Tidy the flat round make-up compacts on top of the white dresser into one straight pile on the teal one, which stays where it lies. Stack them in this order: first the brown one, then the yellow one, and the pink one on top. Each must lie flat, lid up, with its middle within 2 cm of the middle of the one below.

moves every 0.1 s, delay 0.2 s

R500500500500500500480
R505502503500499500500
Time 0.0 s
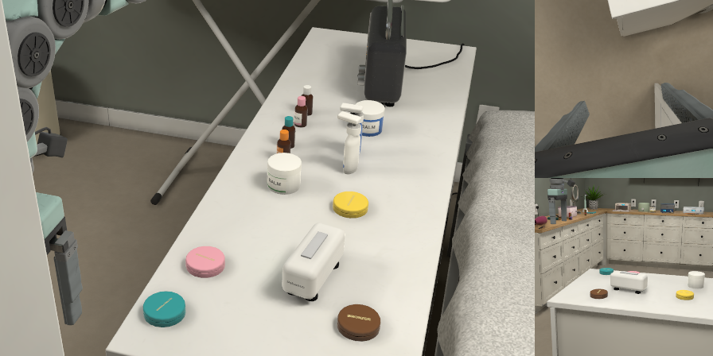C533 R430660425500600500596500471110e455573472

R514504507e508526512
R523507512500499500500e514528517
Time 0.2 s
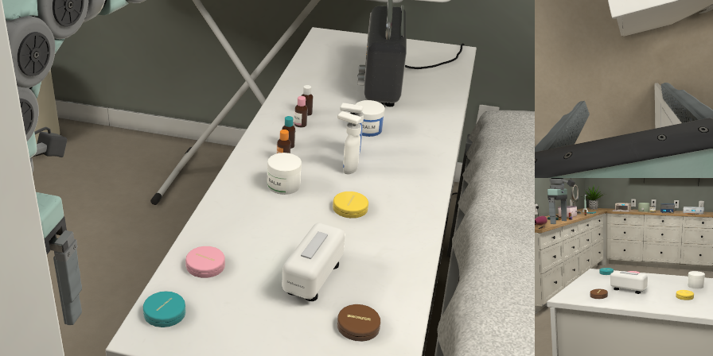C533 R430660425500600500596500471110e455573472

R530507513500497500500e524529516
R535507516500497499500
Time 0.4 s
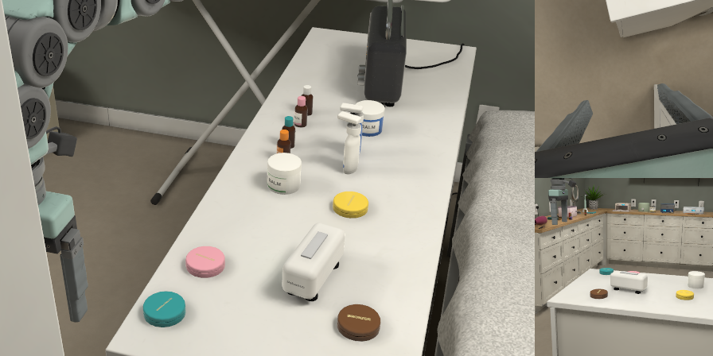C533 R433661427500600500596500472095e457578474

R540509518500496499500
R543511522501496500500e551522514
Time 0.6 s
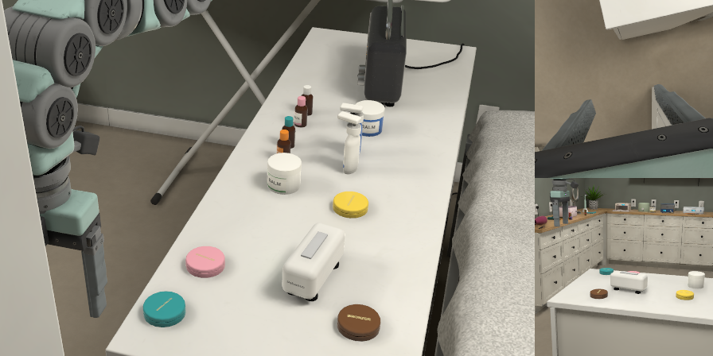C533 R440662429499600500597500474090e462585478

R547511522501495500500e556514513
R547508521501495500500e562512510
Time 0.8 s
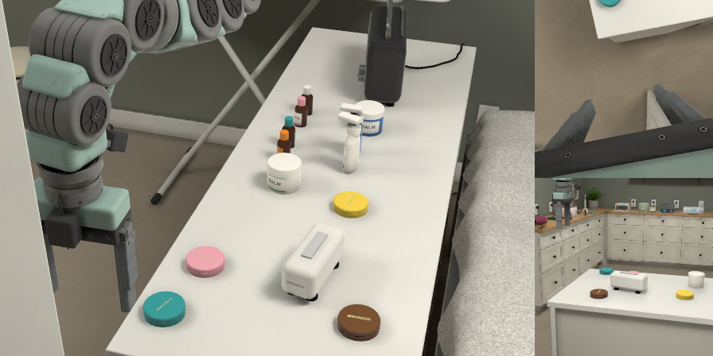C533 R446663432500600499597500476090e472592481

R549510522501495500500e565511509
R548512523501495500500
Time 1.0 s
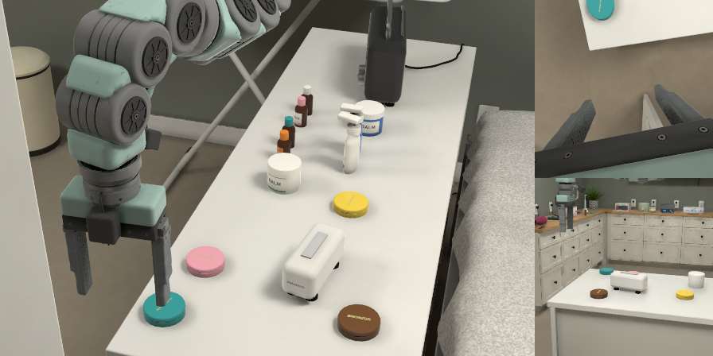C533 R459666438500600499598500480090e484595484

R547512523501494500500
R547512523501494501500
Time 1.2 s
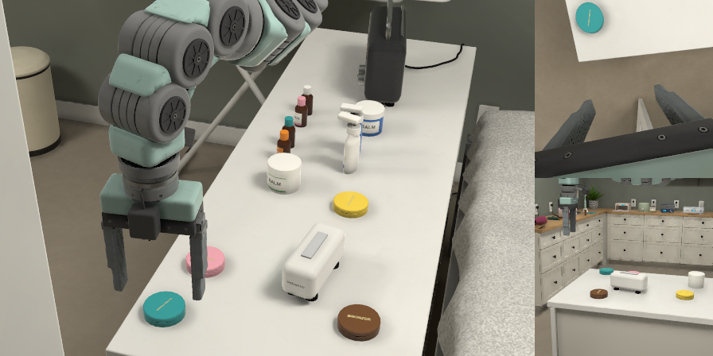C533 R469668443501600499599499483090e498598486

R547512523501495501500
R548513523501495501500
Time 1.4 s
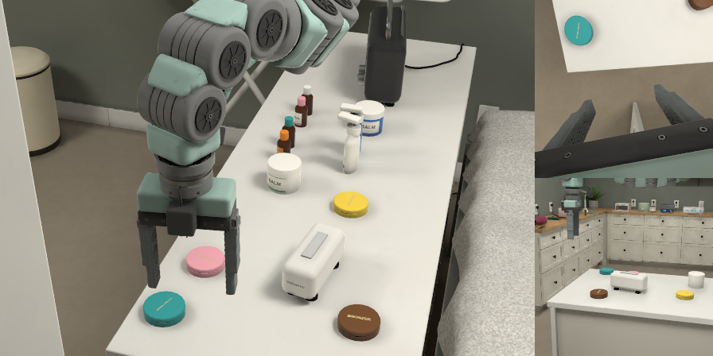C533 R479670447501600499599499487090e511599488

R546513523501494501500e546524521
R547514522501494500500e542523523
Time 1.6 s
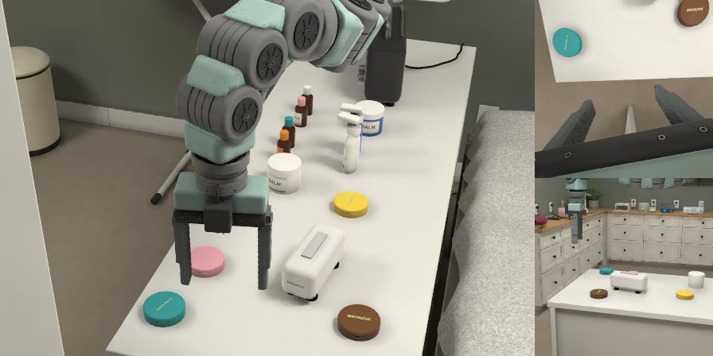C533 R487672451501600499599499490090e523600492

R547513521501494501500e540517525
R549516522501494500500e539511529
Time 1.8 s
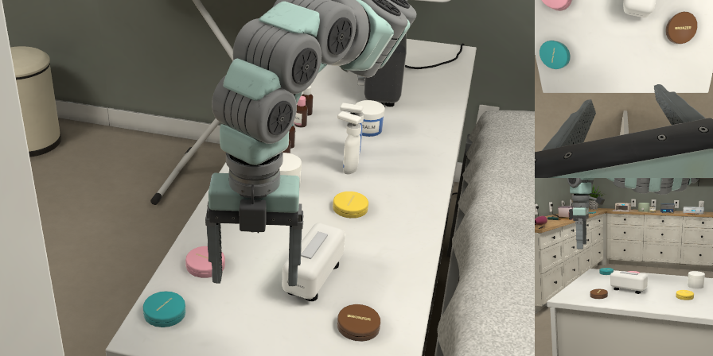C533 R498676457500600499600500494090e533604496

R546519522501495500500e534514531
R544520521500495500500e530516533
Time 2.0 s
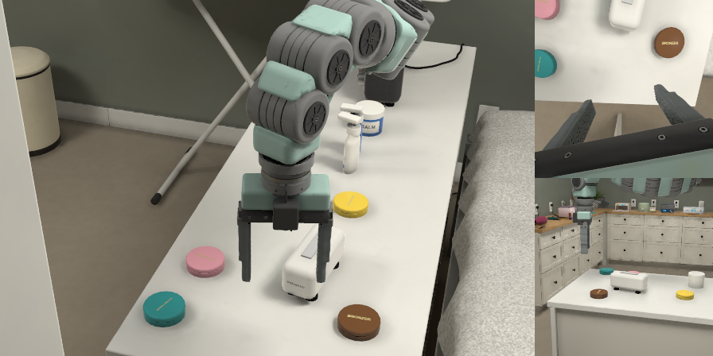C533 R509679462500600500600500499090e542607501

R543523520500495500500e526515532
R541527520500495500500e521518532
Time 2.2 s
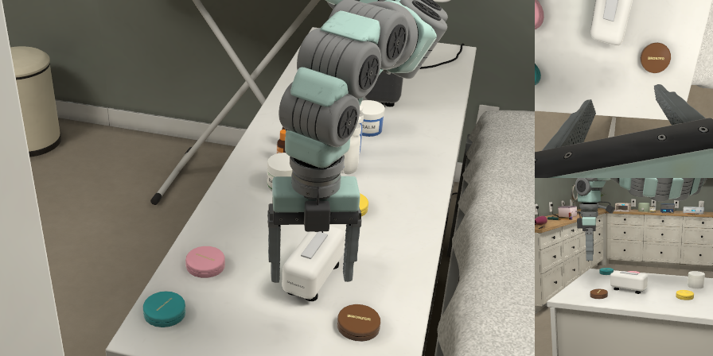C533 R519683466500600500600500502090e550610508

R532526514500496500500e514517526
R521522510
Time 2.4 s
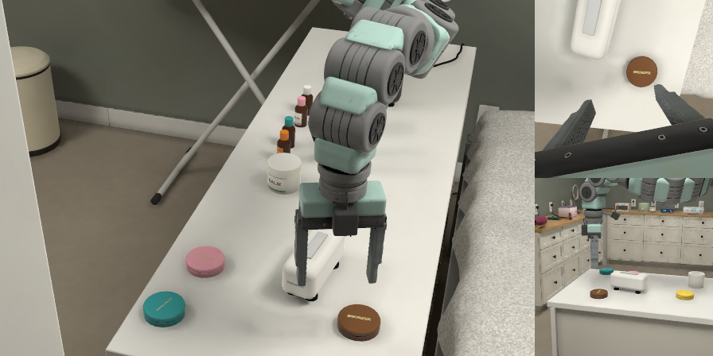C533 R528689471500600500600500506090e556613515

R511515505500499500500
R505507502
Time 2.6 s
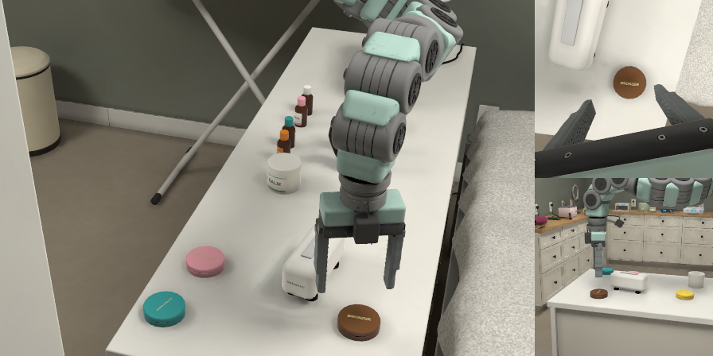C533 R533693473500600500600500508090e559617521

hold
hold
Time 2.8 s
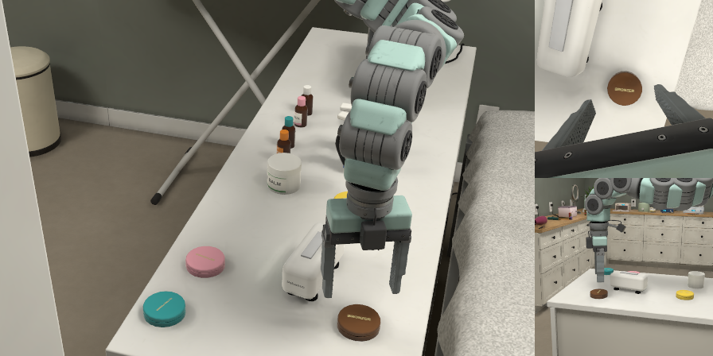C533 R536697474500600500600500509090e560619523

hold
hold
R500511499500500500495
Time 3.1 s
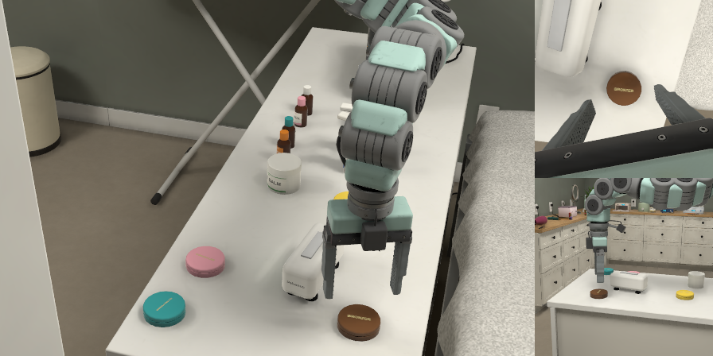C533 R536697474500600500600500509090e560619523

R500523498
R500529499500500500495
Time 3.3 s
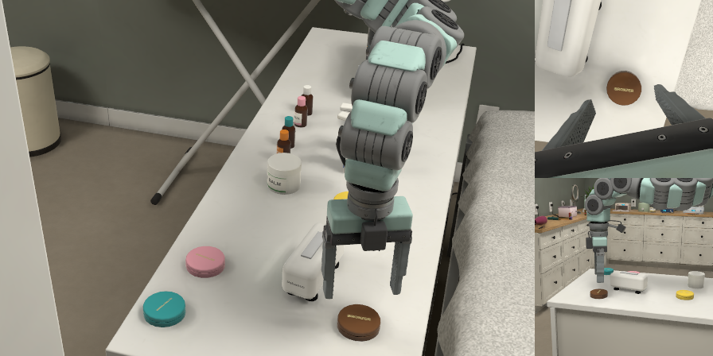C533 R536697474500600500600500509090e560619523

R500529500
R500524500499500500495
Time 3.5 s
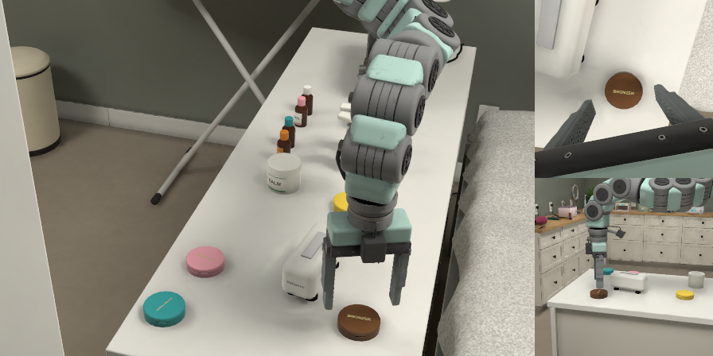C533 R536703474500600500600500509090e559621523

R500516500499500499495
R501508501
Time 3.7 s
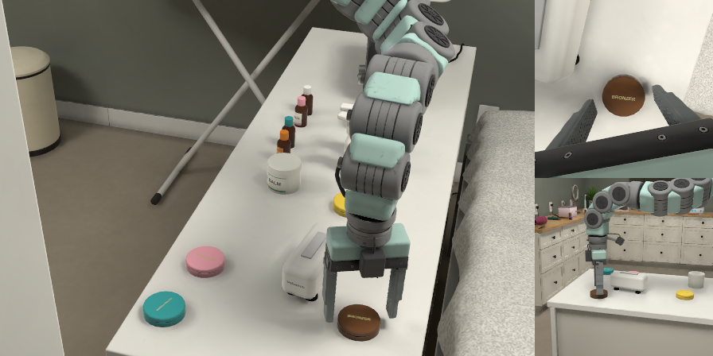C533 R536709474500600501600500509085e557625523

R501503500500500500495
hold
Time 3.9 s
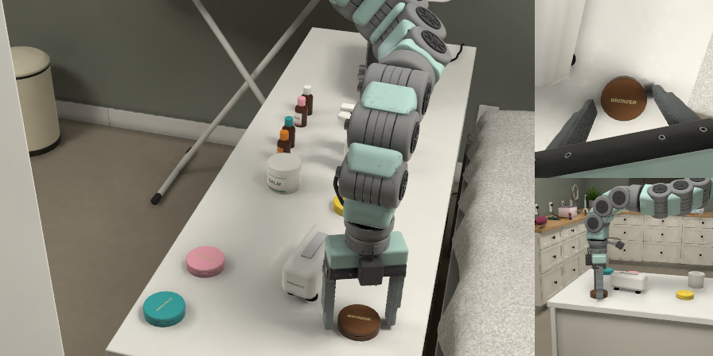C533 R536712473500600500600500509085e556627523

R500500500500500500495
hold
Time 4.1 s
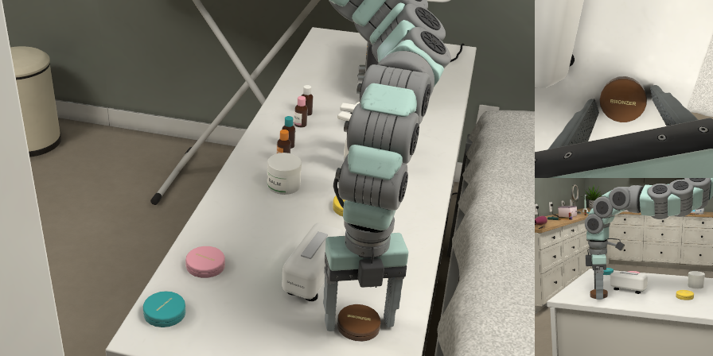C533 R536712473500600500600500509080e556627523

R499500500500500500495
R500500500
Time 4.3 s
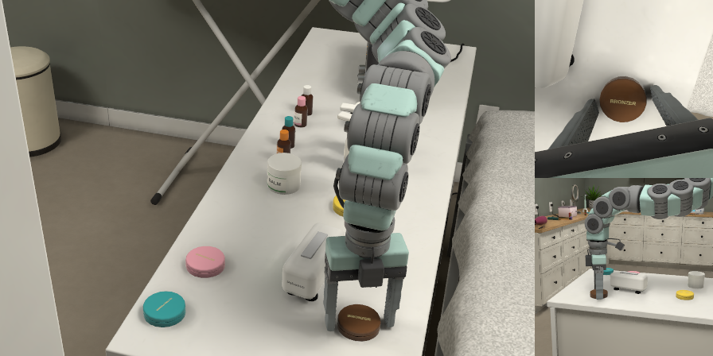C533 R536712473500600500600500509080e556627523

hold
R500500501500500500495
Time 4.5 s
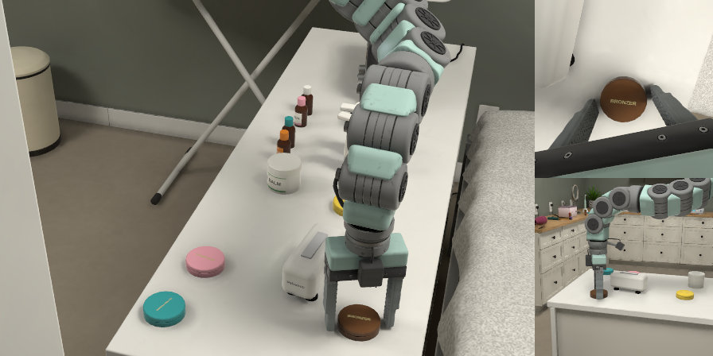C533 R536712473500600500600500509079e556627523

hold
R500500500
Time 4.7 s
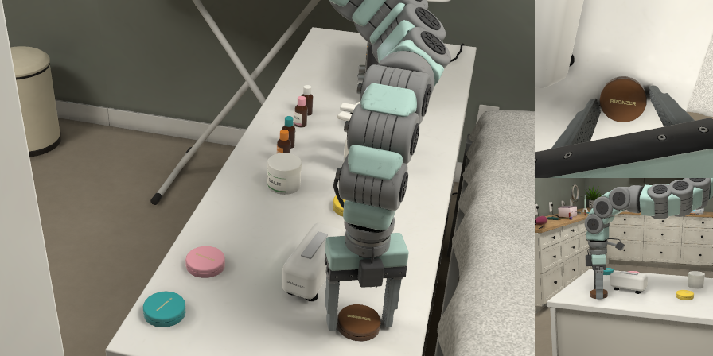C533 R536712473500600500600500509075e556627523

hold
R500500500500500500495
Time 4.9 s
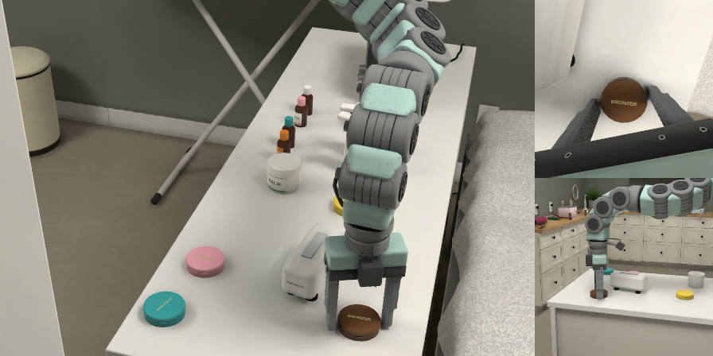C533 R536712474500600500600500509075e556627523

R500500500500500500495
R500500500500500500495
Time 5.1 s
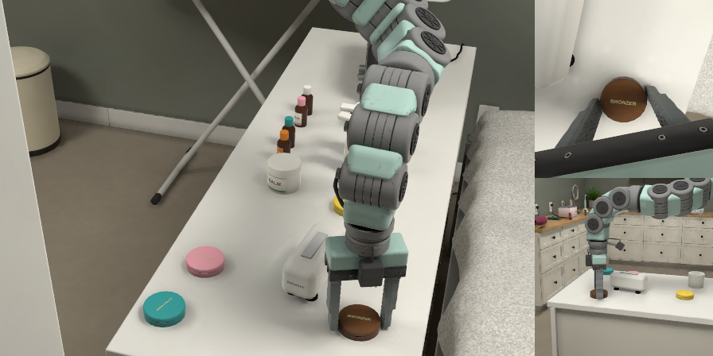C533 R536712474500600500600500509067e556627523

hold
R500500500500500500495
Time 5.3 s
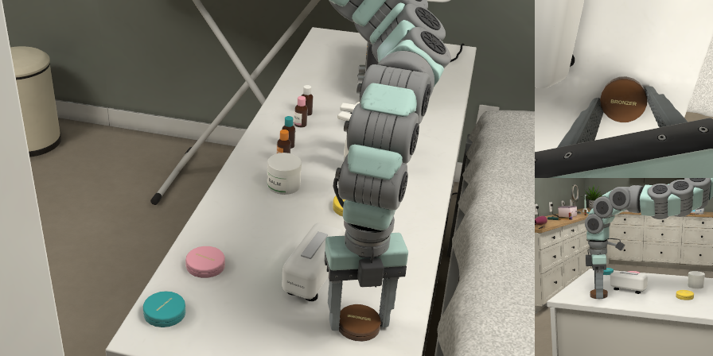C533 R536712474500600500600500509065e556627523

R500500500500500500495
R500500500500500500504
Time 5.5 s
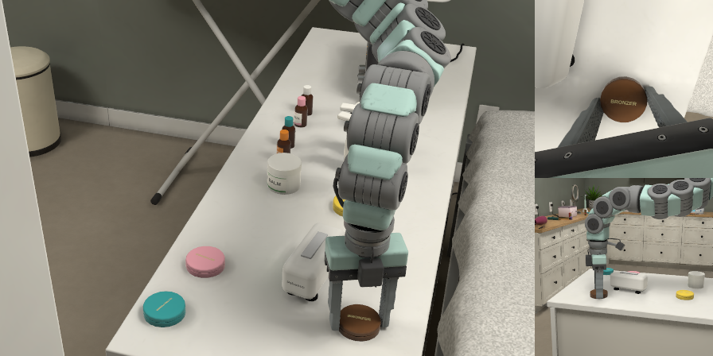C533 R536712474500600500600500509065e556627523

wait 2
R500492500
R498482498
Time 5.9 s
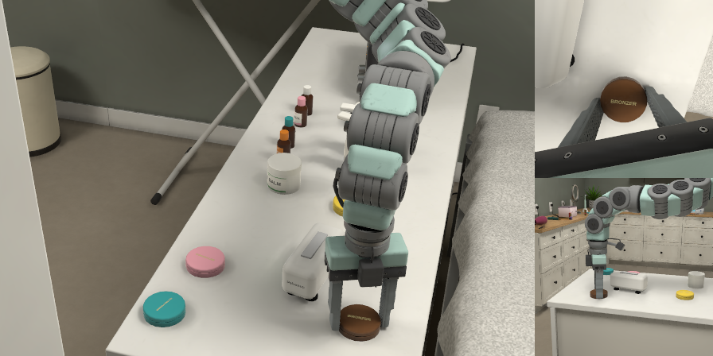C533 R536712474500600500600500509065e556627523

R490476492
R481475486
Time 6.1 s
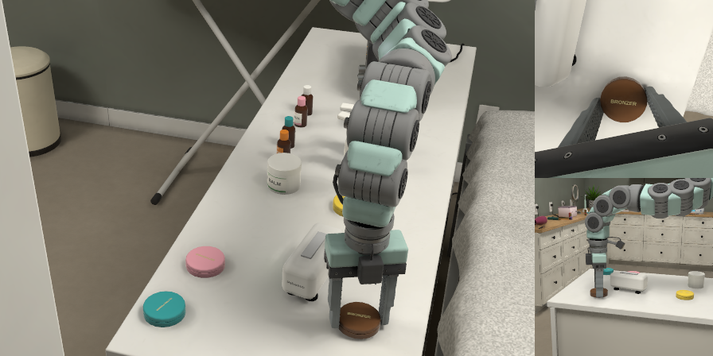C533 R536711474500600500600500509065e556626523

R472481479e484491476
R471490478
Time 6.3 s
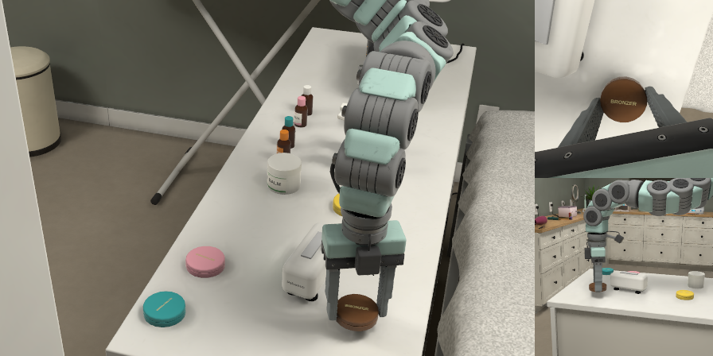C533 R534705472500600500600500509065e556624522

R475496482500500500500
R483499488
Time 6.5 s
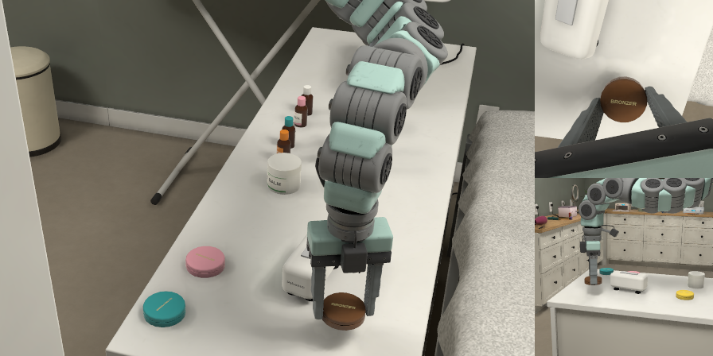C533 R527701467500600500600500509065e553623517

R492500494
hold
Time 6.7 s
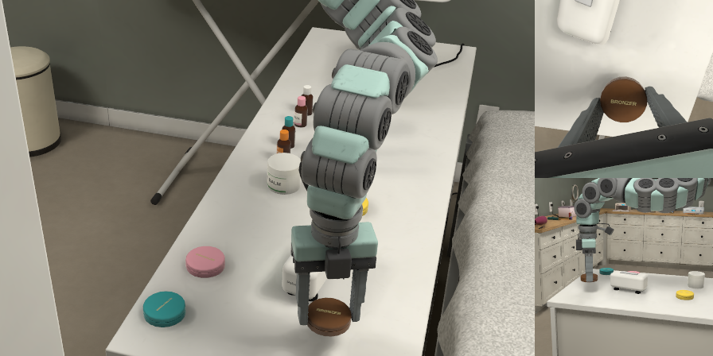C533 R522701464500600500600500509065e548622513

hold
hold
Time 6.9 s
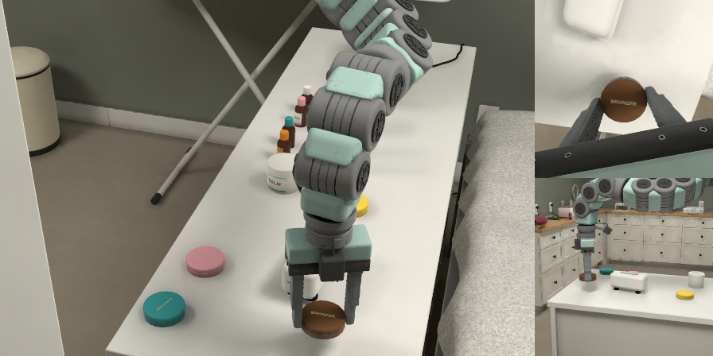C533 R521701463500600500600500509065e547623511

R500499499 B500499500
B500493500
B500482500
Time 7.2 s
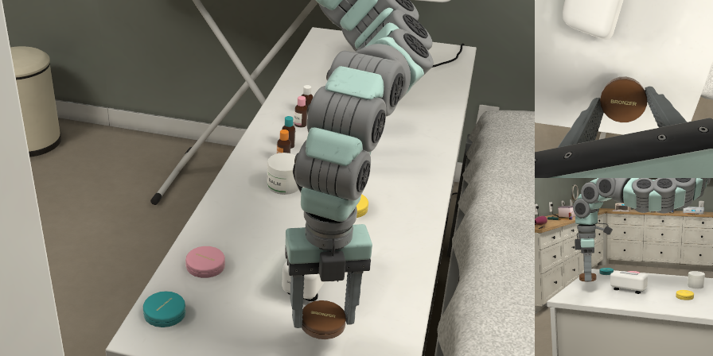C533 R521701463500600500600500509065e547623511

B500469500
B500457501
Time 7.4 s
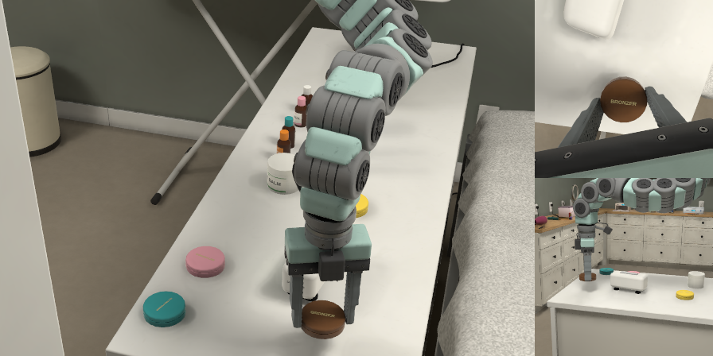C533 R521701463500600500600500509065e546623511

B500448501
B500441501
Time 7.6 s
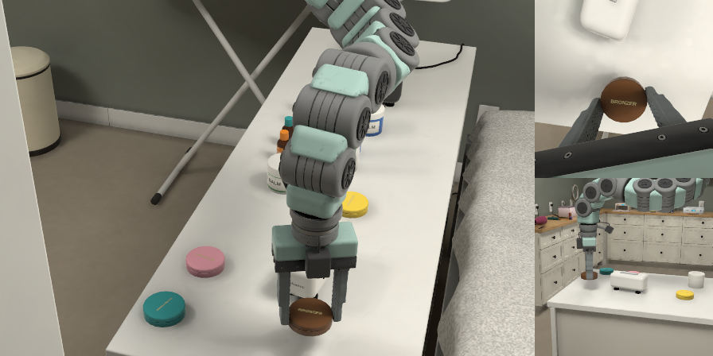C533 R515701465500600500600500509065e540623513

B500438501
B500437501
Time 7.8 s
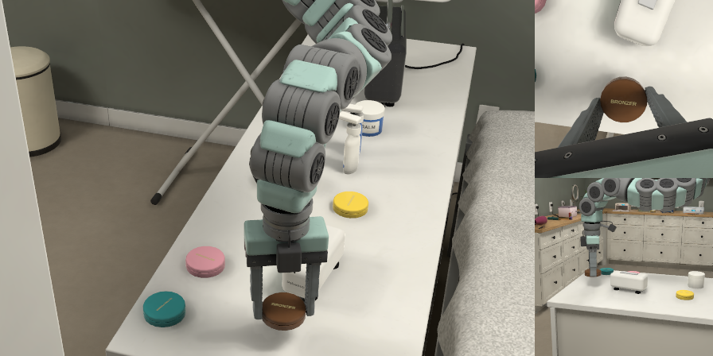C533 R504701468500600500600500510065e529623517

B500440500
R500500500 B500446500
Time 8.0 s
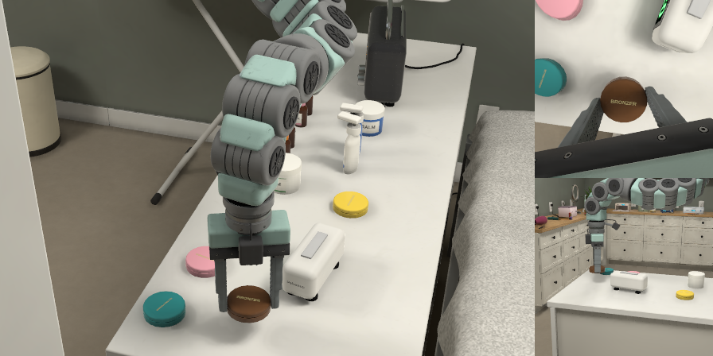C533 R494701471500600500600500510065e516623521

B500454501
B500464501
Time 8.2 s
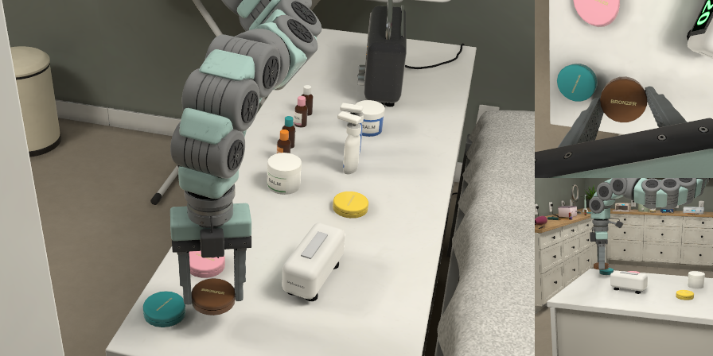C533 R481701475500600500600500510065e503623525

B500475500
B500488500
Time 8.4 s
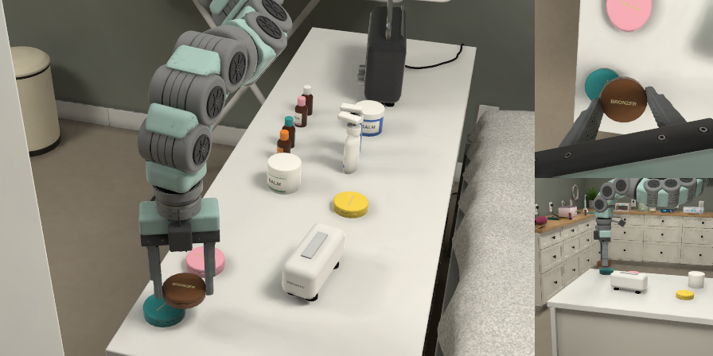C533 R470701479500600500600500510065e493623528

hold
hold
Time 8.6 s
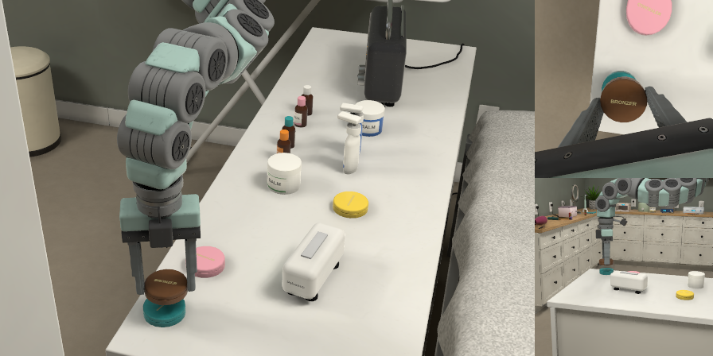C533 R462701481500600500600500510065e487623529

hold
hold
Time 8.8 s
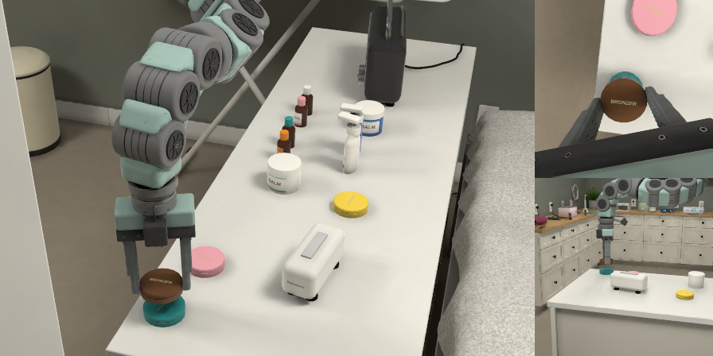C533 R461701481500600500600500510065e486623530

hold
R500510501
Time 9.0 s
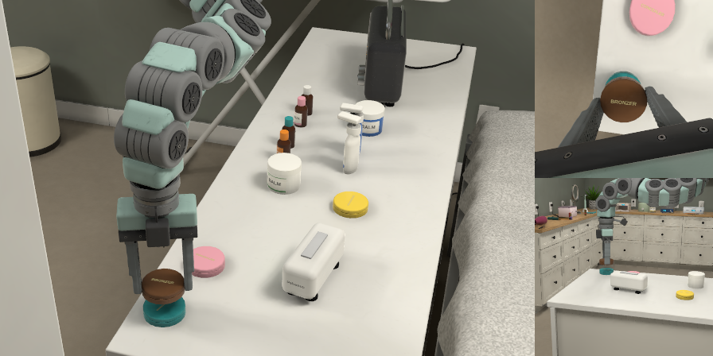C533 R462701481500600500600500510065e487623530

R500520501
R499519501
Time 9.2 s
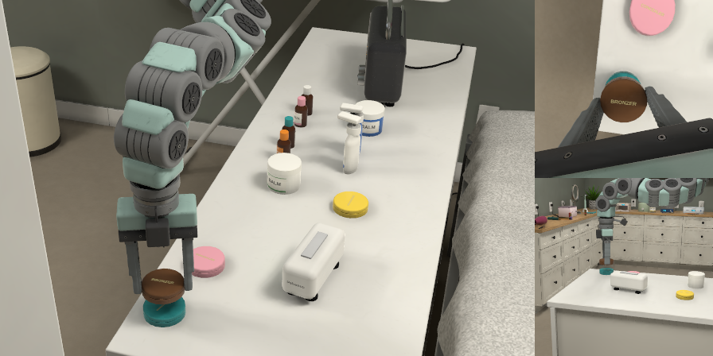C533 R462701481500600500600500510065e487623530

R499512500499500500525
R499506500
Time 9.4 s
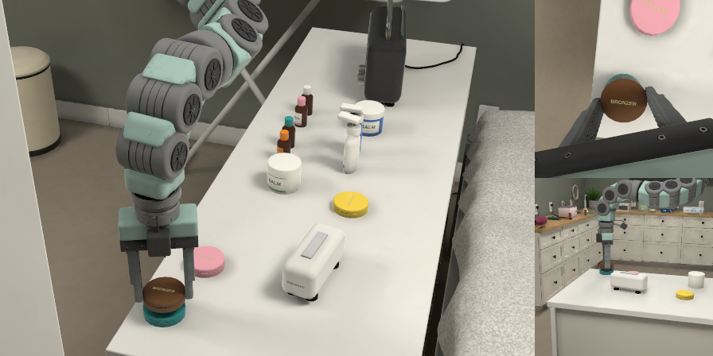C533 R462705481500600500599500510065e486625530

R500502501500500500500
hold
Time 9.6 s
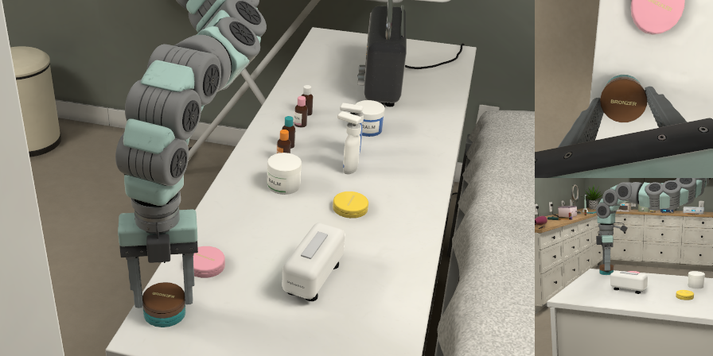C533 R461708481500600500599500510065e485626530

R500500500
hold
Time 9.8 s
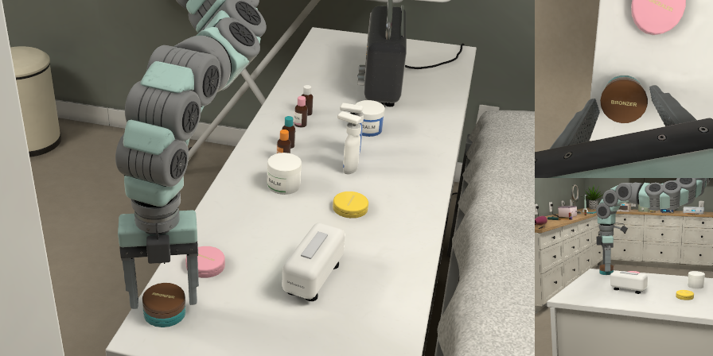C533 R461708481500600500599500510082e485626530

hold
hold
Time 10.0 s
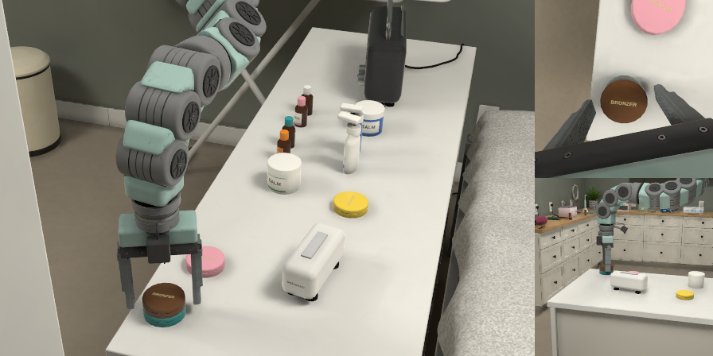C533 R461708481500600500599500510090e485626530

R500489500
R502477502
R513471511
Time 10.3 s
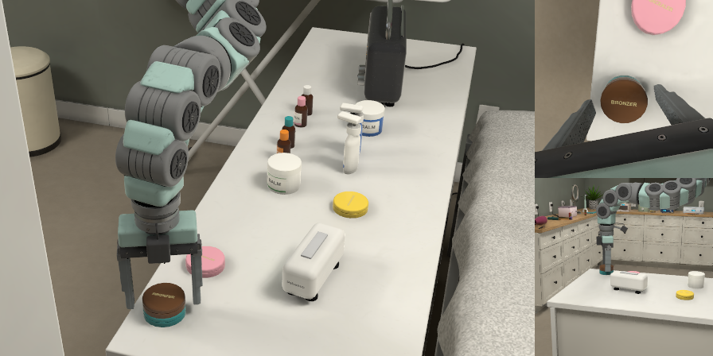C533 R461708481500600500599500510090e485626530

R526472523
R536479532
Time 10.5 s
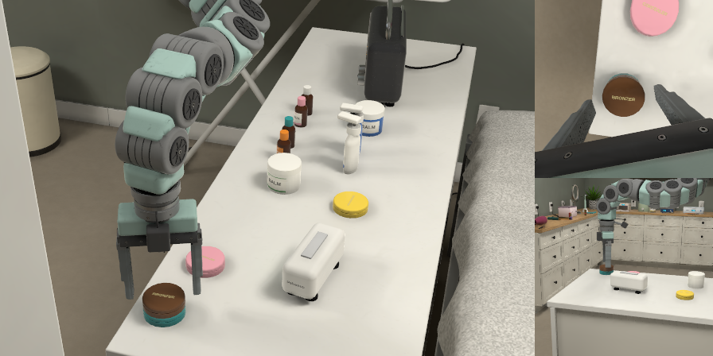C533 R462702482500600499600500510090e486624531

R540487536e536486536
R541493540e531492540
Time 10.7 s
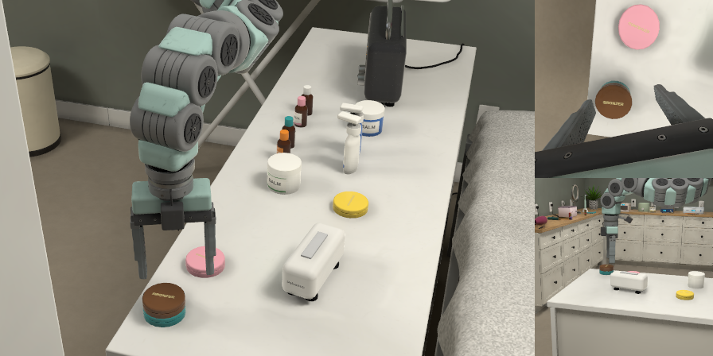C533 R469696487500600499599500510090e492621535

R542495539e525498543
R541496538
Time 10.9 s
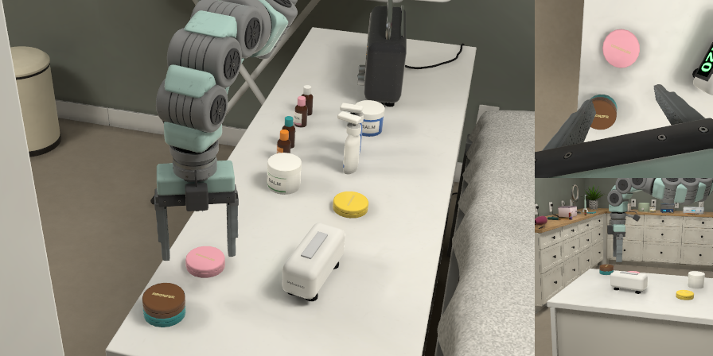C533 R475694493500600499599500510090e500618542

R541498538e518497544
R542500539e514500544
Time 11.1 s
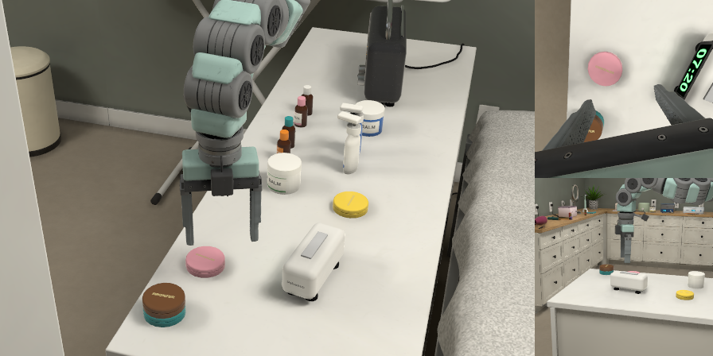C533 R486693503500600499599500510090e505618552

R541501539e510502544
R541500537e507502541
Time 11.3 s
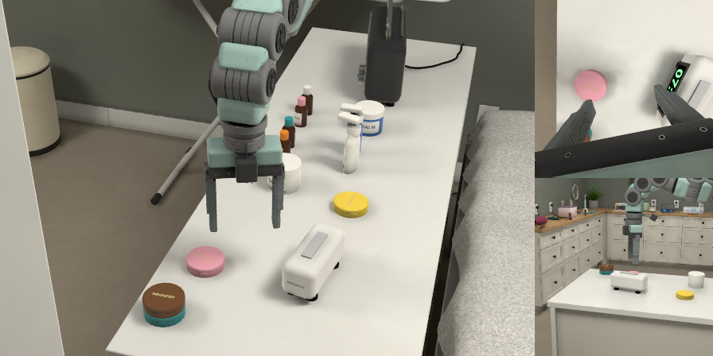C533 R494692511500600499600500510090e510617561

R540500537e507498539
R541500537e504500537
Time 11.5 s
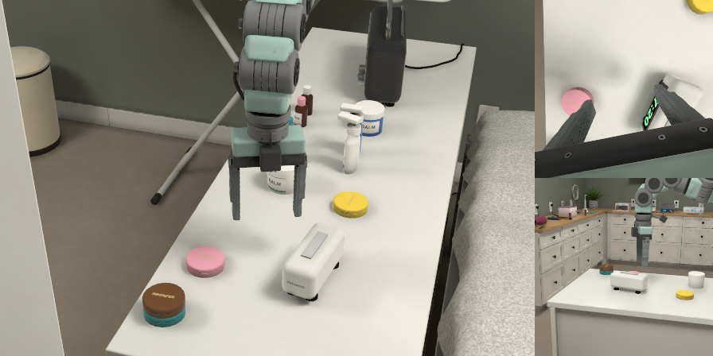C533 R503692519500600500600500510090e512617571

R541501537e503500535
R540502536e501503531
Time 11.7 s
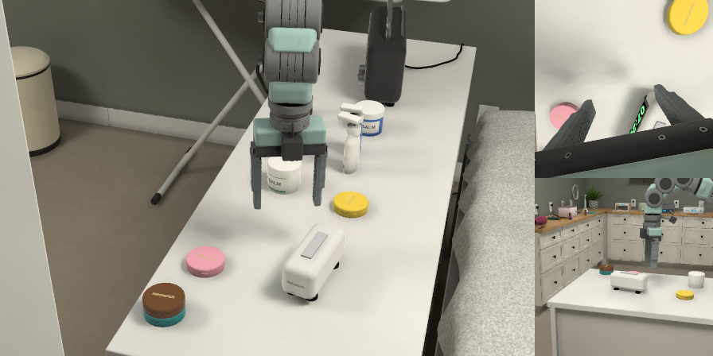C533 R512692527500600500600500510090e513617579

R540504537e501502528
R538508535e499505524
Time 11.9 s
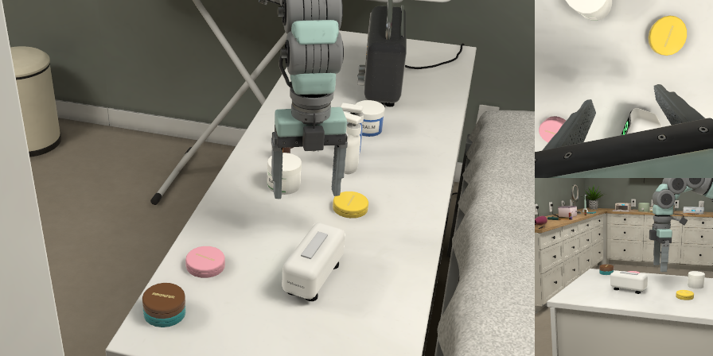C533 R521692534500600500599500510090e514617587

R536512533e501504520
R527514526e501503515
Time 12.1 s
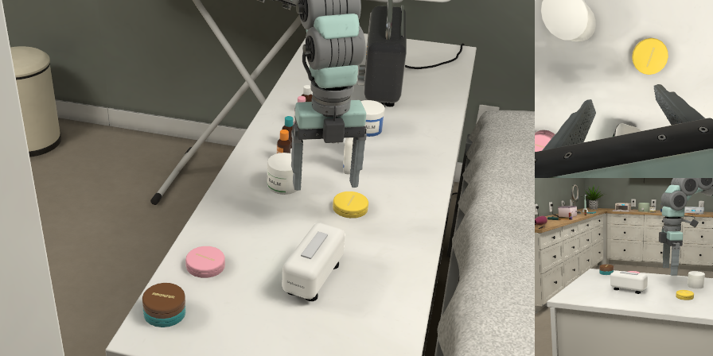C533 R530693542500600500599500510090e515618593

R518512517e499506508
R508507507
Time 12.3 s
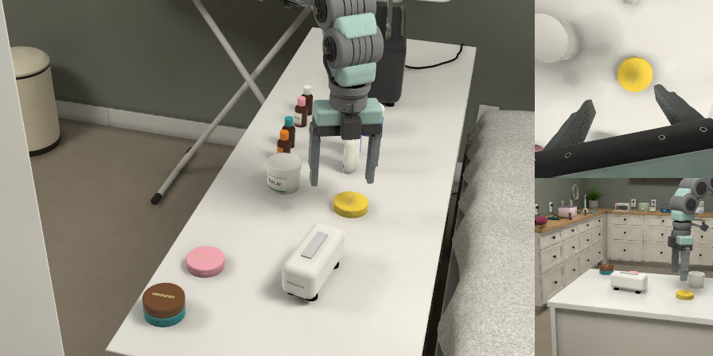C533 R537696549499600500599501510090e515619598

R503503502
hold
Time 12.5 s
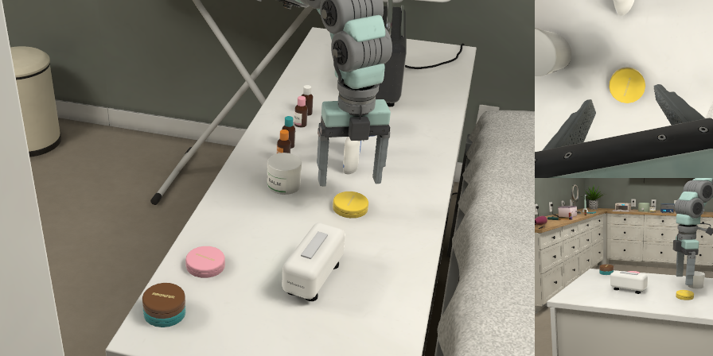C533 R540699551499600500600501510090e515620600

hold
hold
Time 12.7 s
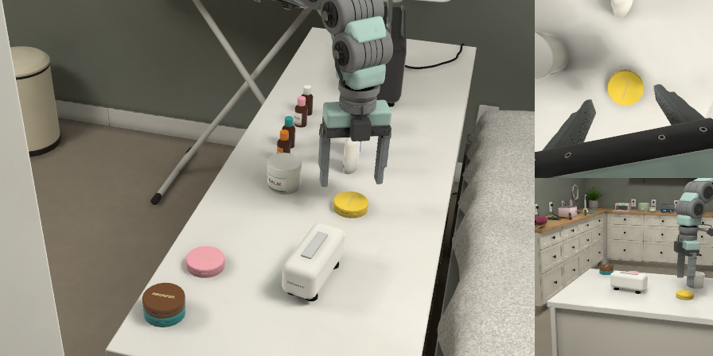C533 R540699552500600500599500510090e515620600

hold
R501509501500500500495
R503519502
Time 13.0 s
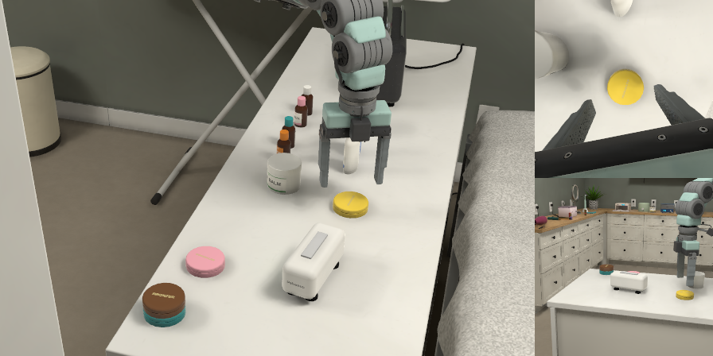C533 R540699552500600500600500510090e515620600

R502525503500500500495
R502525501
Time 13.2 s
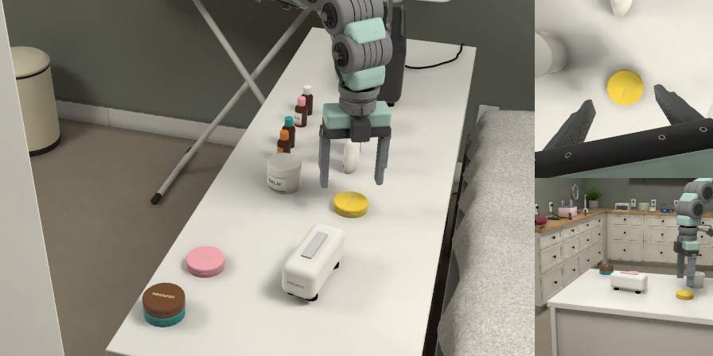C533 R540700552500600500599500510090e514621600

R501520500
R500514499500500499495
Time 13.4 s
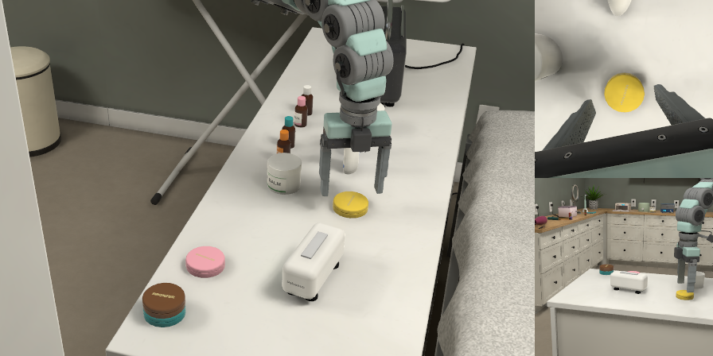C533 R541704552500600500600500510090e514623599

R500507500
R500503501500500500495
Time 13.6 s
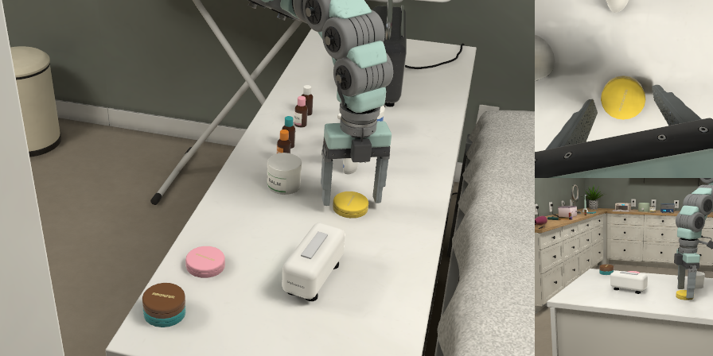C533 R541711552500600500599500510085e514626598

hold
R500500500500500500495
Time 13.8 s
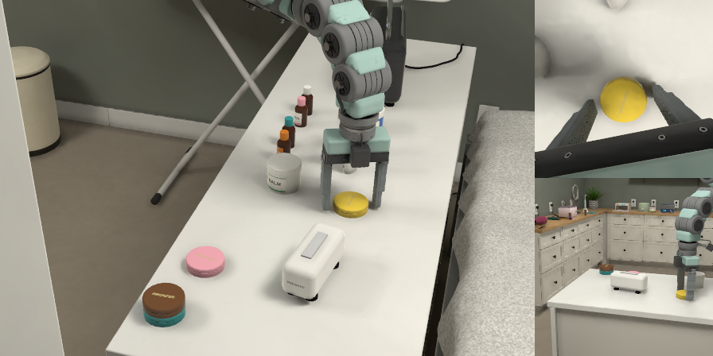C533 R541712552500600500599500510085e513627598

hold
R500500500500500500495
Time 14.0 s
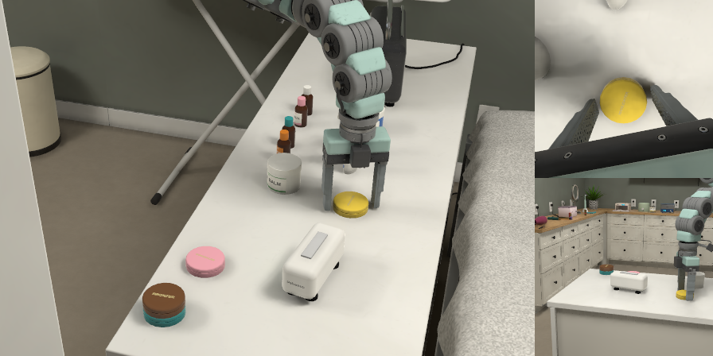C533 R541713552500600500599500510080e513627598

hold
R500500500500500500495
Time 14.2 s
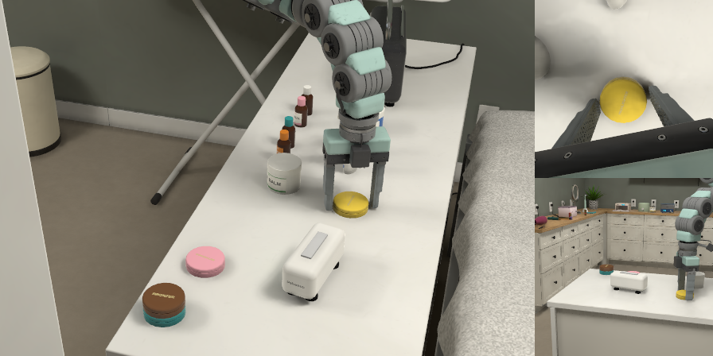C533 R541713552500600500600500510075e513627598

hold
R500500500500500500495
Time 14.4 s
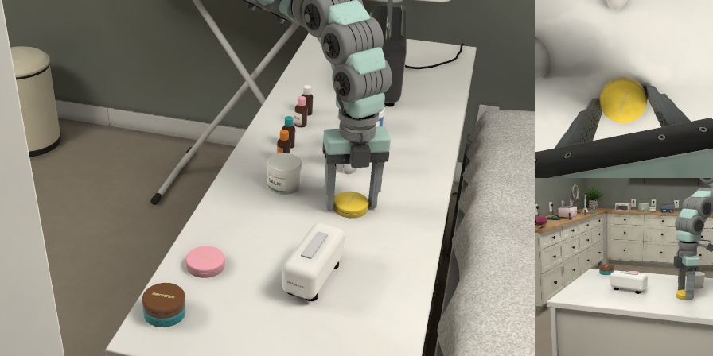C533 R541713552500600500600500510070e513627598

hold
R500500500500500500495
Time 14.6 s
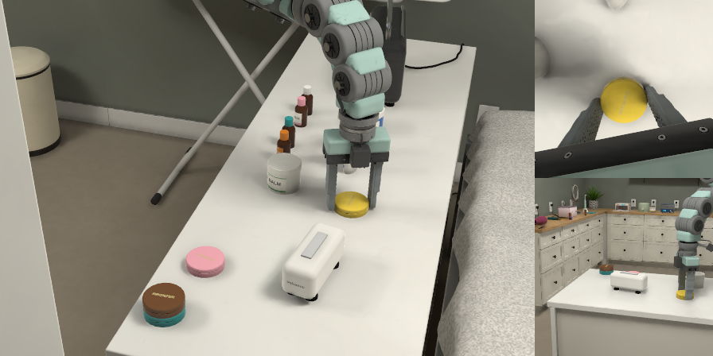C533 R541713552500600500600500510065e513627598

R500500500500500500504
hold
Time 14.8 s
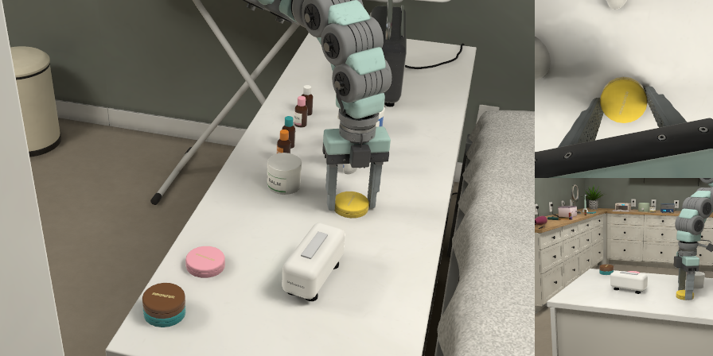C533 R541713552500600500600500510065e513627598

hold
R499488499
R496476497
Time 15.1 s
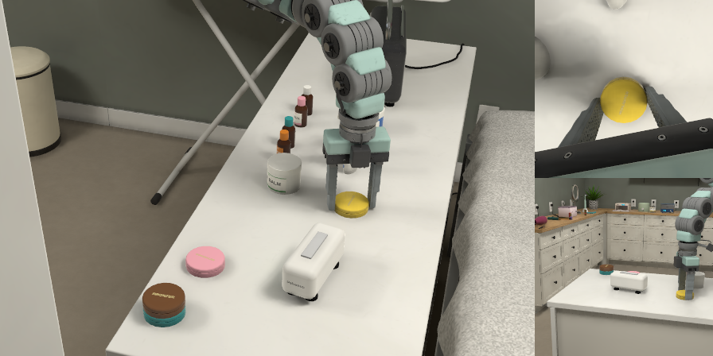C533 R541713552500600500600500510064e513627598

R487469489
R476467479
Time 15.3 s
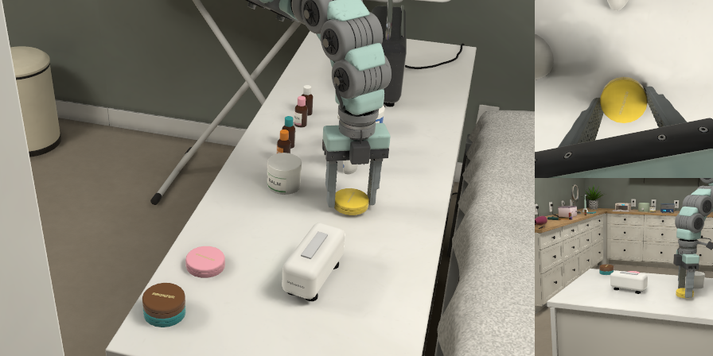C533 R541709552501600500599500510064e513626598

R469471470e500491484
R465478466e501492479
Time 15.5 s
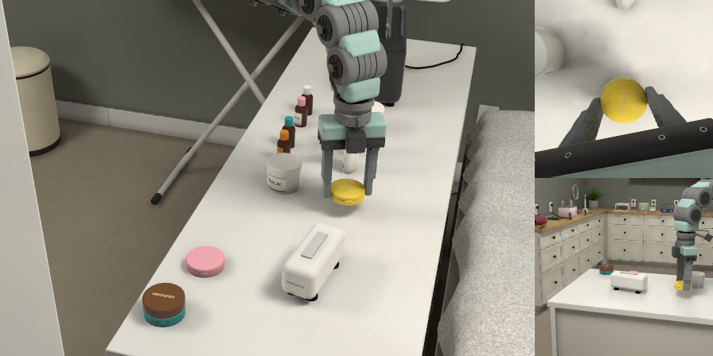C533 R537702549501600500599499510064e513623599

R461485463e502493474
R460490463e502493471
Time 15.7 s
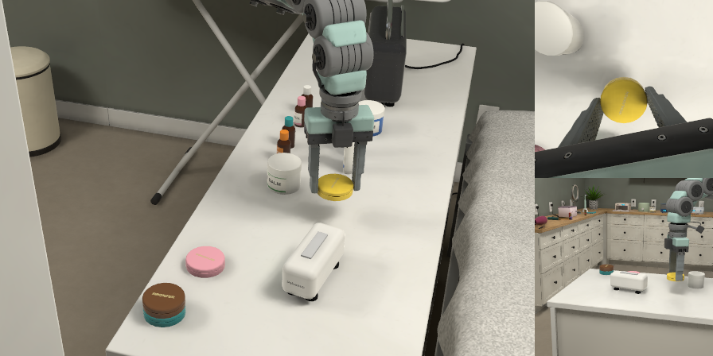C533 R532698545501600500599499510064e512621596

R459493462e502492468
R459495462e499497465
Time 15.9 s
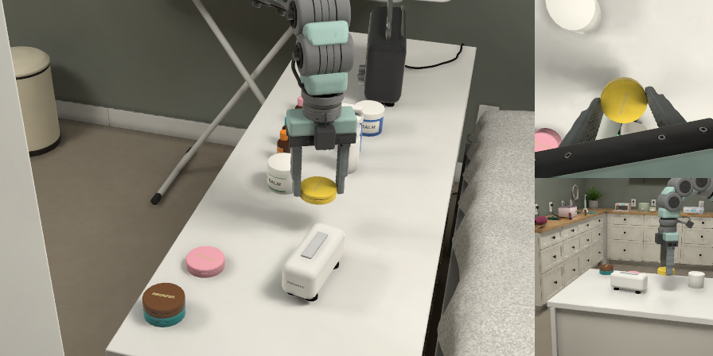C533 R522694535501600500599499510064e513620591

R459497463e498497462
R460498463e495500459
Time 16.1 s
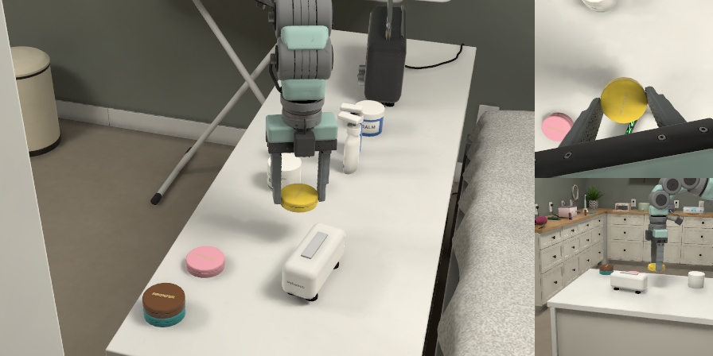C533 R513693527500600500600500510064e513618584

R460499463e492500459
R459499463e489500458
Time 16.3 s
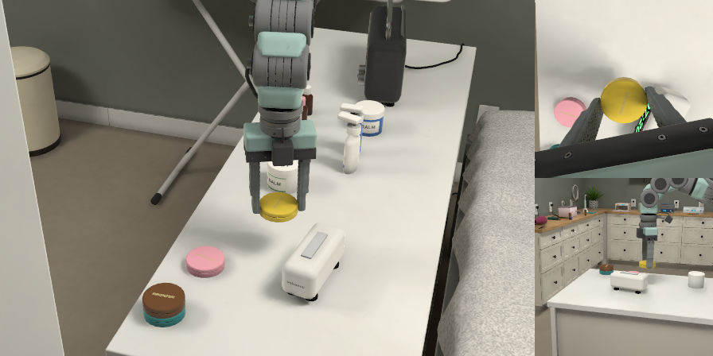C533 R506692522500600500599500510064e512618576

R459499463e485502457
R459500463e484499456
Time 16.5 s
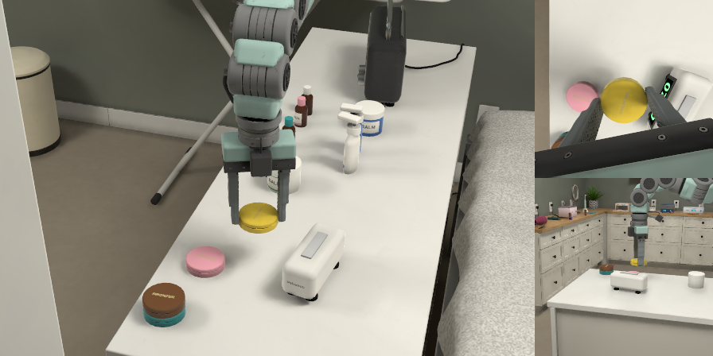C533 R496692512500600501599500510064e511618567

R459502463e480500457
R460502463e475502458
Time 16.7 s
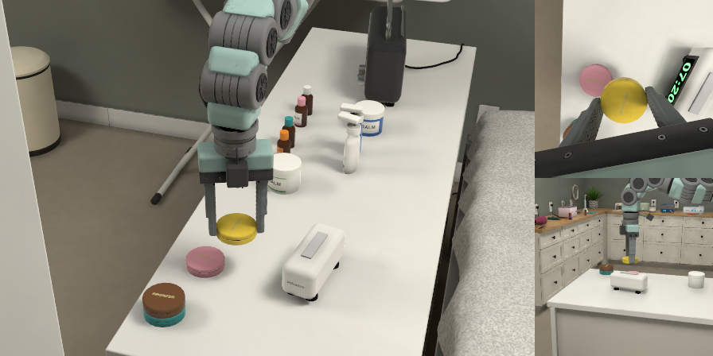C533 R489692506500600500600500510064e507618557

R460505464e474499460
R464507467e474499464
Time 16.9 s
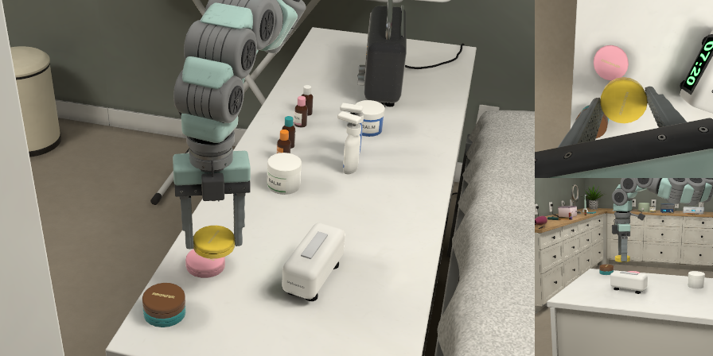C533 R478693496500600501600500510064e503618547

R473509475
R482509484
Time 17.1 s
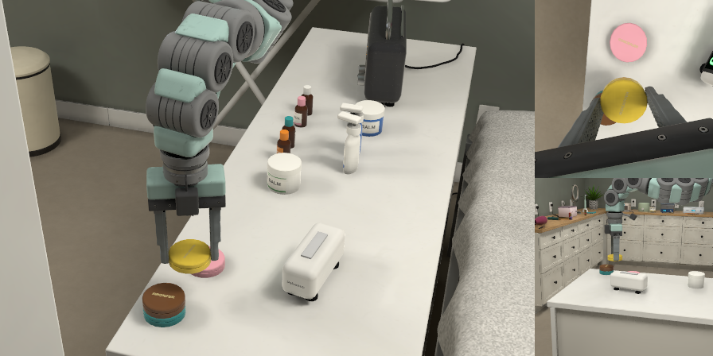C533 R469694489500600501600500510064e497618538

R492506492
hold
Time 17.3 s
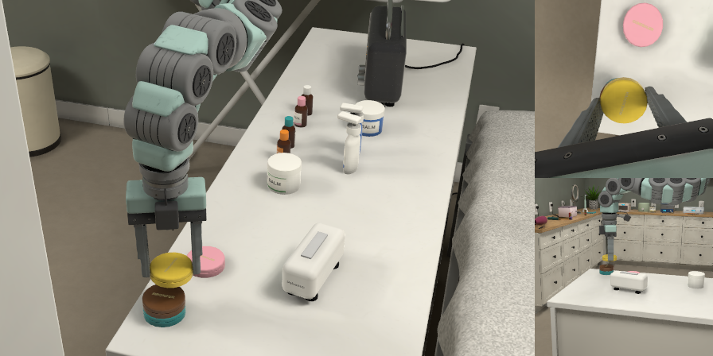C533 R464696484500600501600500510064e491619532

hold
hold
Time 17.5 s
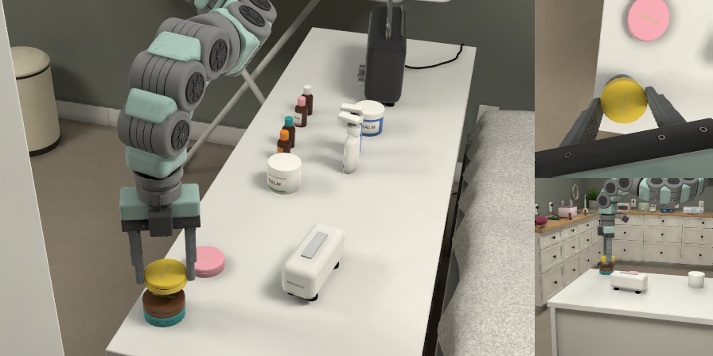C533 R463697483500600500599500510064e489620530

hold
hold
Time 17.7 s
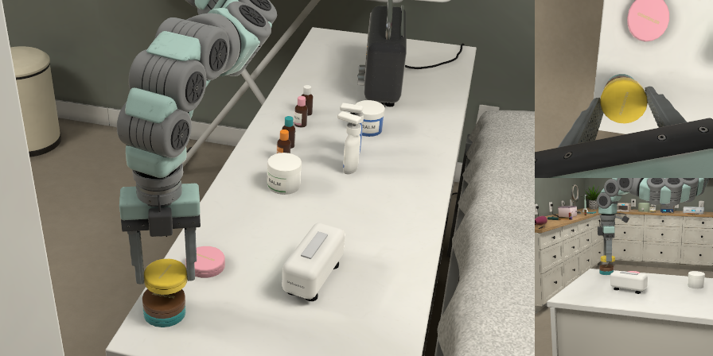C533 R463697483500600500600500510064e489620530

R500499499
hold
R500499499
hold
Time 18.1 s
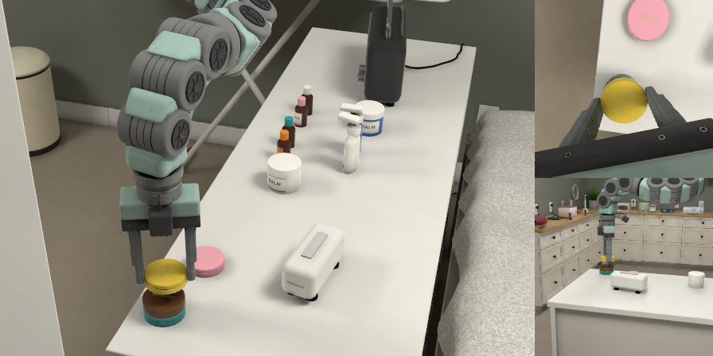C533 R463697483500600500600500510064e489620530

hold
R498509498
R496518496
R496518497
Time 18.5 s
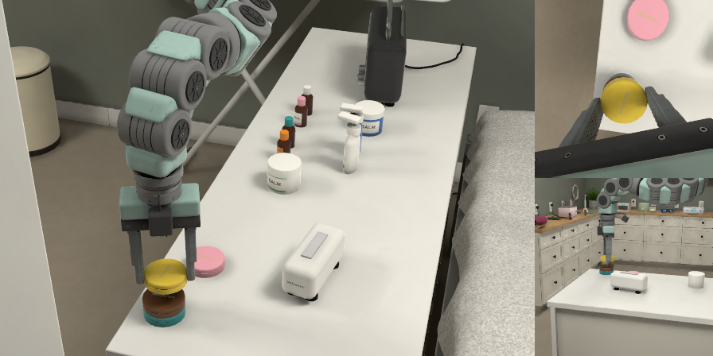C533 R463697483500600500600500510064e489620530

R499512499499500499525
R500506501
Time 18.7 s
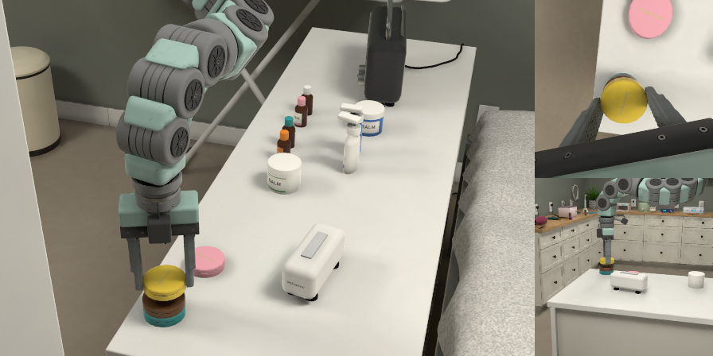C533 R462700482500600501600500510064e487622530

hold
hold
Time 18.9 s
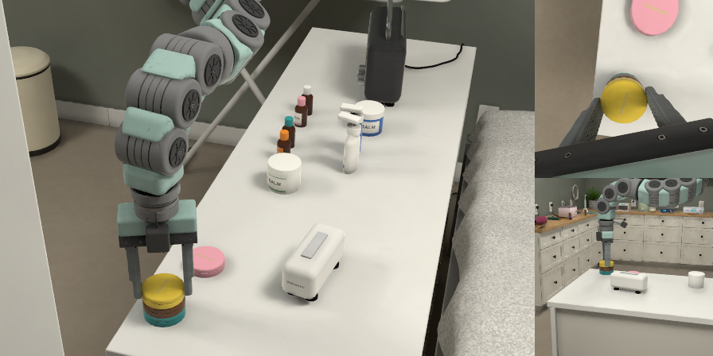C533 R461703481500600500600500510064e486623530

hold
hold
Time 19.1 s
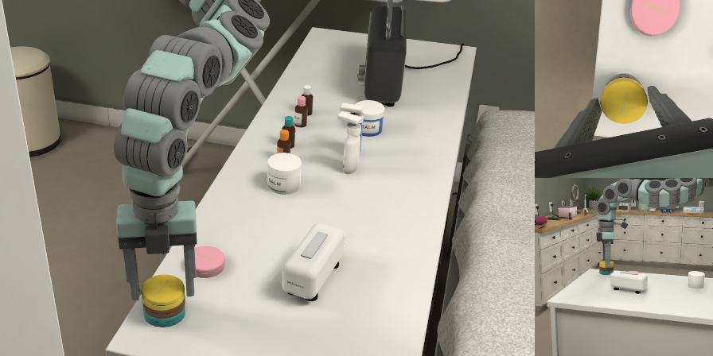C533 R461704482500600500600500510076e486624530

hold
hold
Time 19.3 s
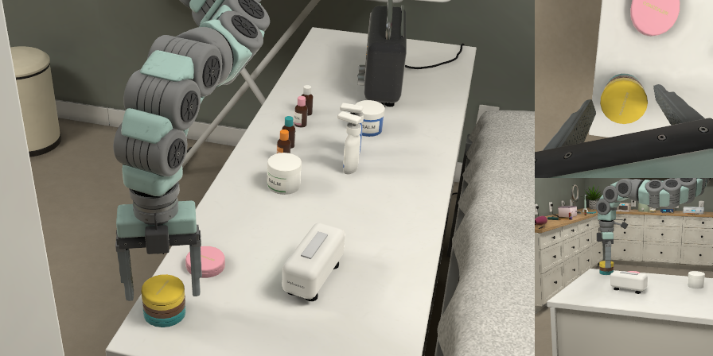C533 R461704482501600500600500510089e486624530

R500490500
R501481502
R508478513
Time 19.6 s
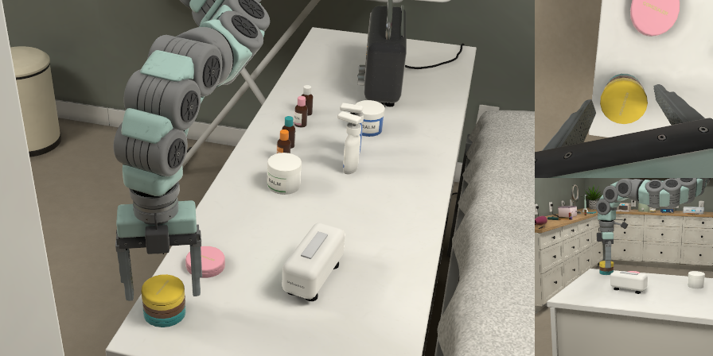C533 R461704482501600500600499510089e486624530

R514482528
R519489538e527491532
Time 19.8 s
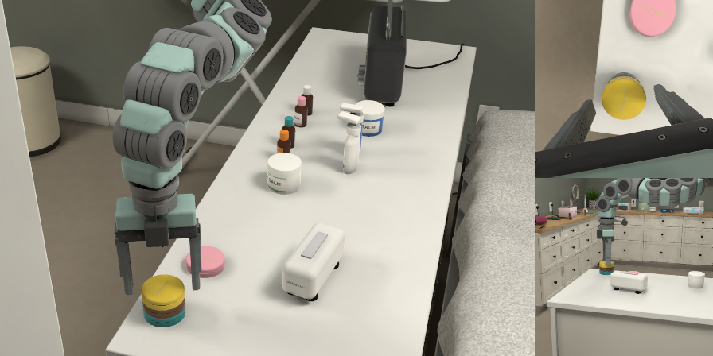C533 R461701482501600499600499510089e487622530

R521497543e527492538
R521504544e522498542
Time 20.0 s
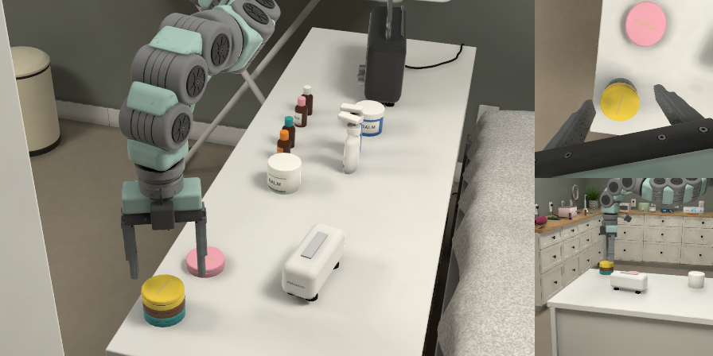C533 R464696487501600499600499510089e492620535

R518507539e513508541
R513510529501500501500e507510532
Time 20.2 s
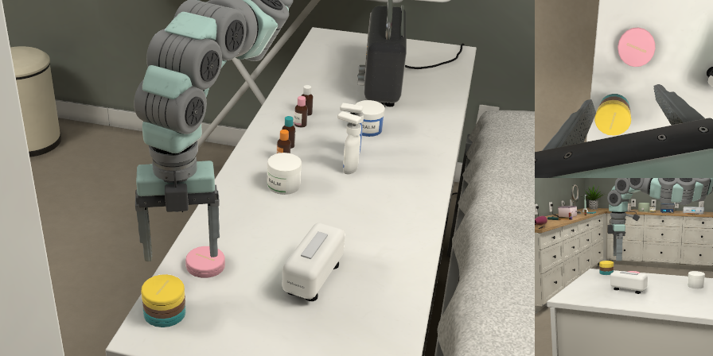C533 R468695493501600499600499510089e498618543

R509510518
R505506508
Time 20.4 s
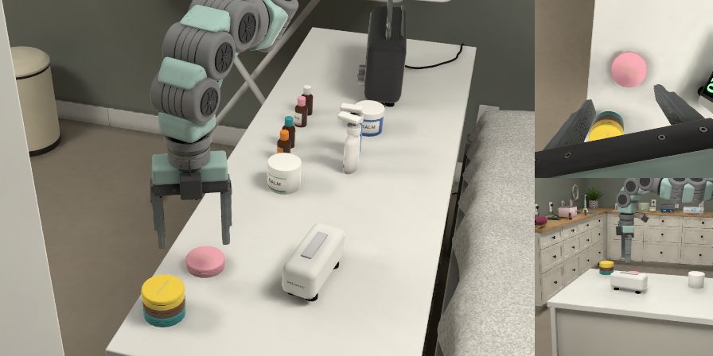C533 R473696504501600499600499510089e501619552

hold
hold
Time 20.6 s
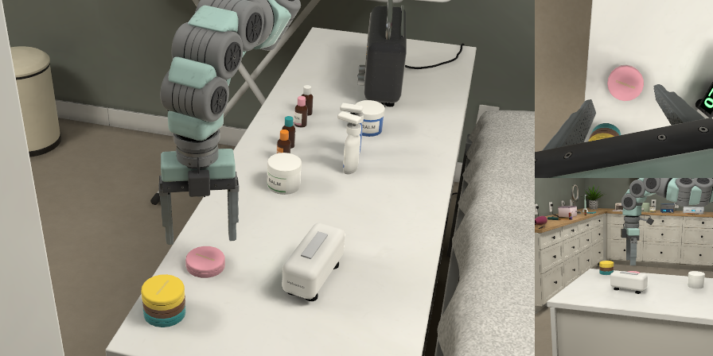C533 R475698508500600500600500510089e502621556

hold
R500510502500500500495
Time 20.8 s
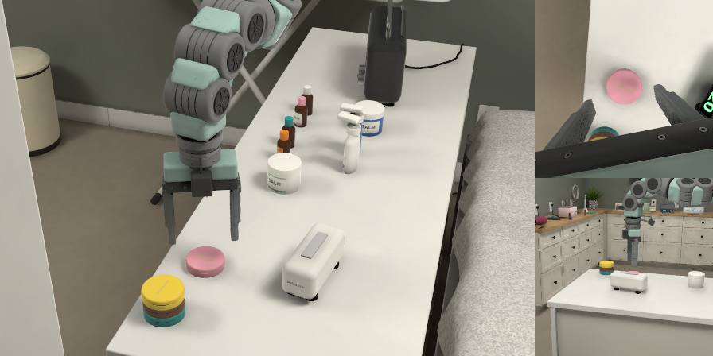C533 R475699509500600500600500510089e502621557

R501520503
R501526503500500500495
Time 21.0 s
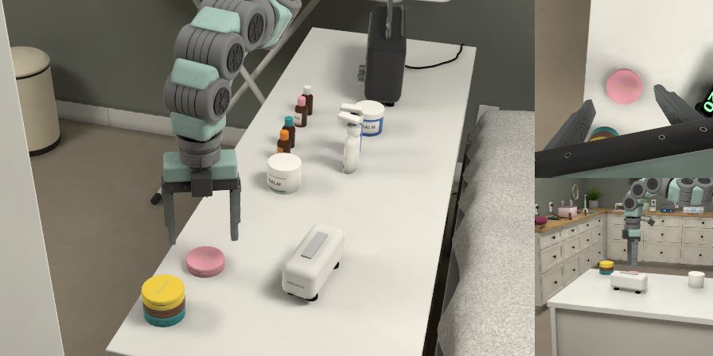C533 R475699509500600500600500510089e502621557

R501525501500500500495
R500520499500500500495
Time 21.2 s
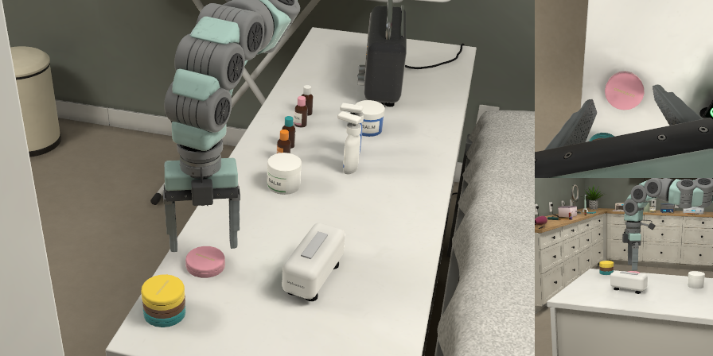C533 R475703510500600500600500510086e502623558

R501514500
R500507500499500500495
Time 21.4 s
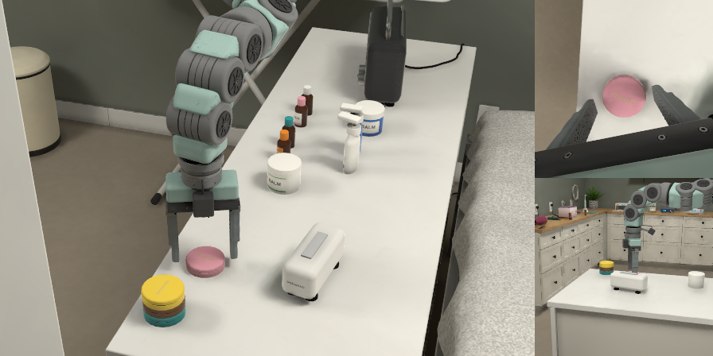C533 R476710510500600500600500510084e501625558

R499502500499500500497
hold
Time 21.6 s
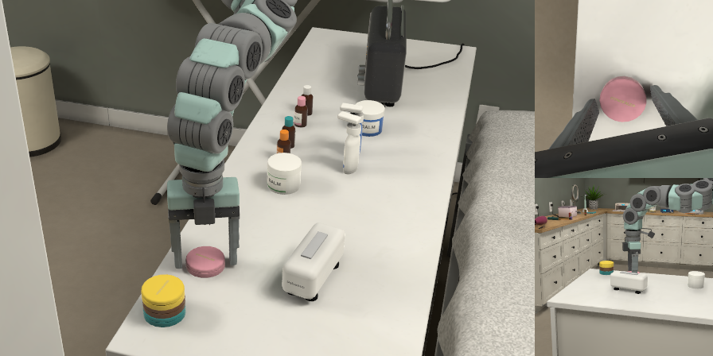C533 R476712510500600501600500510079e500627558

R500499500500500500495
hold
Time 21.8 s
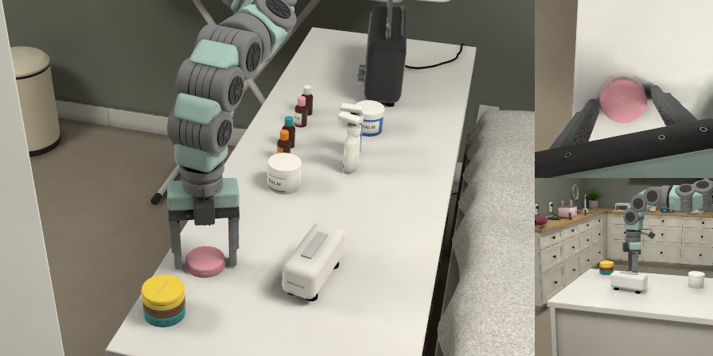C533 R476713510500600500600500510079e500627558

R500500500500500500495
hold
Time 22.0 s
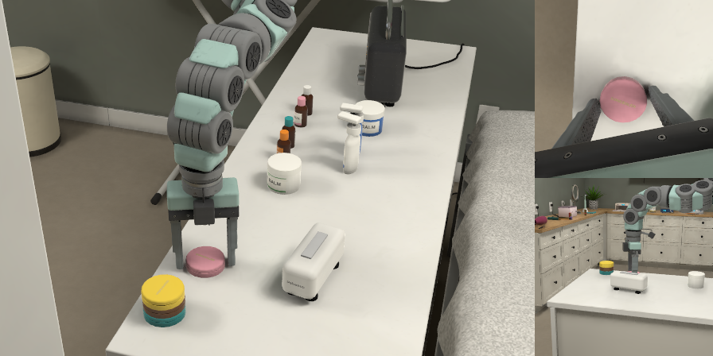C533 R476712510500600500600500510074e500627558

R499500500500500500495
hold
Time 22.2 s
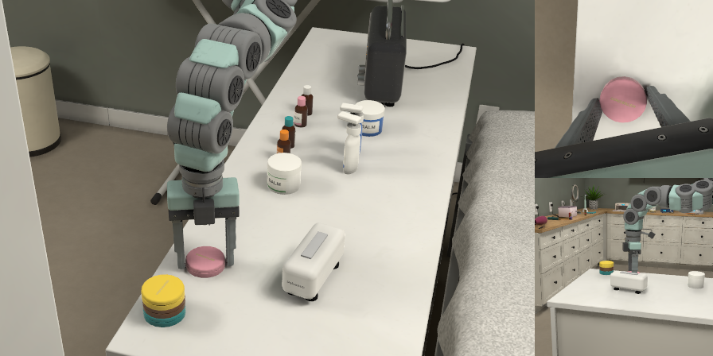C533 R476712510500600500600500510069e500627558

R500500500500500500495
hold
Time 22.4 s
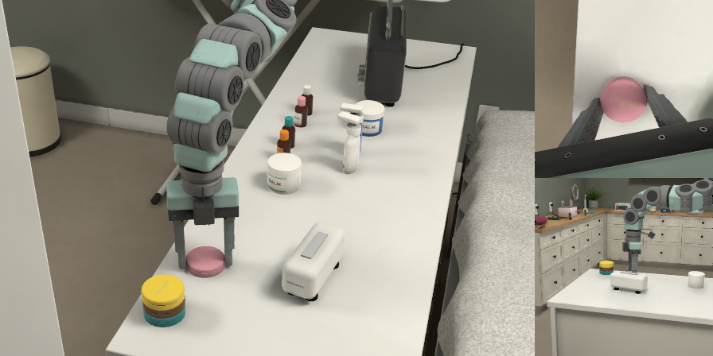C533 R476712510500600500600500510065e500627558

R500500500500500500495
R500500500500500500504
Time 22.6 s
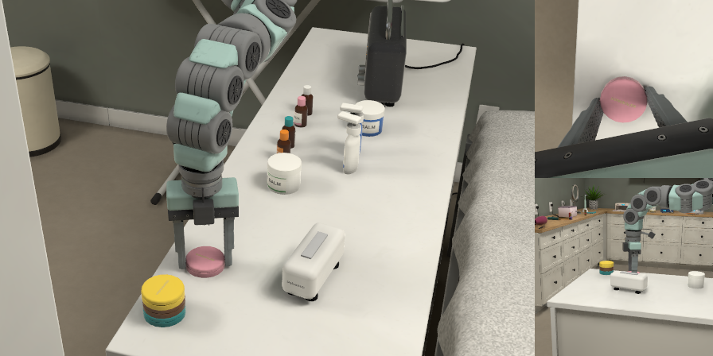C533 R476712510500600500600500510065e500627558

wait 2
R500489500
R499476498
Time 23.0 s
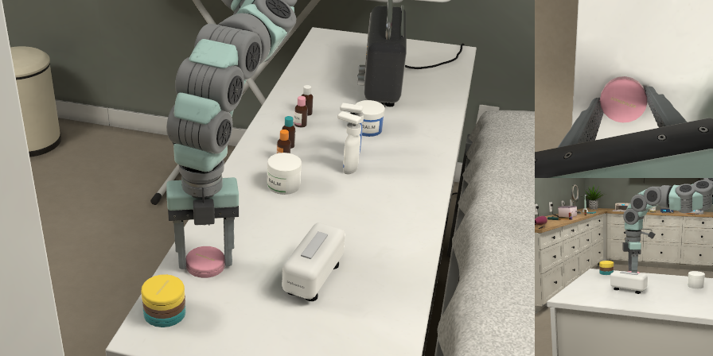C533 R476712510500600500600500510065e500627558

R496463492e504482491
R493457485
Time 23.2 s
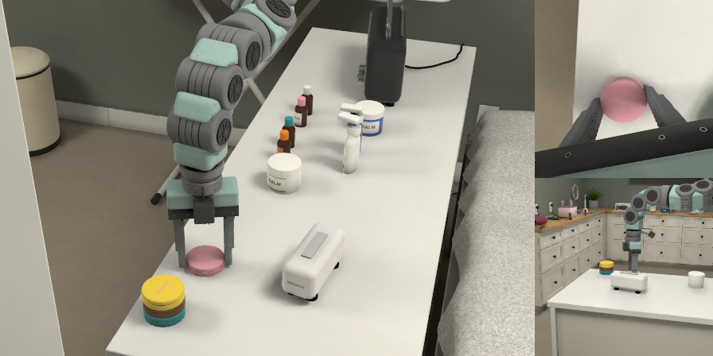C533 R476711510500600500600500510065e500626558

R488463472
R483475462e491486454
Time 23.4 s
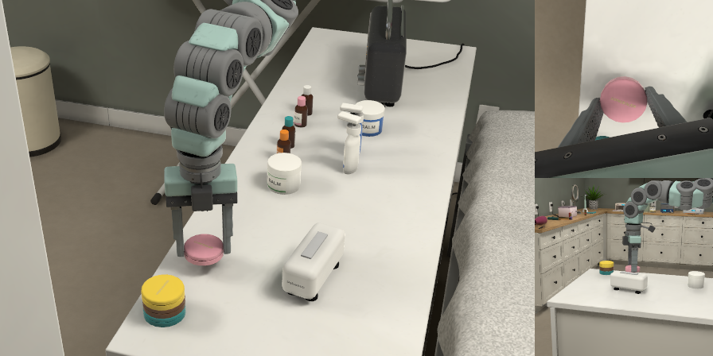C533 R475703509500600499600500510065e501623557

R479486454e485487449
R479496455e478495455
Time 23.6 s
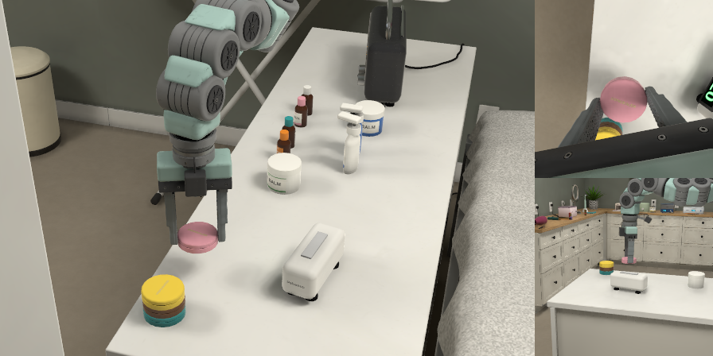C533 R473695504500600499600500510065e500620551

R481503465
R488505476
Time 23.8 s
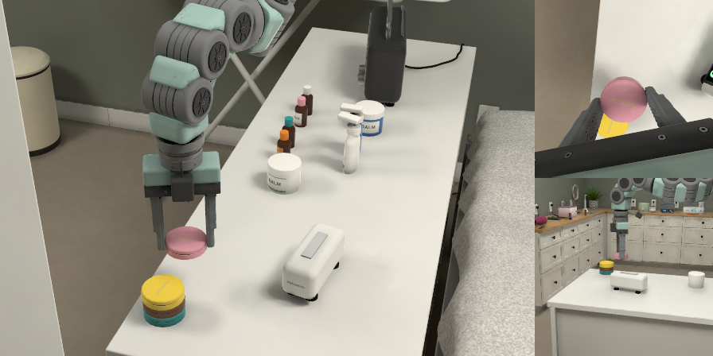C533 R468692494500600500600500510065e497617540

R495503487
hold
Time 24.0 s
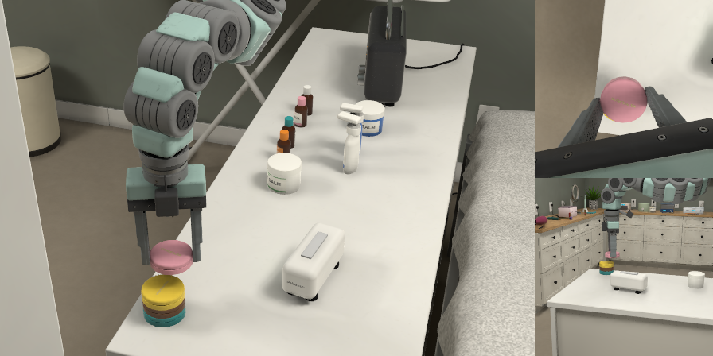C533 R464693486500600501600500510065e492618533

hold
hold
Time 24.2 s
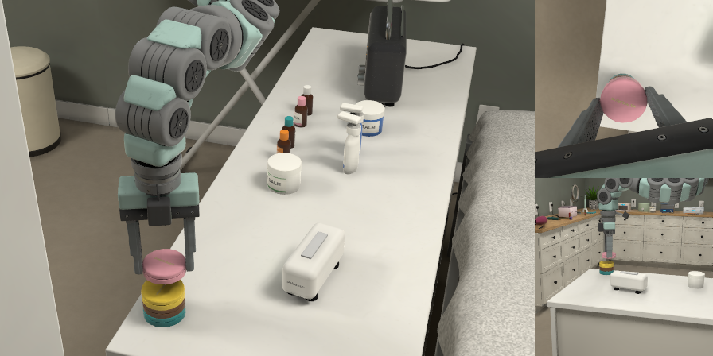C533 R462693483500600500600500510065e490618530

hold
hold
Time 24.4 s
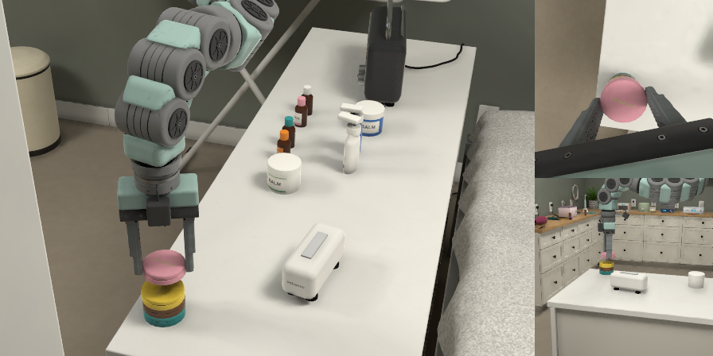C533 R462693483500600500600500510065e490618530

R498508496
R496516492
R497516494
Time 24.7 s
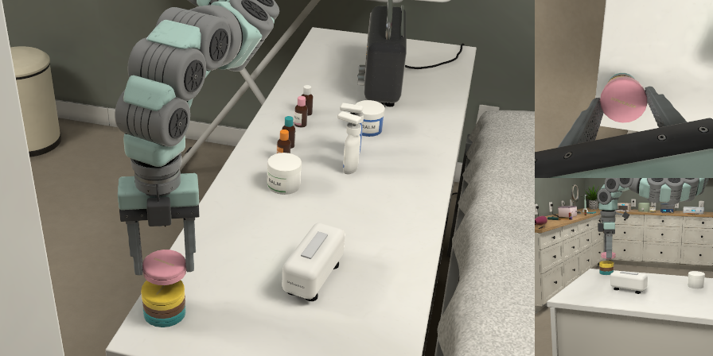C533 R462693483500600500600500510065e490618530

R499511498499500500525
R500506500
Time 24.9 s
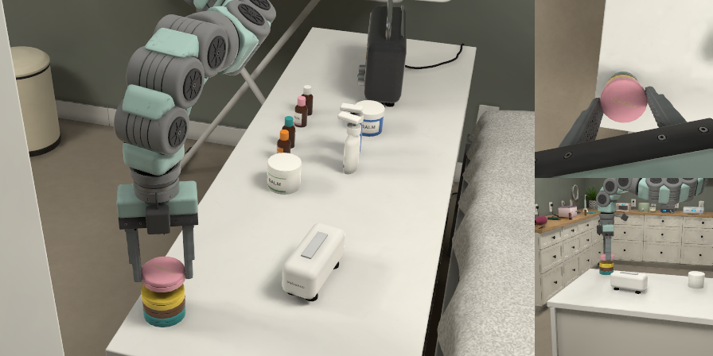C533 R462697482500600501599500510065e488620529

hold
hold
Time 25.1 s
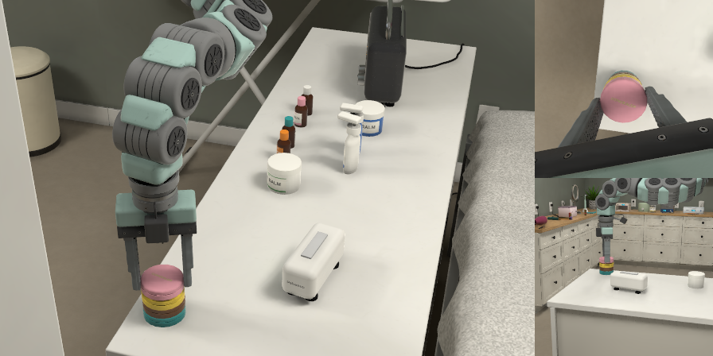C533 R461699481500600500600500510065e487621529

hold
hold
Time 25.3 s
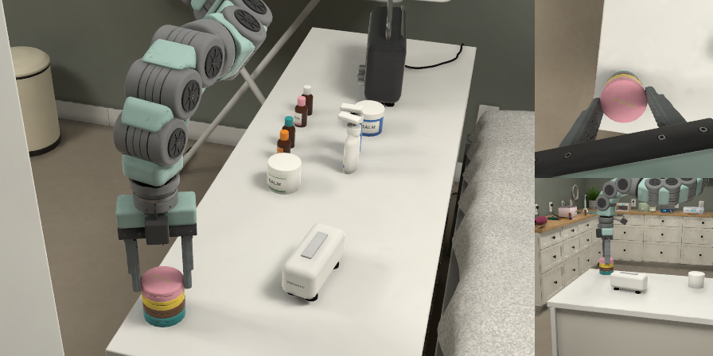C533 R461700481500600500600500510065e487621529

hold
hold
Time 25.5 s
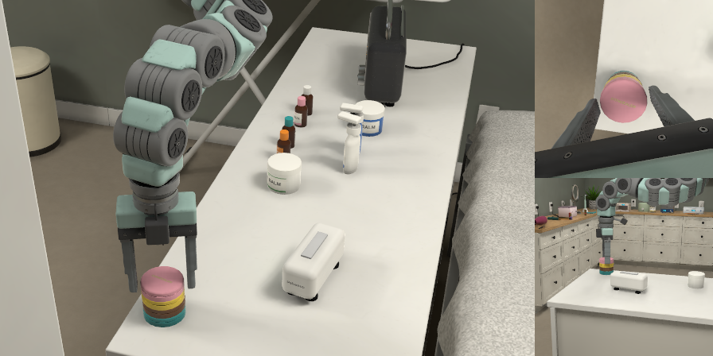C533 R461700481500600500599500510080e487621529

hold
hold
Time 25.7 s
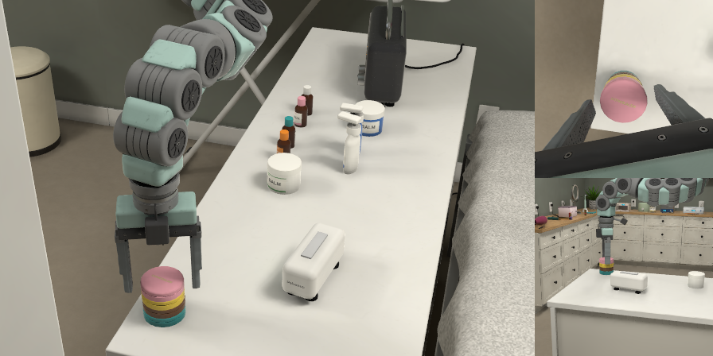C533 R461700481500600500599500510090e487621529

R500491500
R500480500500500500520
R500468499
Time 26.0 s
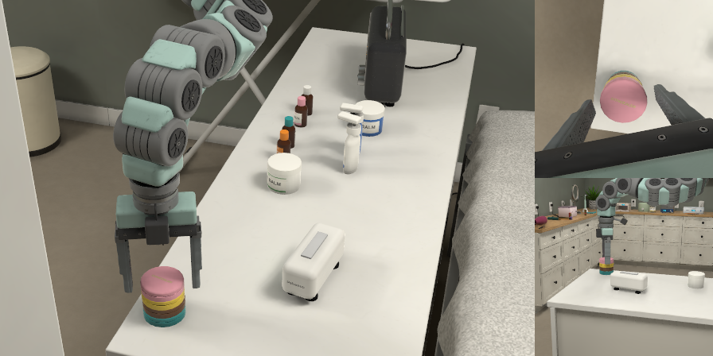C533 R461700481500600500599500510090e487621529

R499460500e507478491
R500457500e510470489
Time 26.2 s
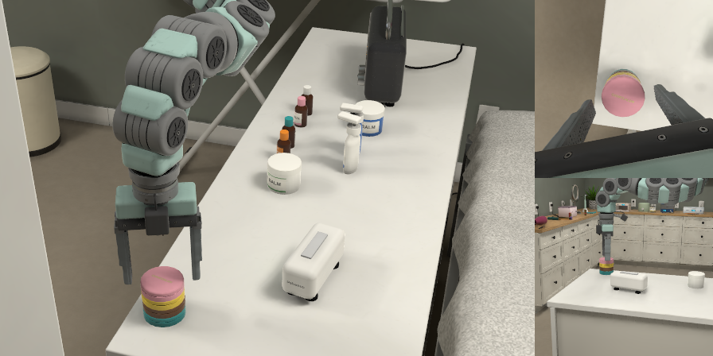C533 R461694481500600499599500510090e488620529

R500459500e509471489
R500468501e506479492
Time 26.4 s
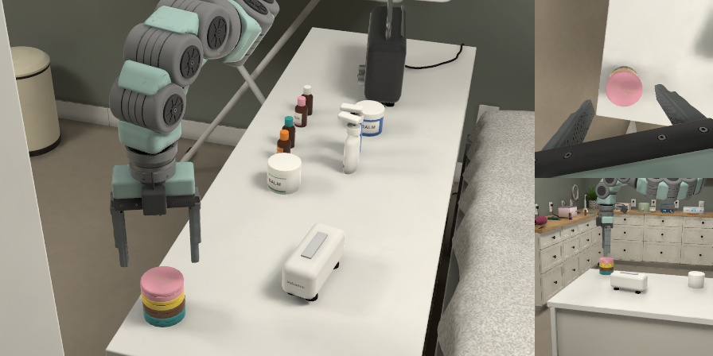C533 R461687481500600499599500510092e490615528

R501478501
R500489501
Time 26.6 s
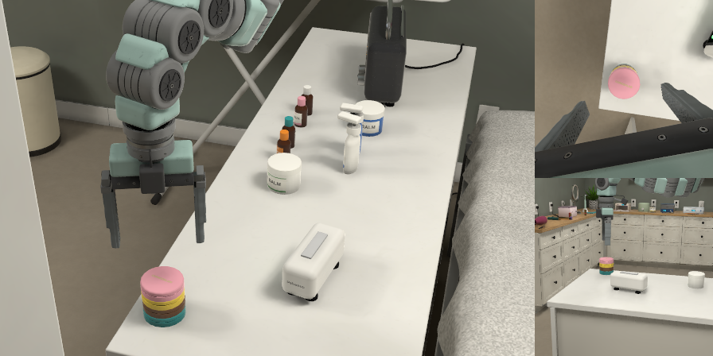C533 R461676481500600499599500510110e492609526

hold
hold
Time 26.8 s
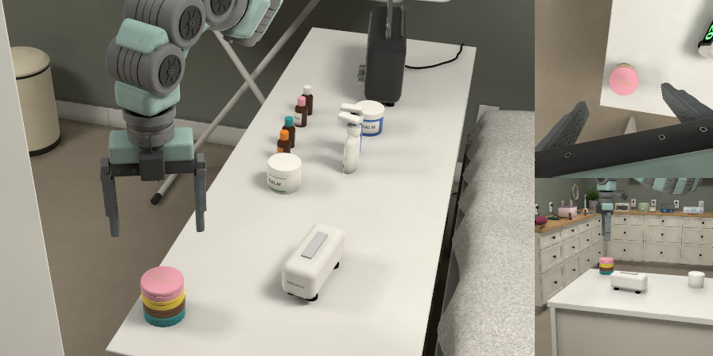C533 R461673481500600499599500510110e493606525

hold
hold
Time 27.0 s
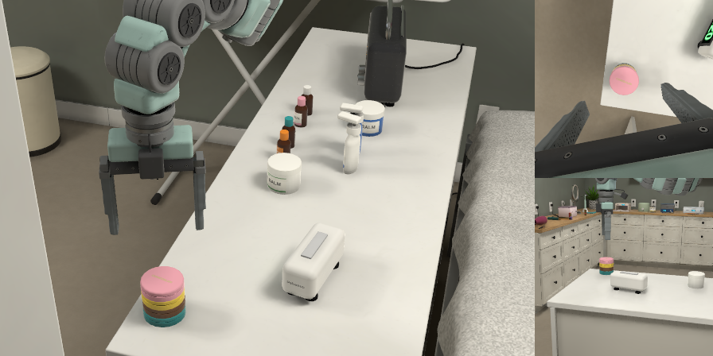C533 R461672481500600500599500510110e493605525

hold
hold
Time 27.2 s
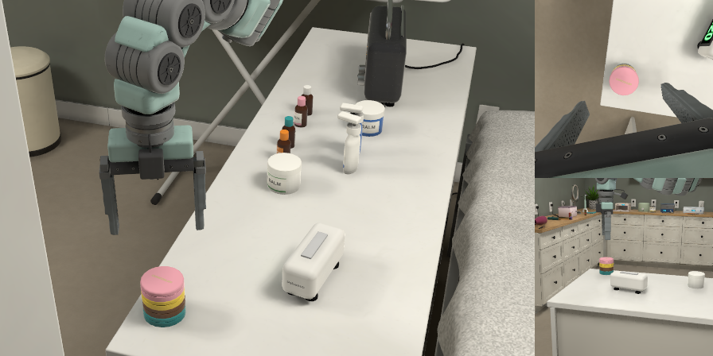C533 R461672481500600500599500510110e493605525

hold
hold
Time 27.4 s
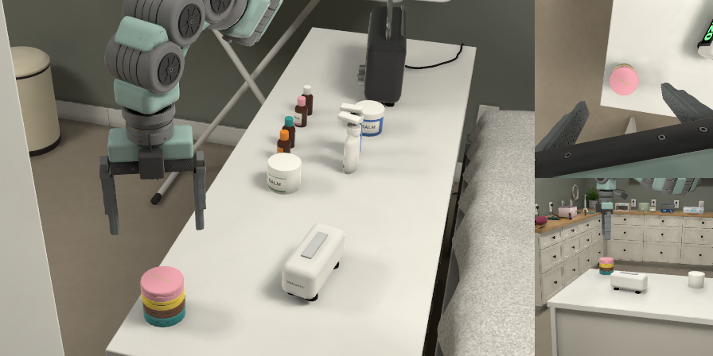C533 R461672481500600500599500510110e493605525

hold
hold
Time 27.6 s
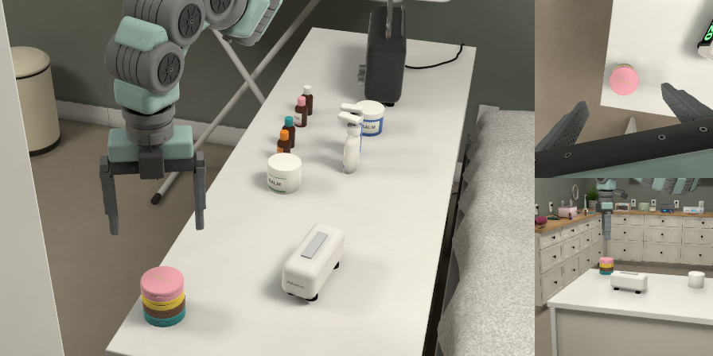C533 R461672481500600500599500510110e493605525

done
